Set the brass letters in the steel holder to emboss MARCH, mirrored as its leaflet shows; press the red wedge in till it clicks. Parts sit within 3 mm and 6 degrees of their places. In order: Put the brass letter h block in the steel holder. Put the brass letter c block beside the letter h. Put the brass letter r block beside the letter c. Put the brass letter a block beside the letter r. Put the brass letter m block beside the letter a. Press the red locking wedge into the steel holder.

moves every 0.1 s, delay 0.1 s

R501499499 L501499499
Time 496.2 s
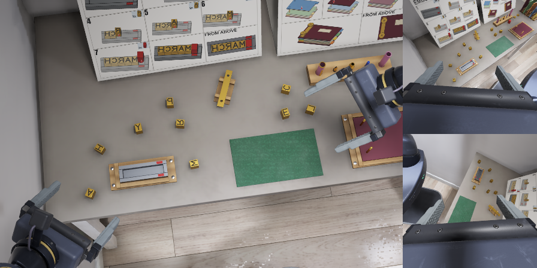C573 R556761337427565482452469582110e621712273 L449749297536564568585506448110e481710200

B500496500
B501486500
B502473500
B503460500
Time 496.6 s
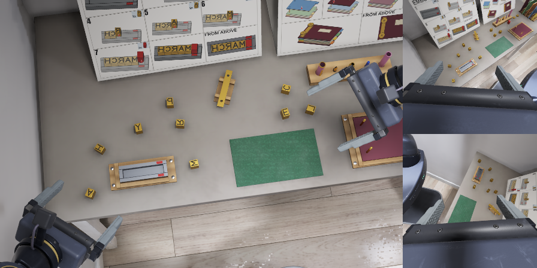C573 R560761339427566482451469582110e626712275 L453750298537564568585506448110e486710202

B503449500
B504440500
B504437500
B504437500
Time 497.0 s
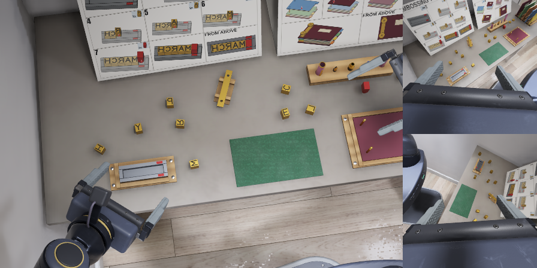C573 R583761348427565482452469582110e647712284 L476749308537564568585506448110e508710211

B504438500
B504444500
R500500499 B503453499
L498500498 B502465499
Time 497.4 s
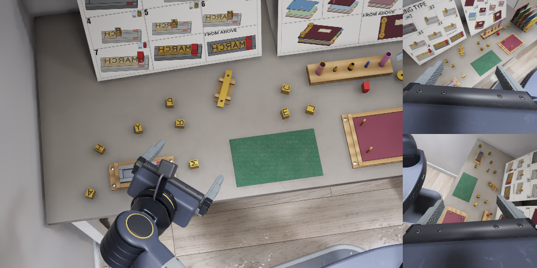C573 R605761357426565482452469582110e669712293 L499749317536564567585506448110e529710219

B501478500
hold
hold
hold
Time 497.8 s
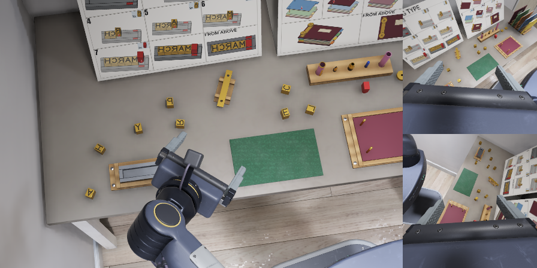C573 R610761358427565482452469582110e674712295 L503749318536564568585506448110e535710222

hold
hold
hold
hold
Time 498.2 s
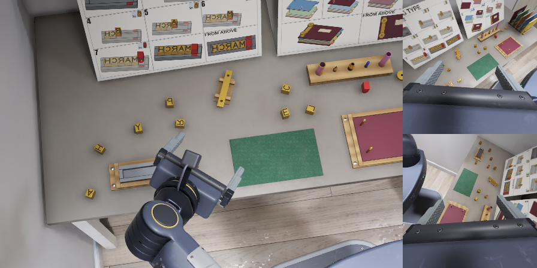C573 R610761359427565482452469582110e674712295 L503749318537564568585506448110e535710221

L494499494500500500460
L485499488500499500460
L471500480500497500460
L457501474500494500500
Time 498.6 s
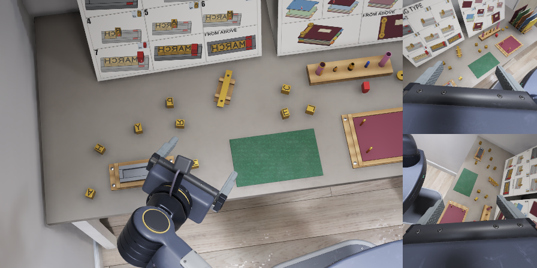C573 R610761359427565482452469582110e674712295 L496749314535564568586506450110e534709223

L446502472500489500500
L438506474499484500460
L433512481499478499460
L434519492499475499465
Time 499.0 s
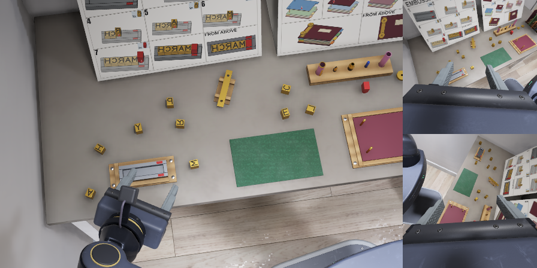C573 R610761358427565482452469582110e674712295 L471752305520565574595505470052e530709229

L438527507499472499500
L446535520499470500500
L456543530500469500500
L467546536500470500500
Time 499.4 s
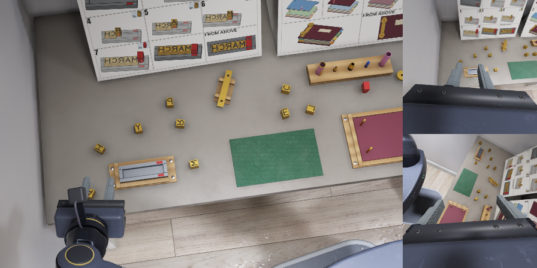C573 R609761359427565482452469582110e674712295 L448766312490565575599503510032e523711236

L475550540500471499500
L481551540500472499500
L486554539500471500500
L490555537500471500500
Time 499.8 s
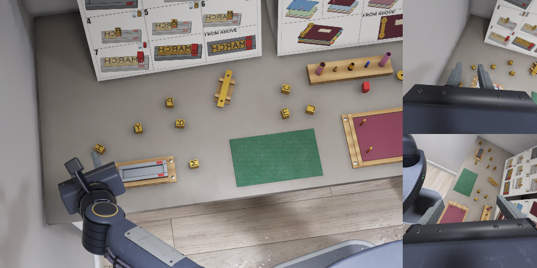C573 R609761359427565482452469582110e674712295 L439788329463567565587502549032e516714248

L494555534500472499500
L496557533501473499500
L497551528501475500500
L498544521501479501500
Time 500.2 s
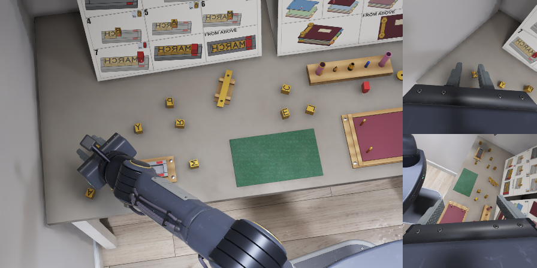C573 R609761359427565482452469582110e674712295 L436811342443568547563500578032e518722278

L500535517500485501500
L501529513500491501500
L501519508501496500500
L501513504
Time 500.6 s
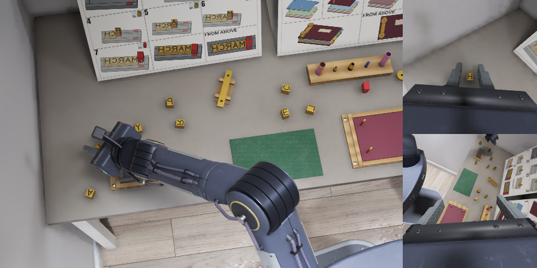C573 R610761359427565482452469582110e674712294 L436824348436567538551500586032e523732295

L501505502
L501501501
hold
hold
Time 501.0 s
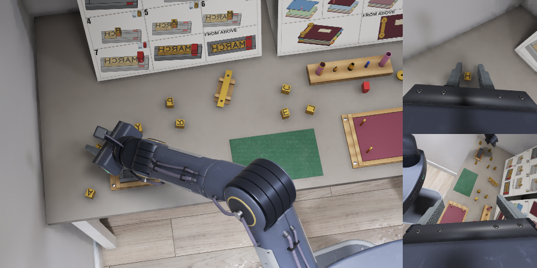C573 R610761359427565482452469582110e674712295 L436825348436567538551500586032e523733296

hold
hold
L501499498
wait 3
L500505499
L500512499
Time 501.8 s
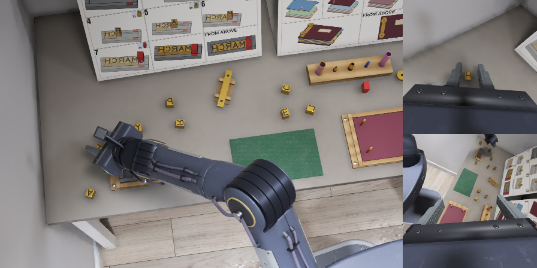C573 R610761359427565482452469582110e674712295 L436825348436567538551500586032e522733296

L500520499
L500522499e481510497
L500519499e481509495
L500514498e486507496
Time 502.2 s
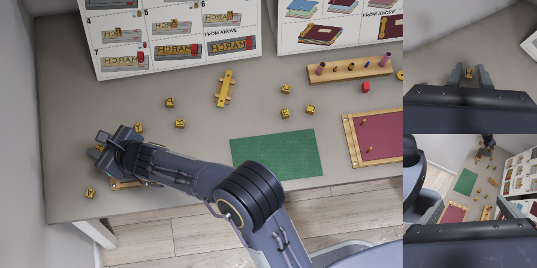C573 R610761359427565482452469582110e674712295 L436834348436567538551500586032e515736295

Le493504499
L501502499
hold
hold
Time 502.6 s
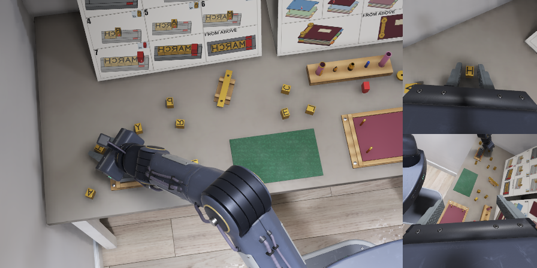C573 R610761359427565482452469582110e674711295 L436836348436567538551500586032e513737294

L500499499500500500468
hold
hold
hold
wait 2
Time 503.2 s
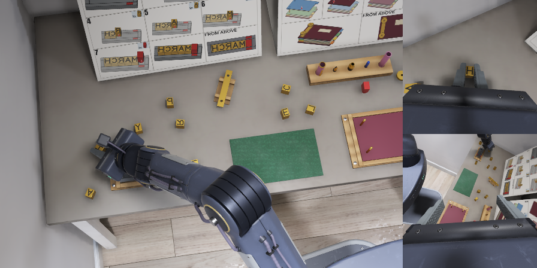C573 R610761359427565482452469582110e674711295 L436836348436567538551500586015e513737295

L501498499
L501492499
L501484499500501501500e507492497
L503475497500503501500e509485491
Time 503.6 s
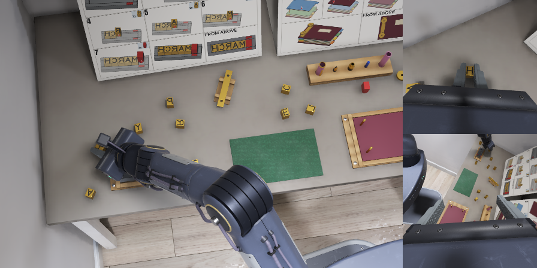C573 R610761359427565482452469582110e674711295 L436834348436567538551500586015e515735294

L505470494500506500500e506480481
L510475492500512499500e487478459
L514483490500519499500e468483439
L515490489500522500500e462492433
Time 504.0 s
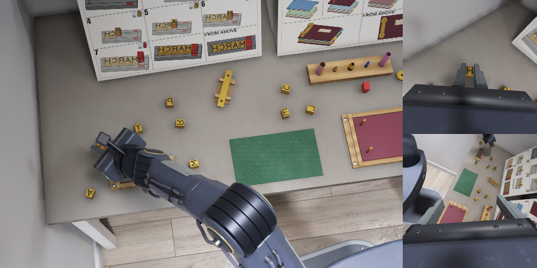C573 R610761359427565482452469582110e674711295 L440824345443567547564500577015e510727279

L516494489500524500500
L516497490500523500500
L516497489501523500500
L517499488501523500500
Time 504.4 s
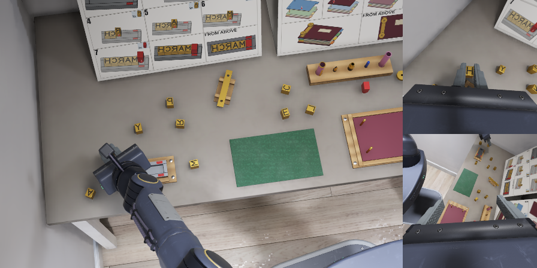C573 R610761359427565482452469582110e674712295 L446823341462568563586501551015e496729254

L517500487501524500500
L517501487501524500500
L514502489501520500500
L511503491501515500500
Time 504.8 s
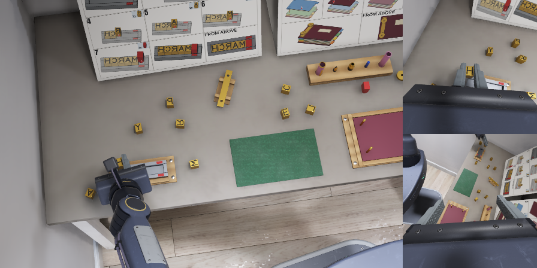C573 R609761358427565482452469582110e674712295 L453824335483567572598501522015e488737236

L509504493500509500500
L506503495500505500500
hold
hold
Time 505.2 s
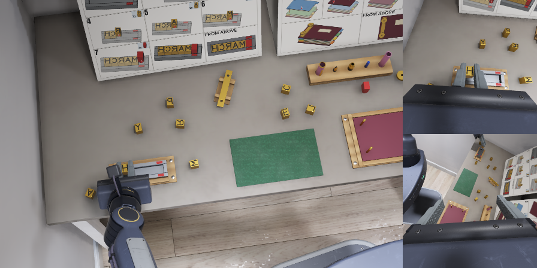C573 R609761358427565482452469582110e674712295 L455825333490567573599501513015e486740232

hold
L501502500
L501505499501499499500
L501509499
L501511499
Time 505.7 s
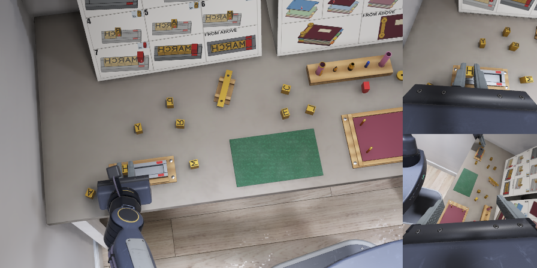C573 R609761358427565482452469582110e674712295 L455827333490567574599500513015e484742231

L501510500
L501508499
L499506499
L498505498
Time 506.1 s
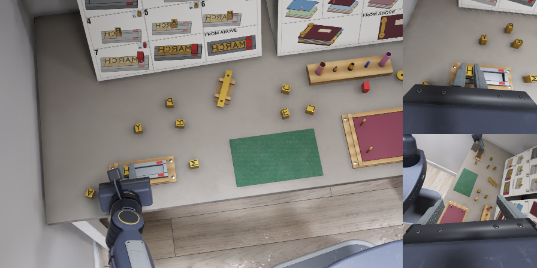C573 R609761358427565482452469582110e674712295 L455831333490567574599500513015e482745232

L498504499
L500503499500500500510
L501502499500500500505
hold
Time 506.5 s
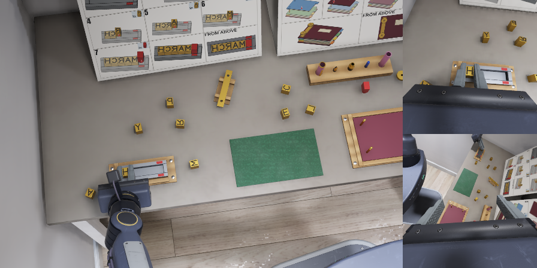C573 R609761358427565482452469582110e674712295 L454833333491567574599499513015e481747232

hold
hold
hold
hold
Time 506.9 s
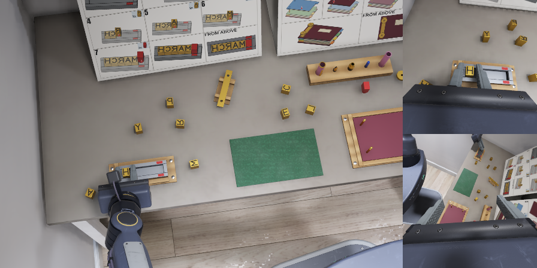C573 R609761358427565482452469582110e674712295 L454834333490567574599499513022e481747232

hold
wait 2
L500491500
L503482499e507489498
L515472495e516478493
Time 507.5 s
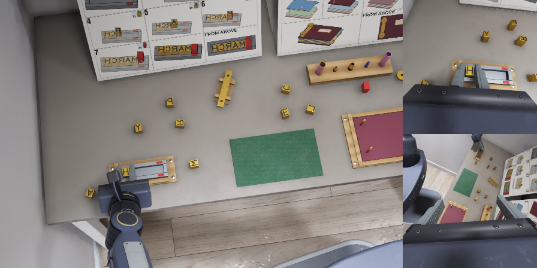C573 R609761358427565482452469582110e674712295 L454832333491567574599499513020e483745231

L529468490500501500516e523471489
L546470487500503501500e528469485
L558477486500505501500
L566485488500506500500
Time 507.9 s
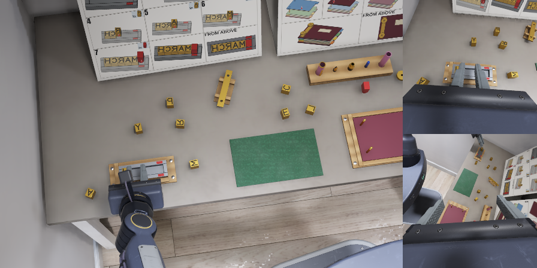C573 R609761358427565482452469582110e674712295 L468820329492567574599500511022e494732225

L568490492500506500500
L570495498500507500500
L568498503499507500500
L567499511499508499500
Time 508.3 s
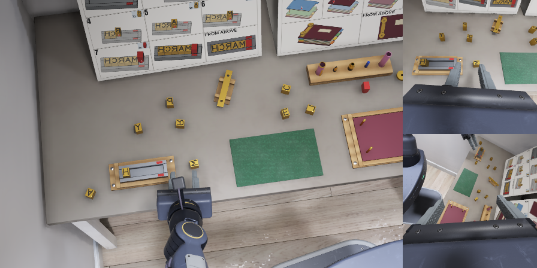C573 R610761358427565482452469582110e674712295 L496817326498567574600500502036e502725224

L564499518500508499500
L555499523500507500500
L546499525500506500500e498497537
L542499531500506500500e493503539
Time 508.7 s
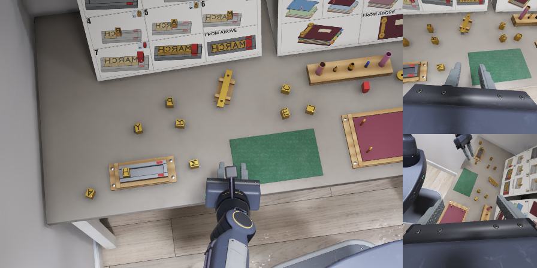C573 R610761359427565482452469582110e674712295 L521817333505568573600501492036e504721238

L540500537500507500500e490508545
L538500543500507500500e495508550
L536499550500507500500e501508556
L533500556500507500500
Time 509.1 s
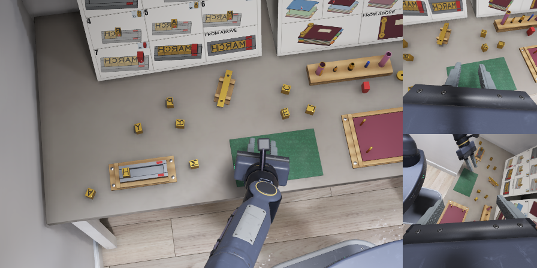C573 R609761359427565482452469582110e674712295 L537817348512568572599500483036e502725259

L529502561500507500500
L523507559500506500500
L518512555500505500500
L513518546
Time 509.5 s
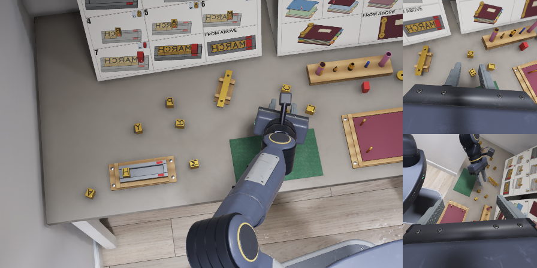C573 R610761359427565482452469582110e674712295 L549820373518569570597500474036e511729282

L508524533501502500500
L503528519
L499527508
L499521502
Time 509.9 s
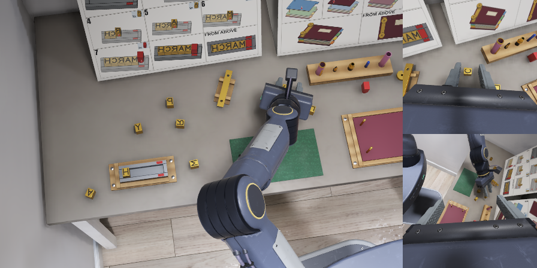C573 R610761359427565482452469582110e674712295 L552831386520569570596500472036e508741294

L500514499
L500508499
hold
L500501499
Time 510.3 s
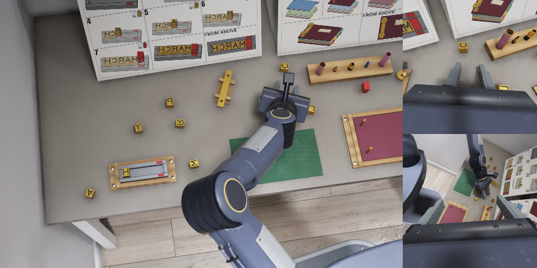C573 R610761359427565482452469582110e674712294 L552836386520568570596500472036e504747295

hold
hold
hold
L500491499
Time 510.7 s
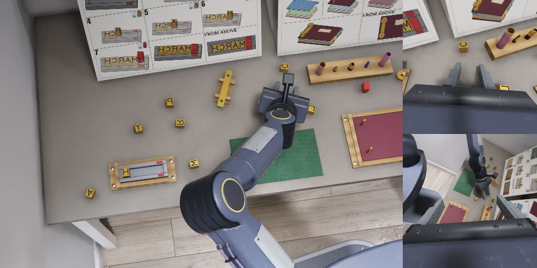C573 R610761359427565482452469582110e674712295 L552837386520568570596500472036e504747296

L500483499
L501477499
L501478499499500500500
L502487499496500501500
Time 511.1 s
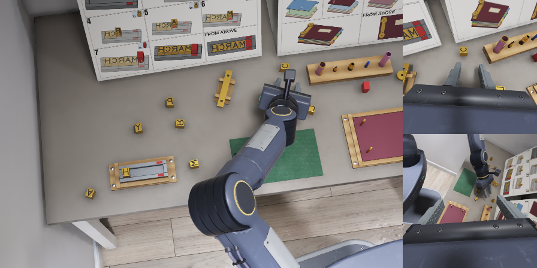C573 R610761359427565482452469582110e674712295 L552829386520569570596500472036e511738293

L501492502496499501500
L501498504496499500500
L499502502495499500500e580482515
L498494503497499502500e583488511
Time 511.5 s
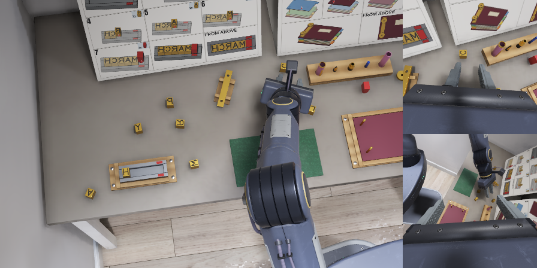C573 R610761359427565482452469582110e674712295 L553828387520573565596498473036e538727296

L497487507495498503500e575497508
L497488510491497503500e563508511
L496497514483496504500
L495503518477495505500
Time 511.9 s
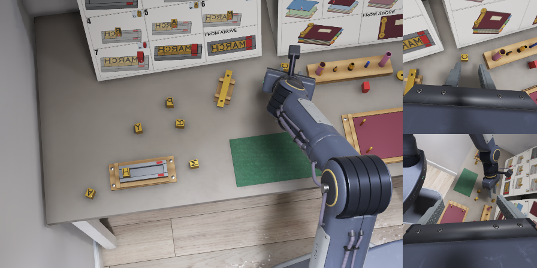C573 R610761358427565482452469582110e674711295 L552824392515582556597499476036e566729300

L496511519476494505500
L497519516480494504500e518552533
L498525510487496503500
L499525503
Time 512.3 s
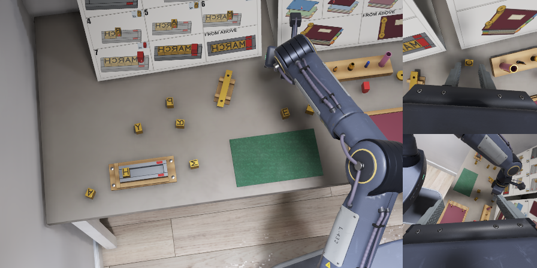C573 R610761359427565482452469582110e674712295 L551831399505595531598500482036e576749312

L499519500
L499514498
L499507499
L500502499
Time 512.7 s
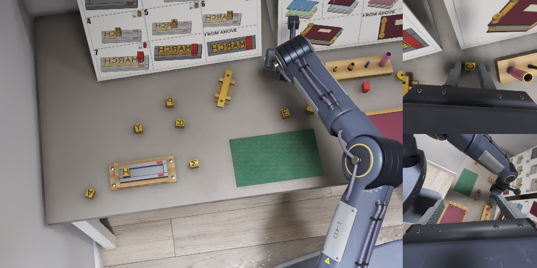C573 R610761359427565482452469582110e674712294 L551838399505595530599500483036e576752314

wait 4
L499499499
hold
L498499499
hold
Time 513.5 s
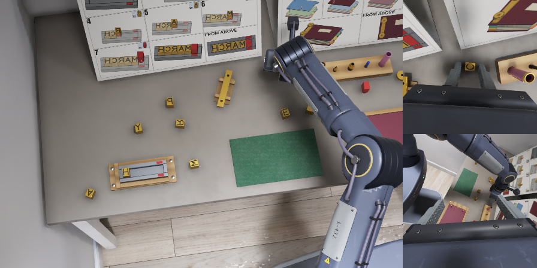C573 R610761359427565482452469582110e674712294 L551838399505595530599500483036e576752314

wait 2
L501498499500499499500
L501498499500498499464
L501498499500498500500
hold
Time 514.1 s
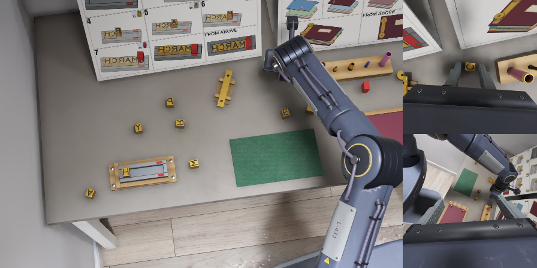C573 R610761359427565482452469582110e674712294 L551837399505595530599499485036e576752314

hold
hold
hold
L499500499
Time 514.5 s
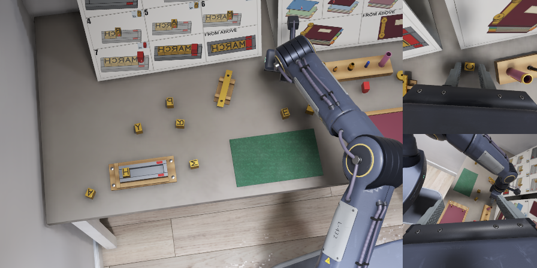C573 R610761359427565482452469582110e674712294 L552837399505595530599500485026e577752314

hold
L499498499
L499492499
L499482498
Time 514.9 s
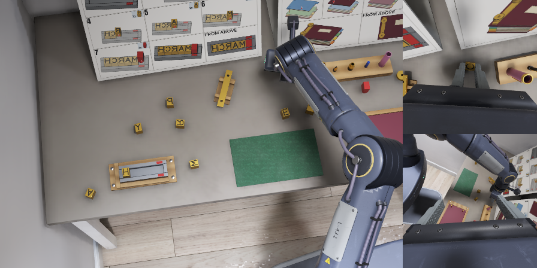C573 R610761359427565482452469582110e674712294 L551837399505595530599500485019e576751314

L497470493501499500500
L493462486502497500500
L484464473508489500500
L475470460513481500500e514457462
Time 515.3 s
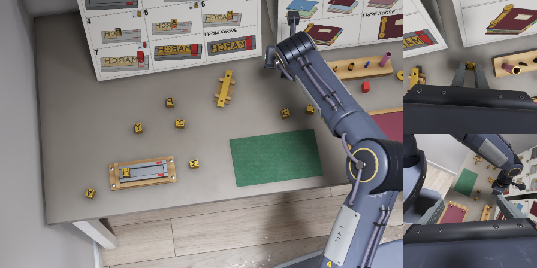C573 R610761359427565482452469582110e674712294 L549824395504594533599500488019e578740306

L468478452518476499500e508456457
L465485452520475497500
L466493458518478496500
L470497465514481496500
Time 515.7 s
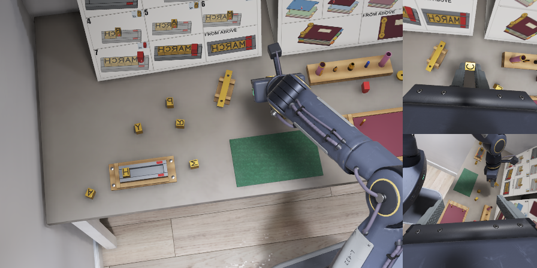C573 R610761358427565482452469582110e674712295 L536816377493583556598494521019e573722289

L476499473510485497500
L481499479507489497500e458484481
L484499483505492497500e472491487
L485499484503492497500
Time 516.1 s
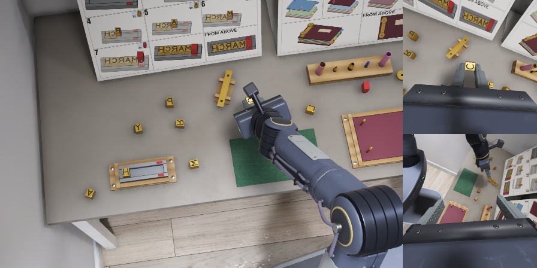C573 R610761359427565482452469582110e674712295 L526816367485575564591485539019e556714281

L476499477502487495500
L465499469502481493500
L455499465503477492500
L454500466503476492500
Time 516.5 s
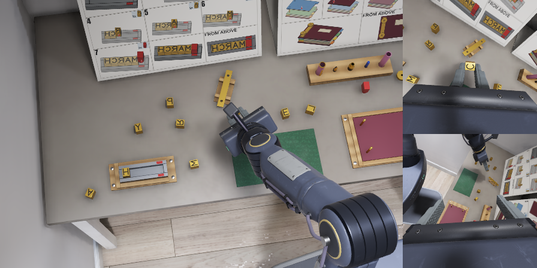C573 R610761359427565482452469582110e674712295 L514816357477575562579477557019e554713277

L457502470500477492500
L461502475497480493500e437496470
L463499480495481494500
L465499480492480493500
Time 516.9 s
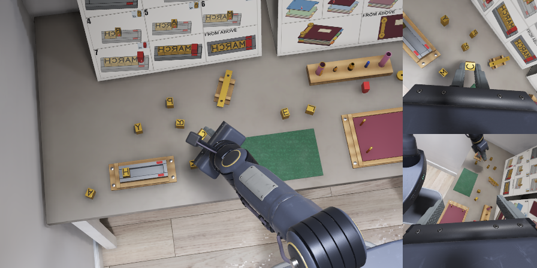C573 R610761359427565482452469582110e674711295 L496817346467579552554471579019e533712268

L464500479489479493500
L459503477486475491500
L455505477484472490500
L455509479484472490500
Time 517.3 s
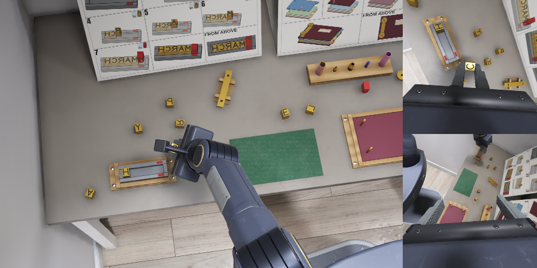C573 R610761358427565482452469582110e674712295 L479818338463590525521482596019e521716269

L460512482487475492500
L467515487491482495500e478522521
L475515491495490497500e479519513
L485513494497495499500e486513507
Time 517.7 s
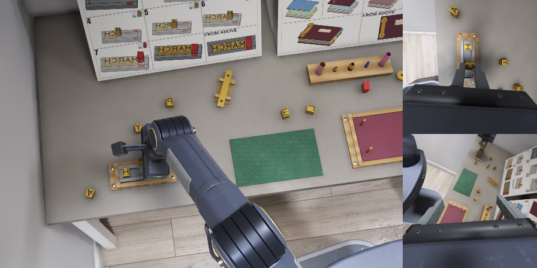C573 R610761359427565482452469582110e674711295 L463823332469595498490499599019e513725278

L492508497
L497503499
hold
hold
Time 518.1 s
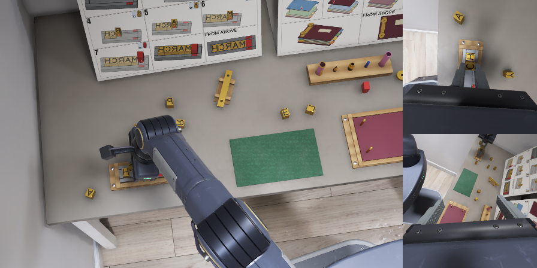C573 R610761358427565482452469582110e674712295 L460827332470595496487500599019e511727279

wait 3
L501500500
hold
L501499499
hold
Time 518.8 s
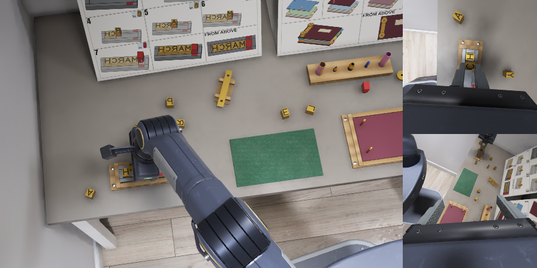C573 R610761359427565482452469582110e674712295 L460827332470595496487500599019e511727279

hold
L501500499
L502502499501500501500
L502506499
L501510499
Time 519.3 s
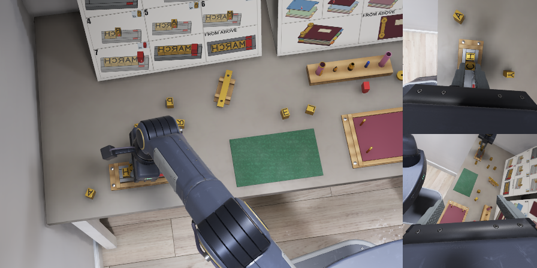C573 R610761359427565482452469582110e674712295 L460828332469595496487500599019e511726279

L500512499
L500510499
L499507499
L498505499
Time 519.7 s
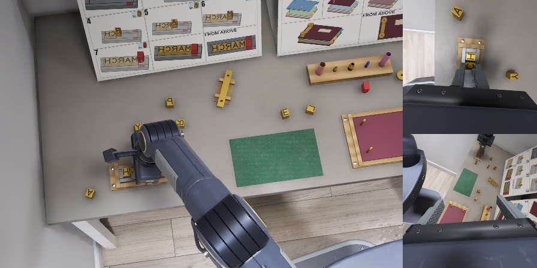C573 R610761359427565482452469582110e674712295 L460832332469595496487500599019e510728281

L498504499
L499503499500500500510
L500502499
L500501499
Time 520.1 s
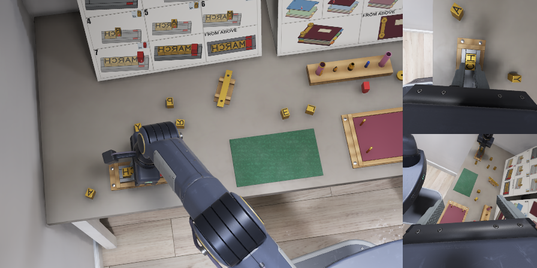C573 R610761359427565482452469582110e674712295 L460834331469595496487500599019e510729282

hold
hold
hold
hold
hold
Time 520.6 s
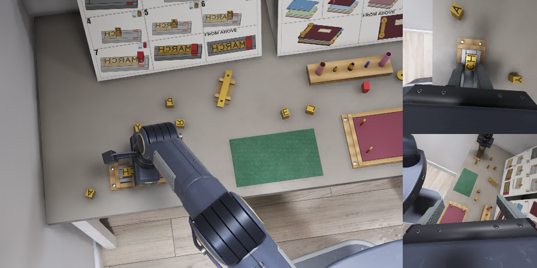C573 R610761359427565482452469582110e674712295 L459835331469595496487500599029e510729282

L501491499
L500483501500501500500
L497476512500508502500
L495475524500518505507
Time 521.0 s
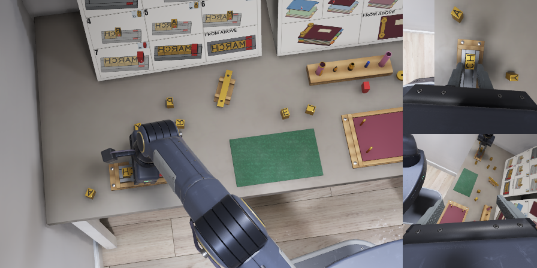C573 R610761358427565482452469582110e674712295 L459829333468595498491500600029e510728280

L496480531500527507500
L497485533501532509500
L500490533503535510500
L505494531504536510500
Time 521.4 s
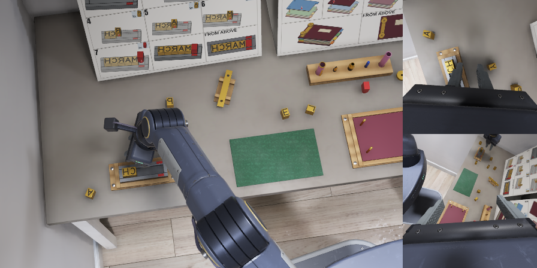C573 R610761359427565482452469582110e674712295 L458822347460590515534499594036e511727279

L510497528505537509500
L514497526506536508500
L517498521507535507500
L522499519508536506500
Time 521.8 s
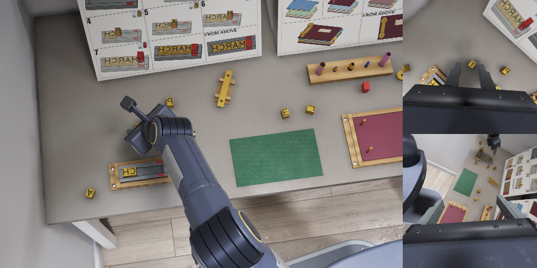C573 R610761359427565482452469582110e674712295 L464822358465583543577500564036e507727274

L527501515509536505500
L530501512510536504500
L532503508510535503500e459528464
L533505504509533502500e456539463
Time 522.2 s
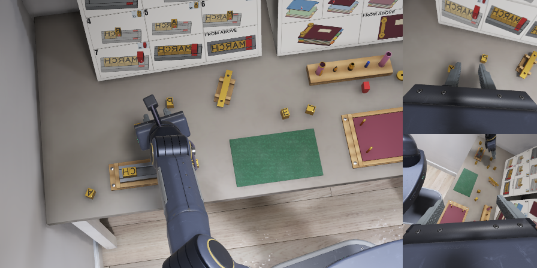C573 R610761358427565482452469582110e674712295 L476823363488575565598500518036e494733262

L531512502508525500500
L525520500506516499500
L516525499503508499500
L508525499
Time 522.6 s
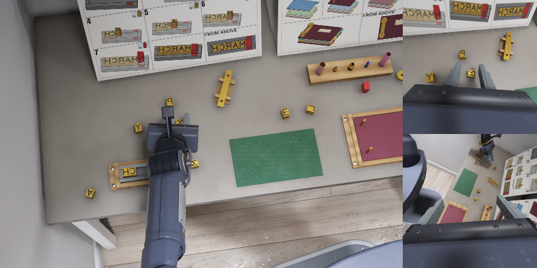C573 R609761358427565482452469582110e674712295 L486830364506569572600500492036e482747255

L502519499
L501512499500500500500
hold
L501501499
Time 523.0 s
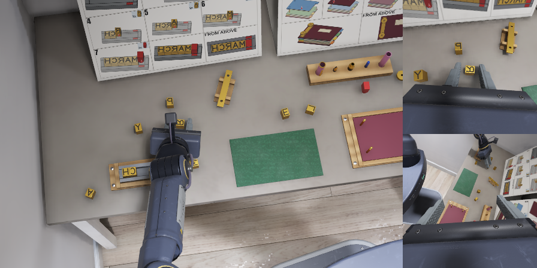C573 R609761359427565482452469582110e674712295 L486836363506569572600500491036e481750257

hold
hold
L500500499
L500500498499501500464
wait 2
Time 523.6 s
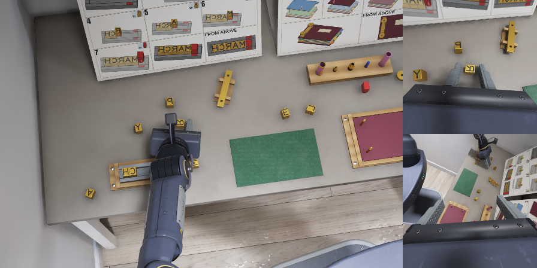C573 R609761358427565482452469582110e674712295 L486836363507570571600500490036e480751257

hold
hold
hold
hold
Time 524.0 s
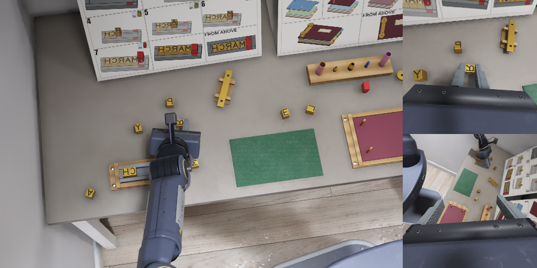C573 R609761358427565482452469582110e674712295 L486836363507570571600500490019e480751257

hold
L501498499
L501492499
L499483499
L492473499500496500500
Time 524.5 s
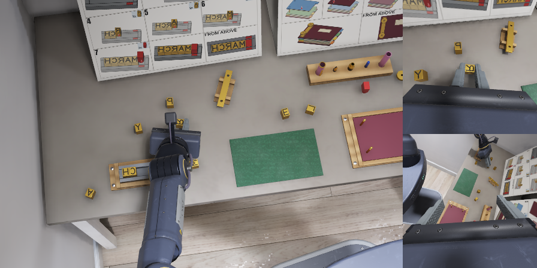C573 R609761359427565482452469582110e674712295 L486833363507570571600500490019e481749256

L484468500501491500500
L479475500500484500500
L477485498500478500500
L478490497500477501500
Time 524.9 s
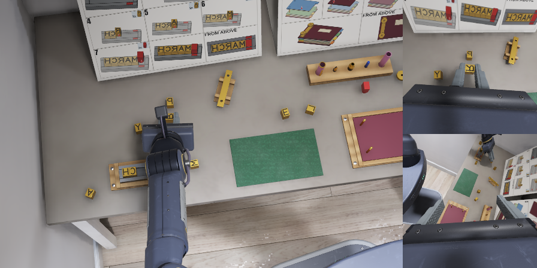C573 R609761358427565482452469582110e674712295 L478824363492570571599499511019e490737259

L481492495500480501500
L484494495500482500500
L485496494500482500500
L485497493500481501500
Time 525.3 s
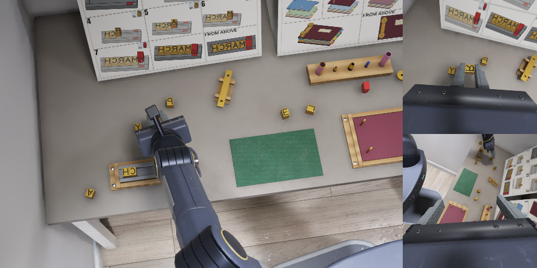C573 R609761358427565482452469582110e674712295 L470822362473570567592499538019e507725272

L485499491499479501500
L485499488499476501500
L485499485500473501500
L486499480500469501500
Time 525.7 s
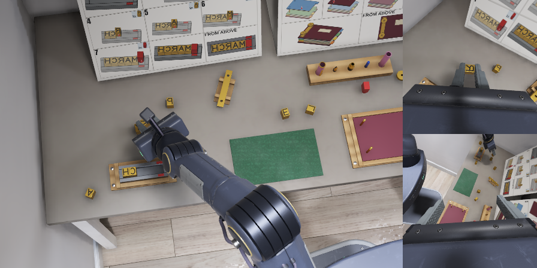C573 R610761359427565482452469582110e674712295 L464822357453570554575499566019e528723287

L487500475499465500500
L491500472499463501500
L495502468499461501500e546524533
L501504466499463501500e530520522
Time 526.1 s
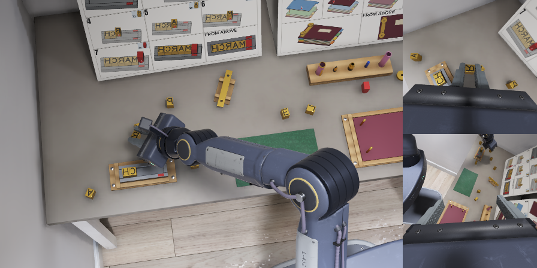C573 R610761359427565482452469582110e674711295 L460822347432570524532499595019e552730302

L503505466499467501500e515513513
L506507470499472500500e507510508
L507507475499479500500e501506505
L506507482500487500500e499503502
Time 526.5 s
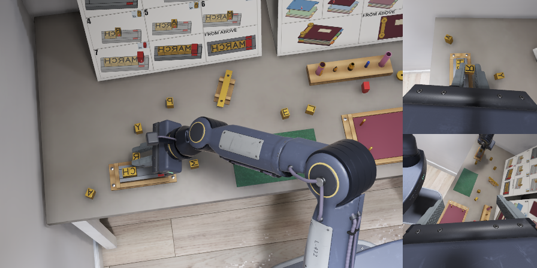C573 R610761359427565482452469582110e674712295 L462824335428569495493500600019e556734306

L504505487500494500500
L502503493
L501501497
hold
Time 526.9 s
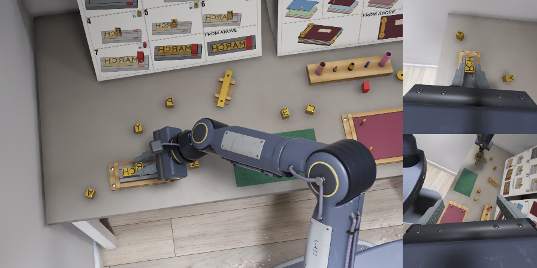C573 R610761359427565482452469582110e674712295 L463825332428569491487500599019e556734306

hold
L500499499500499500500
hold
L500501499
L500504499e495501501
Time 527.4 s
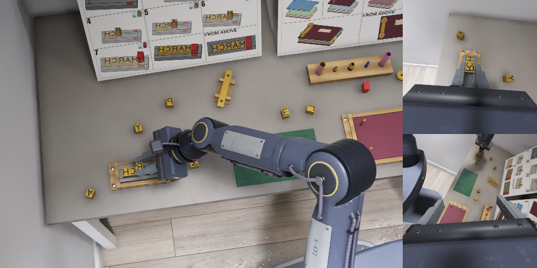C573 R610761359427565482452469582110e674712295 L463825332429569490486500599019e556735306

L500507499
L499510499
L500512499500500499500e493506505
L500510499e492504503
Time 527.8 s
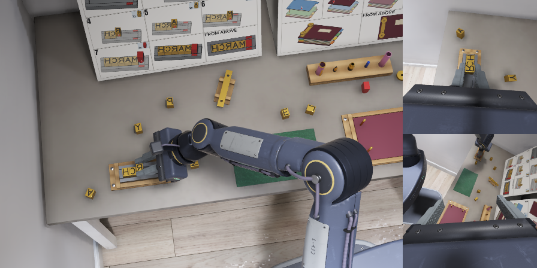C573 R610761359427565482452469582110e674712295 L462829332429569490486500599019e554736308

L499507499e493503502
L498506499e493503502
L498505499e493502501
L499504499e494502501
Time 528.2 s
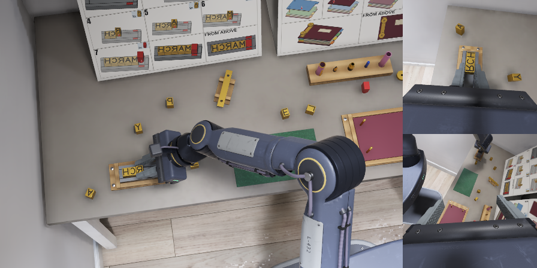C573 R610761359427565482452469582110e674712295 L462832332429570490486500599019e552737308

L499503499500500500510e495501500
Le494500499
hold
hold
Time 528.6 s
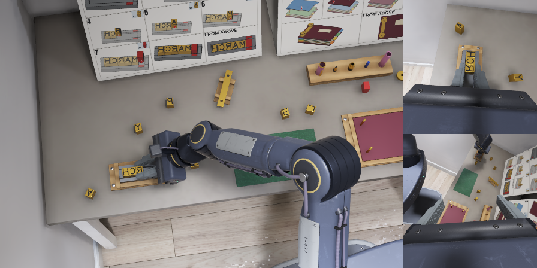C573 R610761359427565482452469582110e674712295 L462833332429570490486500599028e550737308

hold
hold
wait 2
L500491499
L498482498501500499500
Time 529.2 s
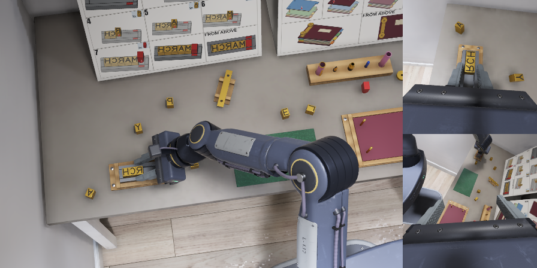C573 R610761359427565482452469582110e674712295 L461833332429570490486500599029e550736307

L490475495501504493500
L480474491502509485507
L472481488502513479500
L470490487501515476500
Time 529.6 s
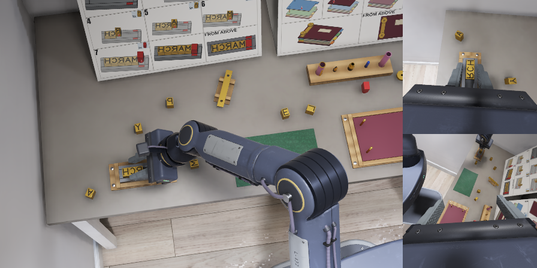C573 R610761359427565482452469582110e674712295 L456824330439579496495500600029e531724290

L470497487500516476500
L471499486499516475500
L472503486497516475500
L472506486496516475500e446536482
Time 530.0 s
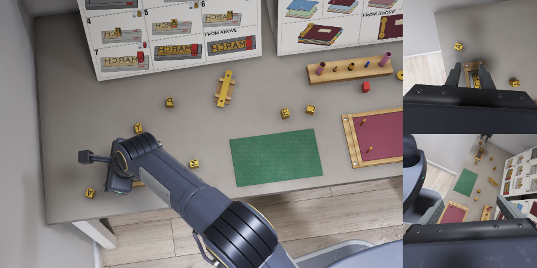C573 R610761358427565482452469582110e674712295 L444823325471595504517501599036e506728274

L475514486496514478500e448543485
L479522486497510484500e457544490
L487528491498506491500e472536495
L495526496e483524496
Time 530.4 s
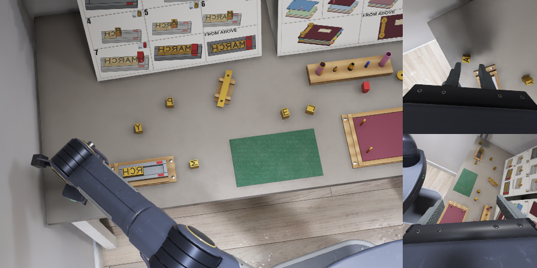C573 R609761358427565482452469582110e674711295 L433830320499600501534500594036e488745271

L500520499e490514497
L501514499e494508497
L501507500
hold
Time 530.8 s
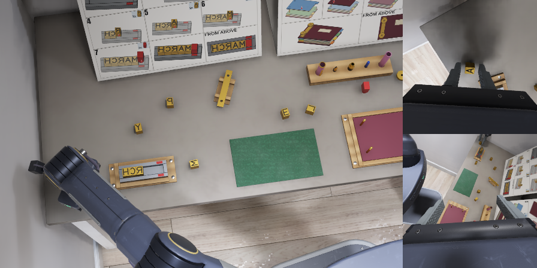C573 R609761358427565482452469582110e674712295 L433838320500600500535500594036e485749269

L501499500
hold
hold
L501499499500499500500
L501498499500499499464
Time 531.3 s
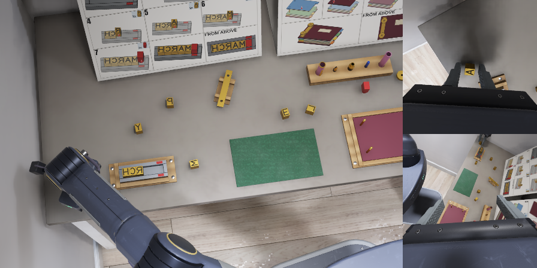C573 R609761358427565482452469582110e674712295 L433838320500600500535500594036e485749269

L501498499500499499500e497503497
hold
hold
hold
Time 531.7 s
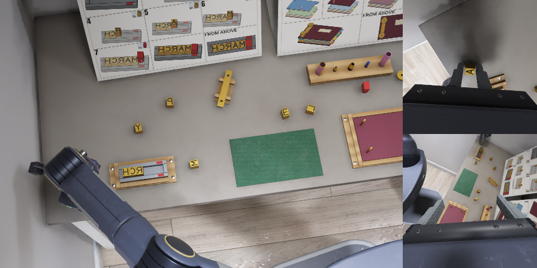C573 R609761358427565482452469582110e674711295 L433838320500600500534500594019e484749268

hold
hold
L501494499
L501486499e501497494
L504475501500503501500e500495489
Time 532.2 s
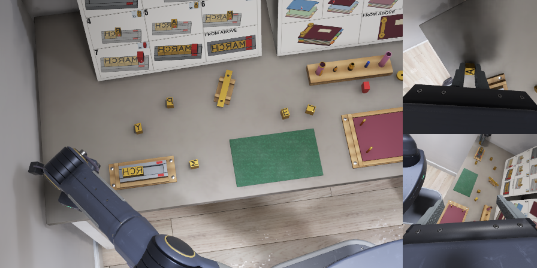C573 R609761359427565482452469582110e674711295 L433836320501600500534500594019e484749268

L507468502500509501500e500493486
L512471504500519500500e500493486
L514479505500529500500
L516489506500535500500
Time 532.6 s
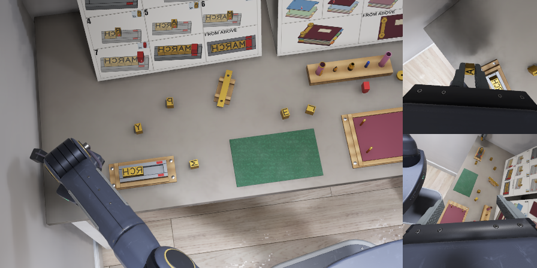C573 R609761358427565482452469582110e674711295 L437825321500600500557500582019e484746262

L516492506501537500500
L517494506500538500500
L517495506500537500500
L516497506500537500500
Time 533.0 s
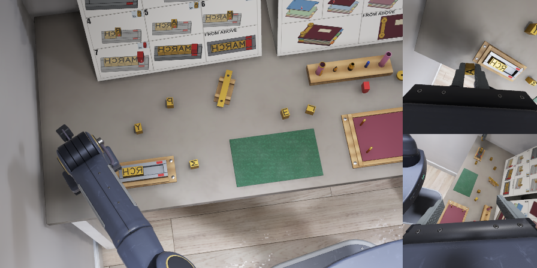C573 R609761358427565482452469582110e674711295 L444823324500600500591500541019e485744260

L517498505500537500500
L517499505500537500500
L517498506500538500500
L517499506500537500500
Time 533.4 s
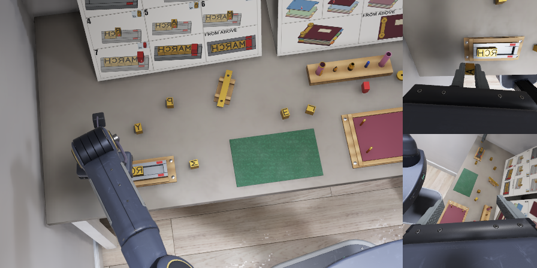C573 R609761358427565482452469582110e674711295 L450823326500600500599500488019e485743259

L517499506500537500500
L517499506500538500500
L517500506500538500500
L517501506500537500500
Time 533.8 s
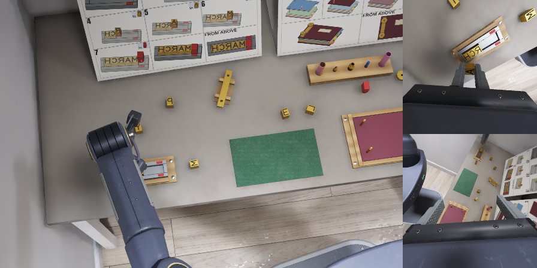C573 R609761358427565482452469582110e674711295 L457823329500600500579500438019e485743258

L517502506500537500500
L516502505500536500500
L515502505500533500500
L513503504500528500500
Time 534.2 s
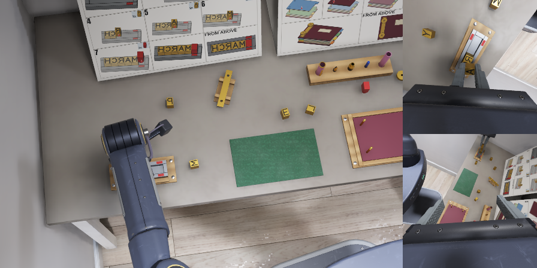C573 R609761358427565482452469582110e674711295 L464824331500600500538500408019e484745258

L511504504500523500500
L509505502500515500500
L508505502500509500500
L505503501
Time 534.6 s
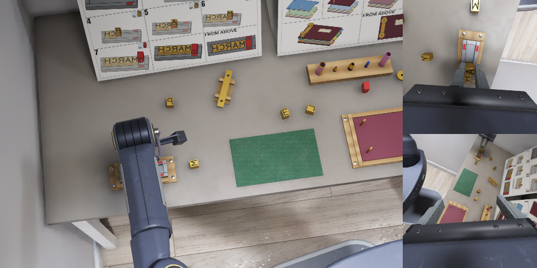C573 R609761358427565482452469582110e674711295 L467826332500600500514500401019e483746258

hold
hold
L501502500501501500500
L502505501
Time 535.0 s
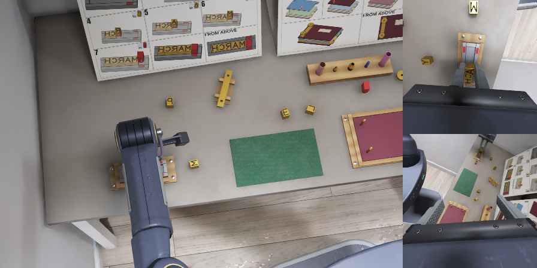C573 R609761358427565482452469582110e674711295 L468827333500600500513500401019e483747259

L502509500
L501511499
L501511499
L501508500
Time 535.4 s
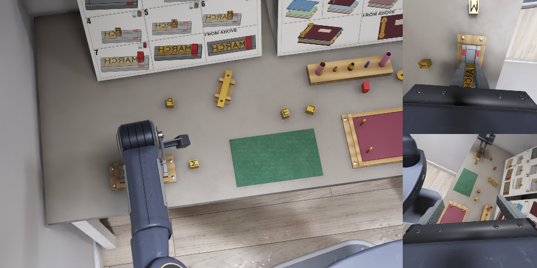C573 R609761358427565482452469582110e674711295 L468832333500600501513501401019e482749259

L499506499
L497505499
L498504499
L500503499500500500510
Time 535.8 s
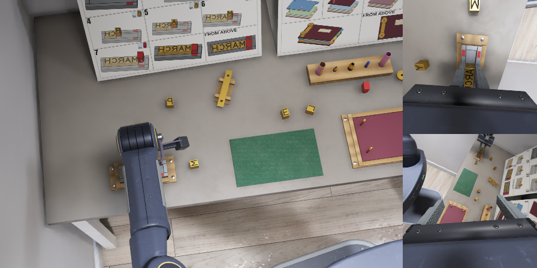C573 R609761358427565482452469582110e674711295 L467834333500600500513500401019e481750260

L500502499
hold
hold
hold
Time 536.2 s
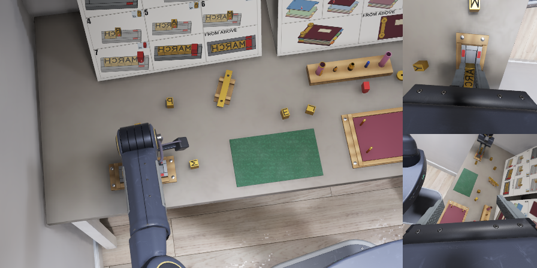C573 R610761358427565482452469582110e674711295 L467835333500600500513500401029e481750260

hold
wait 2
L501491500
L502483501500499500500
L505478508501490498500
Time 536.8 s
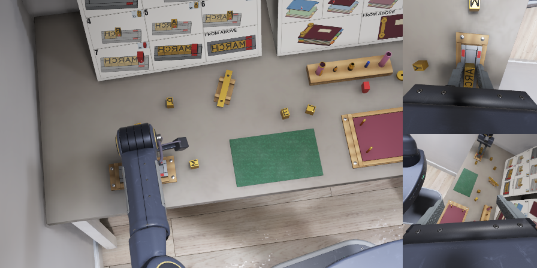C573 R609761359427565482452469582110e674711295 L467833333500600501513500401029e482749259

L509479515501480495503
L511484519502471493500
L511489518503466492500
L510492515505464493500
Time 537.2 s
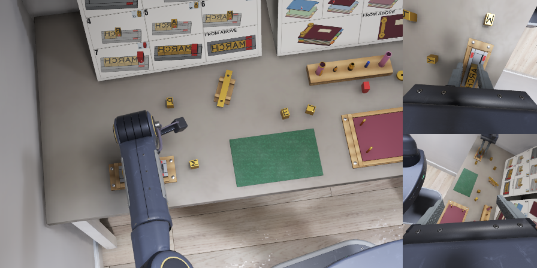C573 R609761359427565482452469582110e674711295 L471826339507600504543500410029e483748263

L510493515506464494500
L511495514507463494500
L511496513508464494500
L509497511509464496500
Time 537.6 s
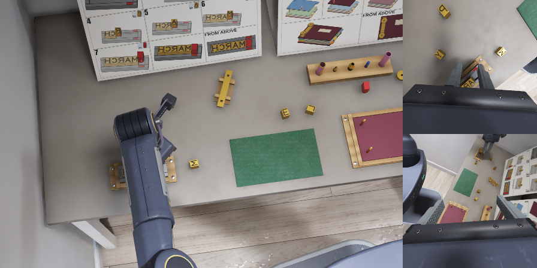C573 R609761358427565482452469582110e674711295 L475824345511598517583500444032e485744261

L509497510509464497500
L509497509509463498500
L509498507509464499500
L508498505509465501500
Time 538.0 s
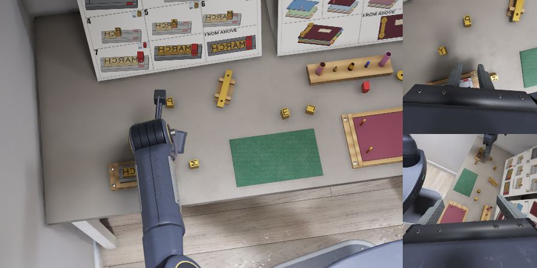C573 R609761358427565482452469582110e674711295 L479823349502594533600500494032e490736259

L507498503508466502500
L507498501508469502500
L507498499507472502500
L506498498506473503500
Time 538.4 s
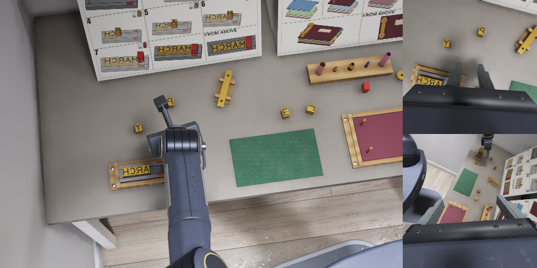C573 R610761359427565482452469582110e674711295 L482823351482590540592501539032e501727262

L506499497505474503500
L506499496505474504500
L506500494504473505500
L507500493504470506500
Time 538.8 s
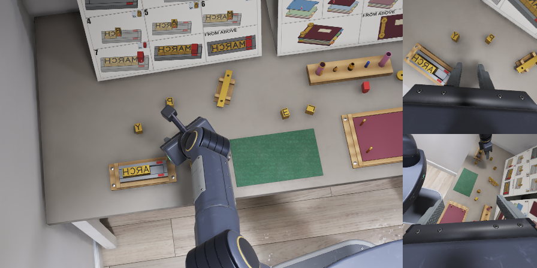C573 R610761359427565482452469582110e674711295 L484823349463585537571500570032e510722269

L508500491505466507500
L509500488505464508500
L510501485503463508500
L510502483502463509500
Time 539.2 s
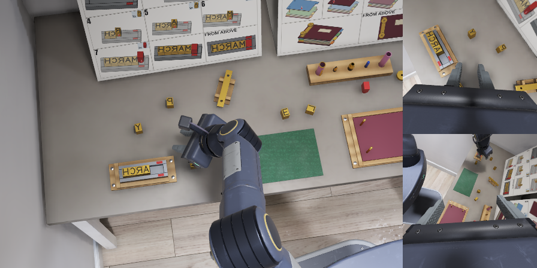C573 R610761359427565482452469582110e674711295 L487823345441579519530500595032e518723280

L512504483501465508500
L512512482500472507500
L512520484499481505500
L507524489499490502500
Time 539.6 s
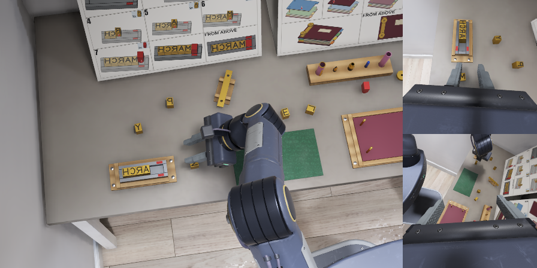C573 R610761359427565482452469582110e674711295 L492827338430571491486500599032e524729292

L503523495500496500500
L500519498
L501512499
L500505500
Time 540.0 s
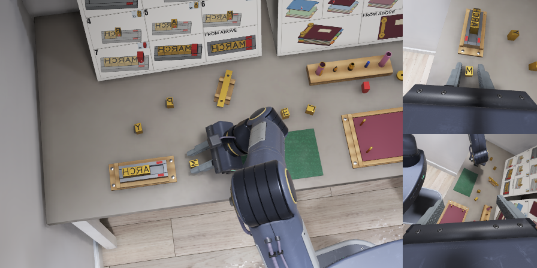C573 R610761359427565482452469582110e674711295 L493835337430570486480500598032e524733297

hold
L500500499
hold
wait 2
L499500498500501500468
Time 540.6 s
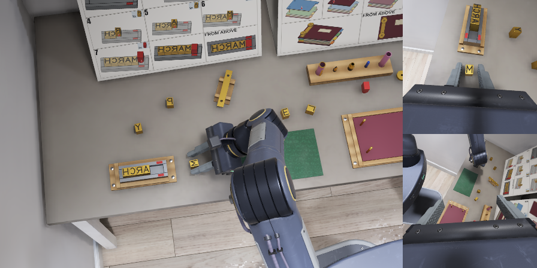C573 R610761359427565482452469582110e674711295 L493836337431571486480500598032e524733298

hold
hold
hold
hold
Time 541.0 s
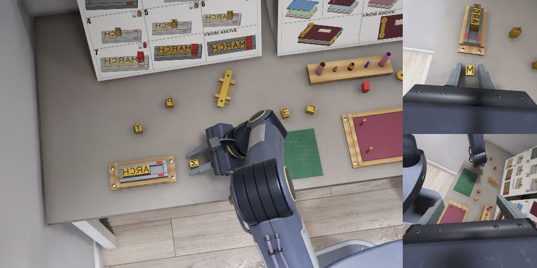C573 R610761359427565482452469582110e674711295 L493836336430571487481500598020e524733297

hold
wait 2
L500498499
L500492499
L500484499
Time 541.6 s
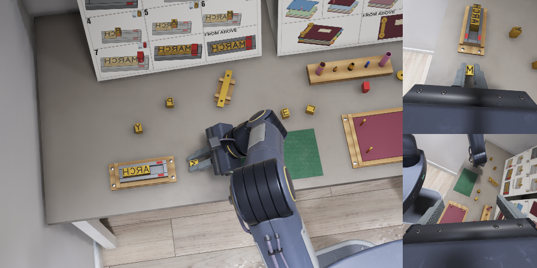C573 R610761359427565482452469582110e674711295 L493836336430571487481500598015e524732297

L497474499500504500500
L493468499500510500500
L488473499500521500500
L485483500500530501500
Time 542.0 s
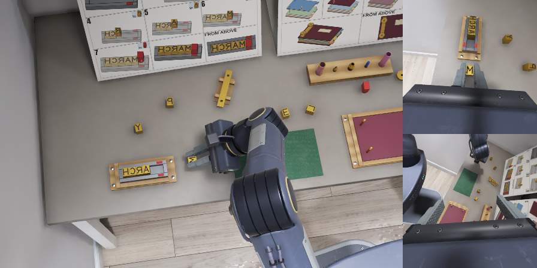C573 R610761359427565482452469582110e674711295 L491826336430571494491500600015e523725287

L484491500500535501500
L485495500500537500500
L485497499500537499500
L486498498500537500500
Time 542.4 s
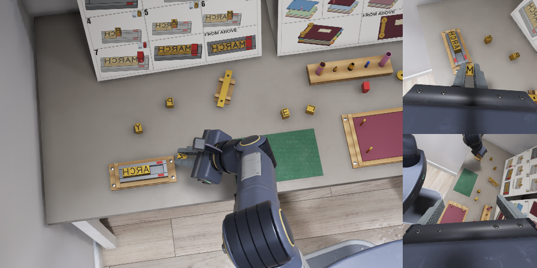C573 R610761359427565482452469582110e674711295 L484822337435570528540500592015e518718271

L488499498501536500500
L490500498501533499500
L491501497500530499500
L492501497500526500500
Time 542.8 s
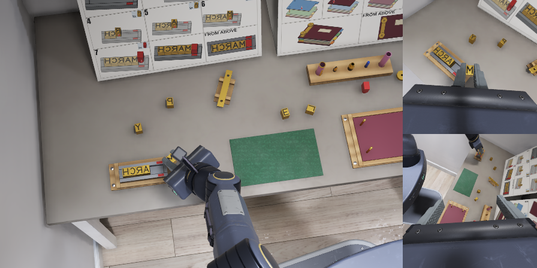C573 R610761359427565482452469582110e674711295 L479822337457571556579500561015e512718257

L494501497500522500500
L494501497500520500500
L495501498500519500500
L494502498501518500500
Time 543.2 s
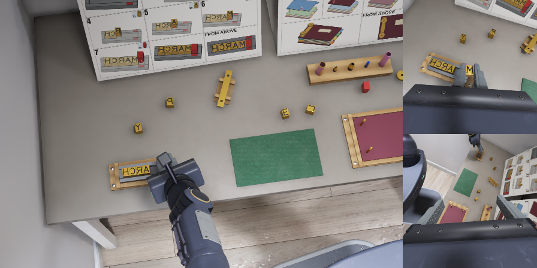C573 R610761359427565482452469582110e674711295 L477823336477571566594500533015e501723246

L494503497501516500500
L494503496501511500500
L496502497501506500500
L498501499
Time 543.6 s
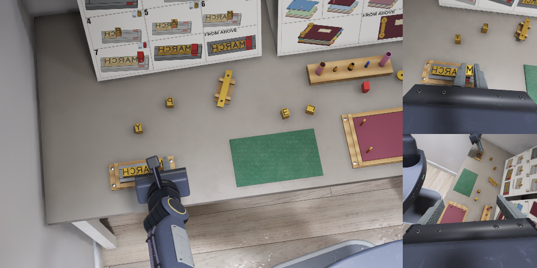C573 R609761358427565482452469582110e674711295 L474825335491571570599500514015e492732237

L500500500500501500500
hold
L501499499
L501500499
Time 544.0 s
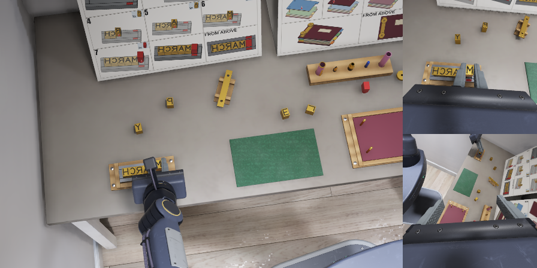C573 R609761359427565482452469582110e674711295 L474825335492571570599500512015e492732236

L501502499500499501500
L502506500
L502509500
L501511499
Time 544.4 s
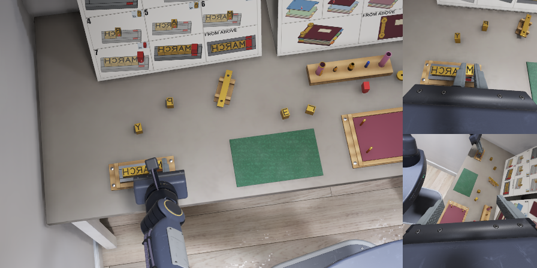C573 R610761359427565482452469582110e674711295 L474828335491571570599500513015e491733238

L500510499
L500509499
L500506499
L501504499
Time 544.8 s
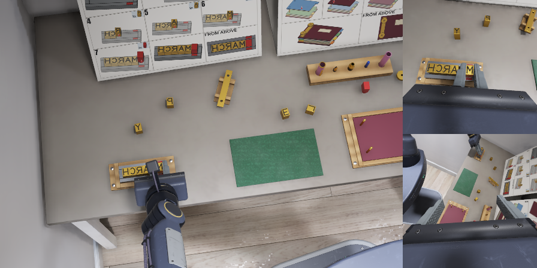C573 R609761358427565482452469582110e674711295 L474832335490571570599501513015e488736239

L502504500
L502503500500500500510
L502501499500500499505
L501500499
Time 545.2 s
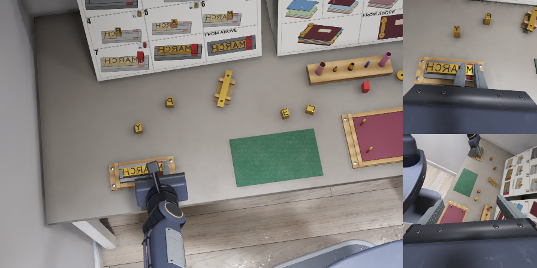C573 R609761358427565482452469582110e674711295 L474834335490571570599500513015e488737239

hold
L500498500
L501494499
L501489499
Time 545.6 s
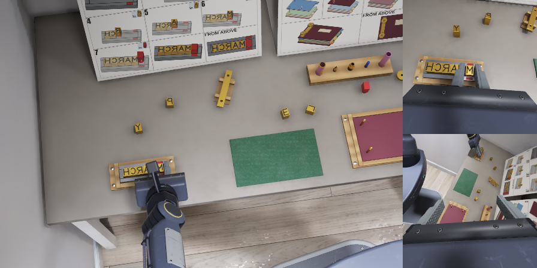C573 R609761359427565482452469582110e674711295 L474833335491571570599500513020e488736239

L501486499
L504487500
L509491501
L515496502
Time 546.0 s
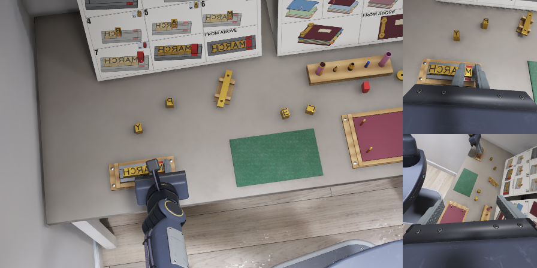C573 R609761358427565482452469582110e674711295 L476828335491571570599500513020e491733239

L518499502
L517502502
L511507501
L504511500
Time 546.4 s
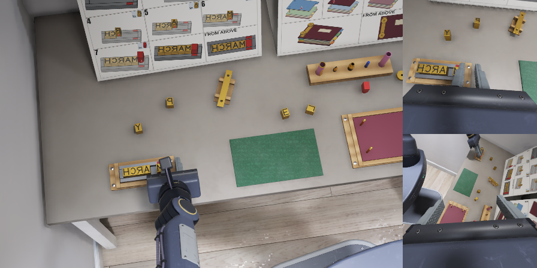C573 R610761359427565482452469582110e674711295 L482829336491571570599500513020e492731241

L500511499
L498508499
L494504498
L491501497
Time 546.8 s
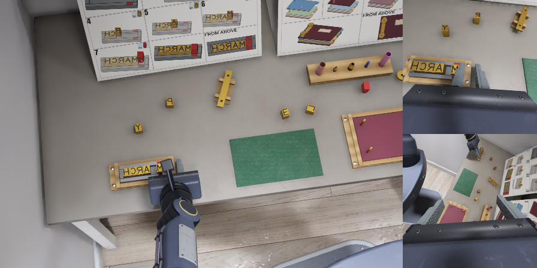C573 R609761359427565482452469582110e674711295 L481833336491571570599500513020e489734242

L491499498
L493499498
L496499499
L499499499
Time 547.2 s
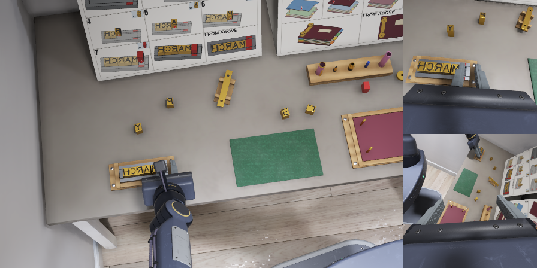C573 R609761358427565482452469582110e674711295 L478833336491571570599500513020e489735241

L503498500
L505498500
hold
hold
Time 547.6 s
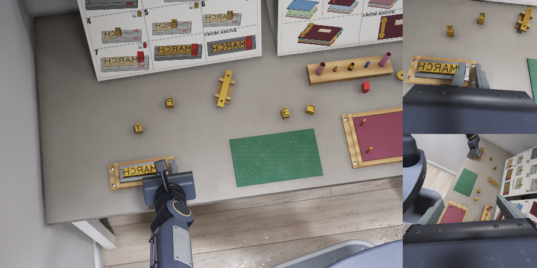C573 R610761359427565482452469582110e674711295 L479833336491571570599500513020e489735241

hold
L501492499
L503483500
L512472505500502501500
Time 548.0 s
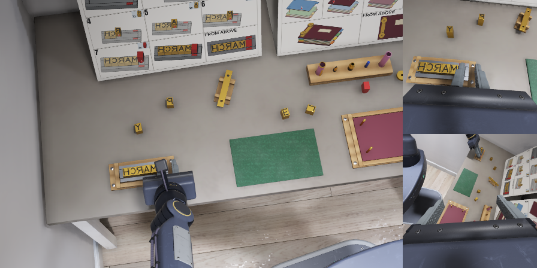C573 R609761358427565482452469582110e674711295 L479830336491571570599500513020e491733240

L524466511500506501508
L541468519501513500500
L554476524501520500500e503498504
L560486527501524500500
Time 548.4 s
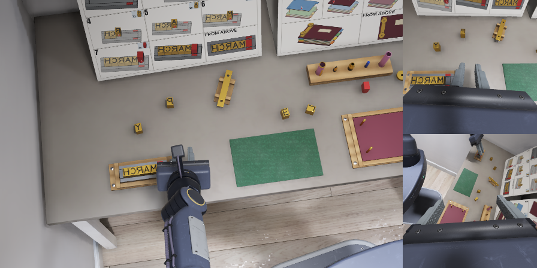C573 R610761358427565482452469582110e674711295 L494818343502570571600500496026e497726241

L563492528500526500500
L563496528500526500500
L564498528501527500500
L563499527501527499500e484522535
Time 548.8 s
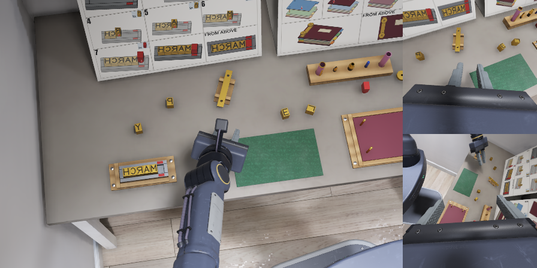C573 R610761359427565482452469582110e674711295 L521816354528570565592501460028e493731251

L564499527501527499500e486525540
L564499526501526499500e491525545
L563499525501526500500e497526548
L563499525500527500500e502528553
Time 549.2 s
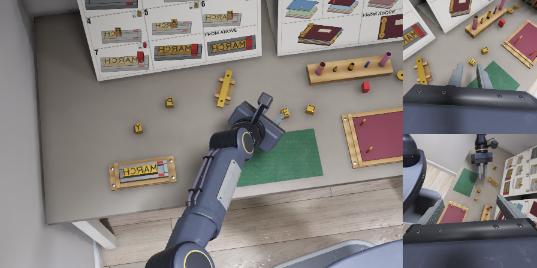C573 R610761359427565482452469582110e674711295 L548816364551569551570501428028e490741270

L562499525500526500500e508530555
L561499525500526499500
L562500524501526499500
L561501524501526499500
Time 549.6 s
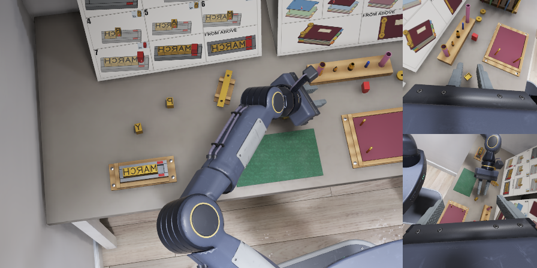C573 R610761359427565482452469582110e674712294 L574816374567569527537500407028e497754293

L556502522501524500500
L550506520500521500500e539532547
L542511516500517500500
L530515512500510499500
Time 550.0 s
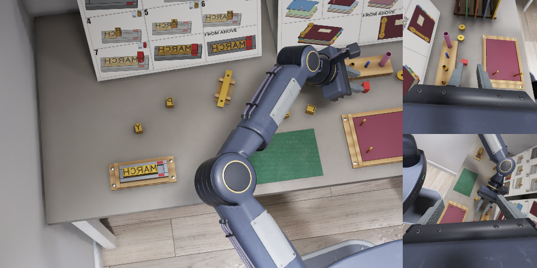C573 R610761359427565482452469582110e674711294 L595819382572569505507500400028e514766313

L522514509501505499500
L512511506501502500500
L507508503
L502504501
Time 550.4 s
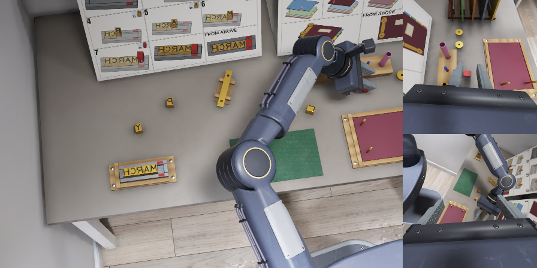C573 R610761359427565482452469582110e674711294 L602824385573569501501500400028e521771317

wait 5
L499499499
hold
hold
hold
L499506499
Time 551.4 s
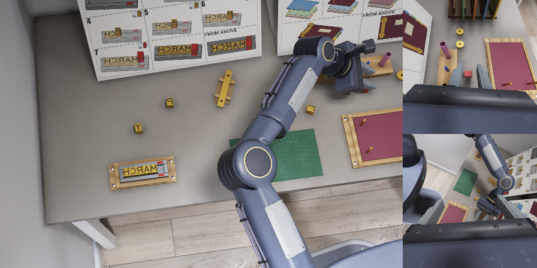C573 R610761359427565482452469582110e674711294 L602825385573569502502501400028e521771317

L499513499499501499500
L499519499
L500520500
L500518500
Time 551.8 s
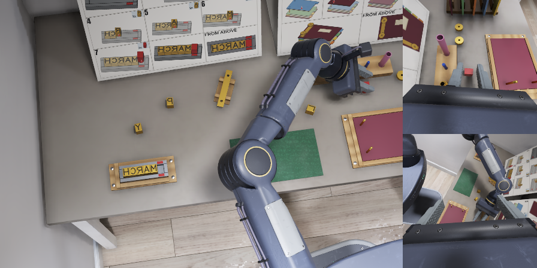C573 R610761359427565482452469582110e674711294 L602832385573568500501499400028e521776319

L500513499
L499507499
L499502499
hold
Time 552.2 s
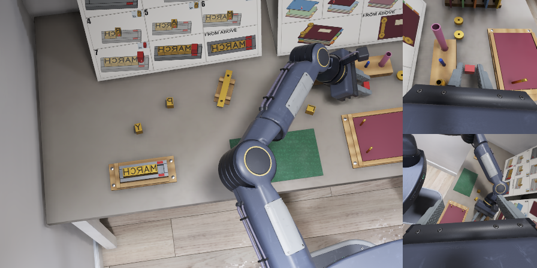C573 R610761359427565482452469582110e674711294 L602836386573568500501500400028e521778319

hold
L500499498500500500472
hold
L500499499
hold
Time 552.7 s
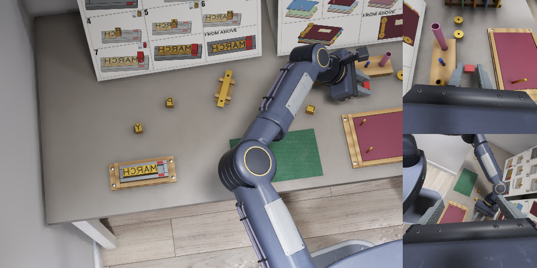C573 R610761359427565482452469582110e674711294 L602836385573568500501499400025e521778319

hold
hold
L500497499
L500491499
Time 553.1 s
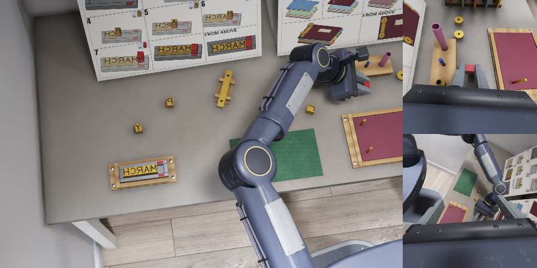C573 R610761359427565482452469582110e674711294 L602836386573568500501499400018e521778319

L499482498e498494498
L496471494500499500500e493485494
L490463489500496500500e484476487
L480464481501487500500
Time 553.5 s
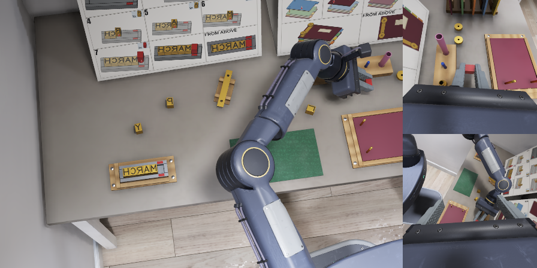C573 R610761359427565482452469582110e674711294 L600825384573568502503499400018e518771316

L471472473501477500500
L464482469500469500500
L463489469500466500500
L460494470500463500500
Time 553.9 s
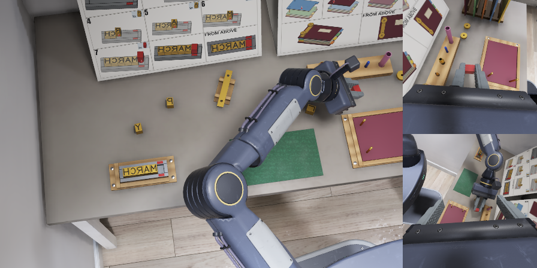C573 R610761358427565482452469582110e674711295 L586817373566568531542500409018e503750296

L459497471500462500500
L458499473499463500500
L456499473500463500500
L454498475500462500500e552452469
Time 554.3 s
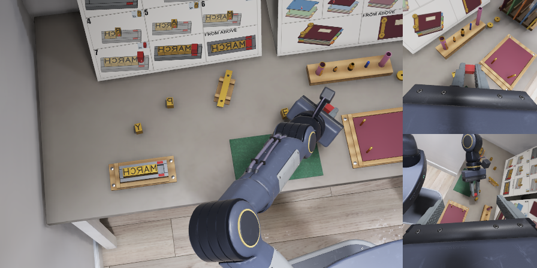C573 R610761359427565482452469582110e674712295 L568816362541568561583500444018e513725277

L452498477500462500500
L450499478500461501500
L450500478500462501500
L449499478500462501500
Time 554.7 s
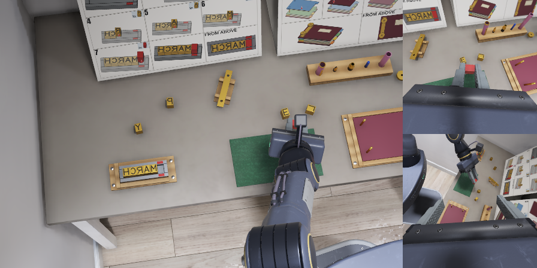C573 R610761359427565482452469582110e674712295 L547816353503568574600499496018e531712267

L449500479499462501500
L449500480499463501500
L450501481499463501500
L450501482499463501500
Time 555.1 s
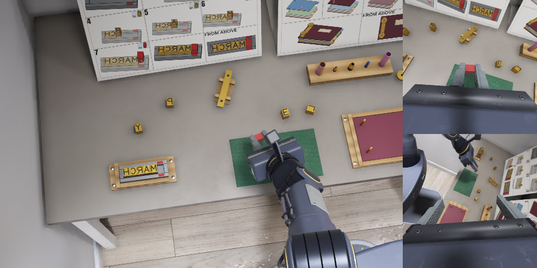C573 R610761359427565482452469582110e674712295 L525816345465568564587499549018e542709266

L449500483499463501500
L450500485500463501500
L450500486500464501500
L449501487499463500500
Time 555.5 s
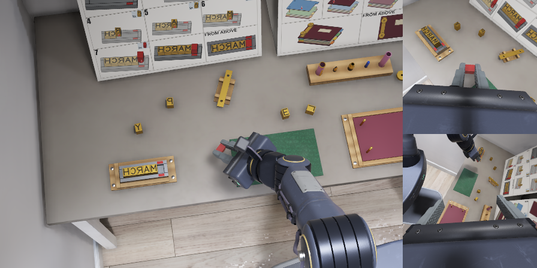C573 R610761359427565482452469582110e674712295 L503816339436568537549499587018e548711274

L449502487500463500500
L451506489500465500500
L455510490500469500500
L464514493500478500500
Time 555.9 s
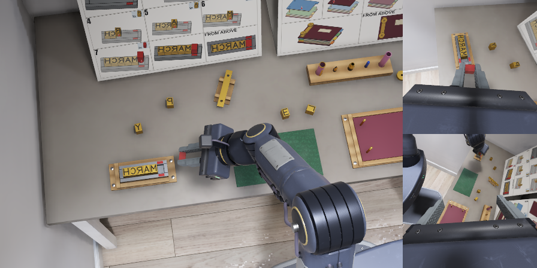C573 R610761359427565482452469582110e674712295 L483818335427568501501500600018e544719287

L472516496500486500500
L482514498500493500500
L491509499
L496505499
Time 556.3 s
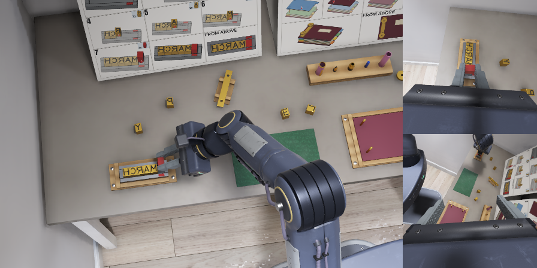C573 R610761359427565482452469582110e674712295 L474824334428568491488500599018e541725294

hold
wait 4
L501499500
hold
hold
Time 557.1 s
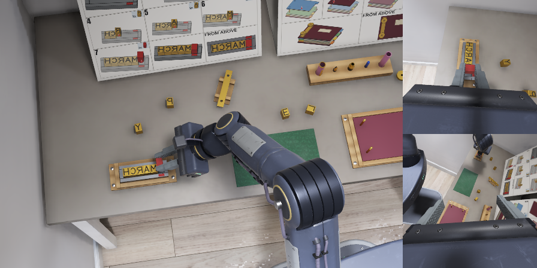C573 R610761359427565482452469582110e674712295 L474825334428568491488500599018e541725295

L500500499
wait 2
L500500497501499501500
L500501495
L500502495500499501500
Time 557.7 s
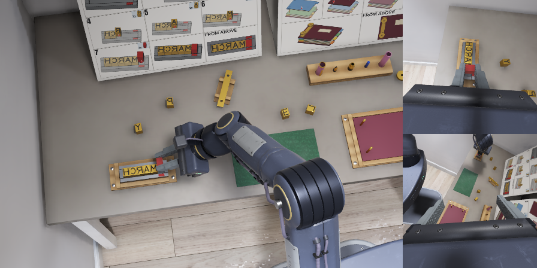C573 R610761359427565482452469582110e674712295 L474825334427568491487499599018e541725295

L500504497
L500508499
L500511500
L500511499
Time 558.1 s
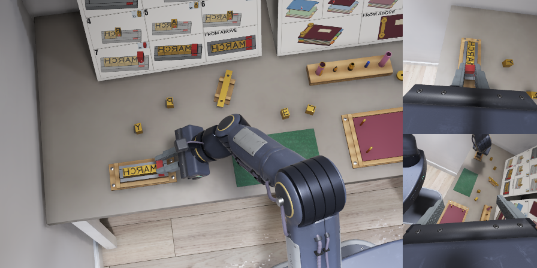C573 R610761359427565482452469582110e674712295 L474827333427567490486500599018e542727297

L500510499
L500508499
L500506499
L500506499
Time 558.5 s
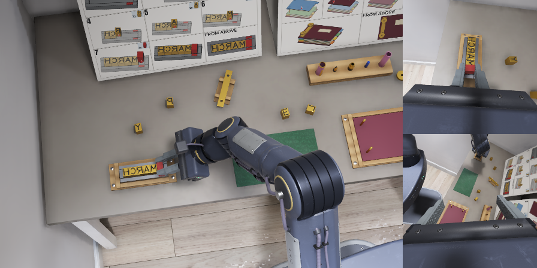C573 R610761359427565482452469582110e674712295 L474832333427567490486500599018e542729300

L500506499
L500507499
L500509499e503507507
L500510499
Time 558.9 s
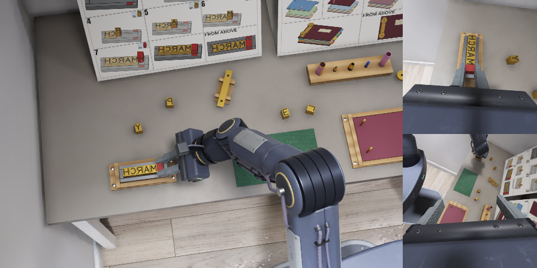C573 R610761358427565482452469582110e674711295 L474833333426567490486499599018e543730301

L500511499
hold
hold
L500508499
L500504499
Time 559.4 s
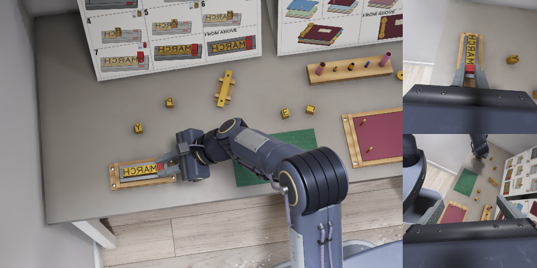C573 R610761358426565482452469582110e674712295 L474833333426566490486499599018e543731301

L500499499
L500495498
L500494498
L500494499
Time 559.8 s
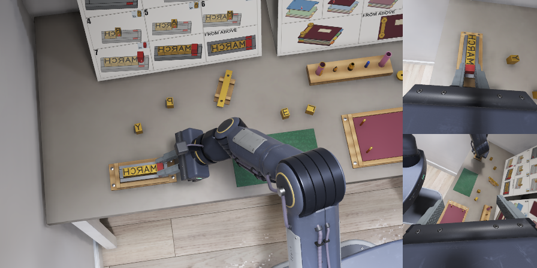C573 R609761359427565482452469582110e674712295 L474832333427568490487500599018e542729300

hold
hold
L500500499
L500504499500500502517
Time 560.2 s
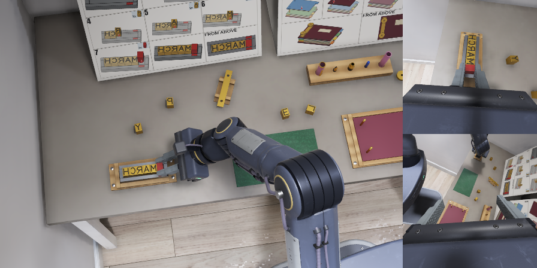C573 R610761359427565482452469582110e674712294 L474832333428568490486499599018e542729300

hold
hold
hold
hold
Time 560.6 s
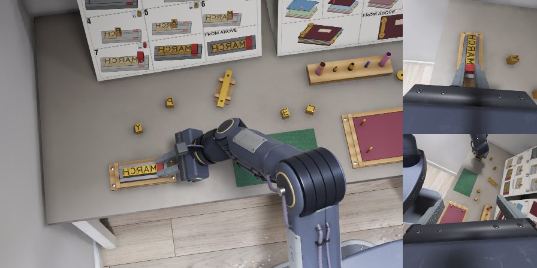C573 R610761359427565482452469582110e674712295 L474833333427567490486499599025e543730301

hold
L500499499
L500491499
L501480499
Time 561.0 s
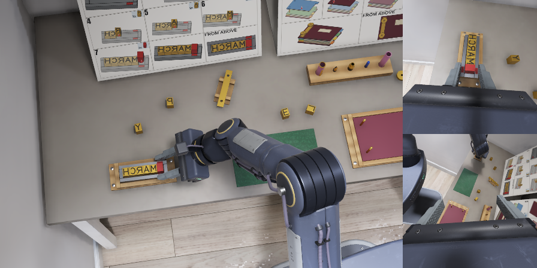C573 R610761359427565482452469582110e674712295 L474833333427567490486499599035e543729300

L507467500
L512459501
L516460502
L516468502
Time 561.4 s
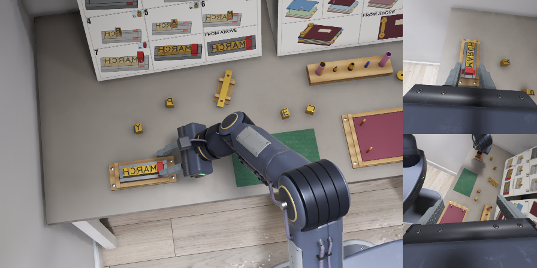C573 R610761358427565482452469582110e674712295 L477819333427567491487499599035e543721290

L513478502
L508486500
L504493499
hold
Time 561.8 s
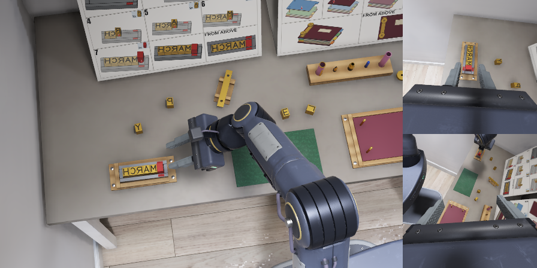C573 R610761359427565482452469582110e674712295 L482810334427567491487499599035e544718285

hold
hold
hold
hold
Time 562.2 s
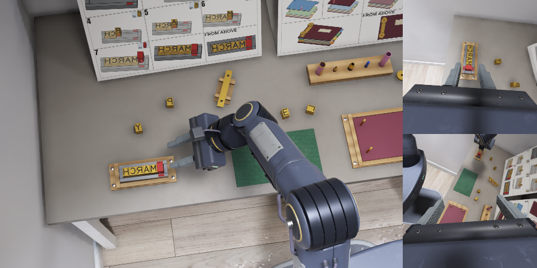C573 R610761359427565482452469582110e674712295 L482810334427567490486499599035e544718285

hold
hold
hold
hold
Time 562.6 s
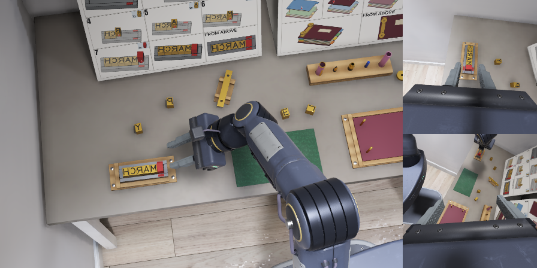C573 R610761359427565482452469582110e674712295 L482810334427567490486499599035e544718285

done
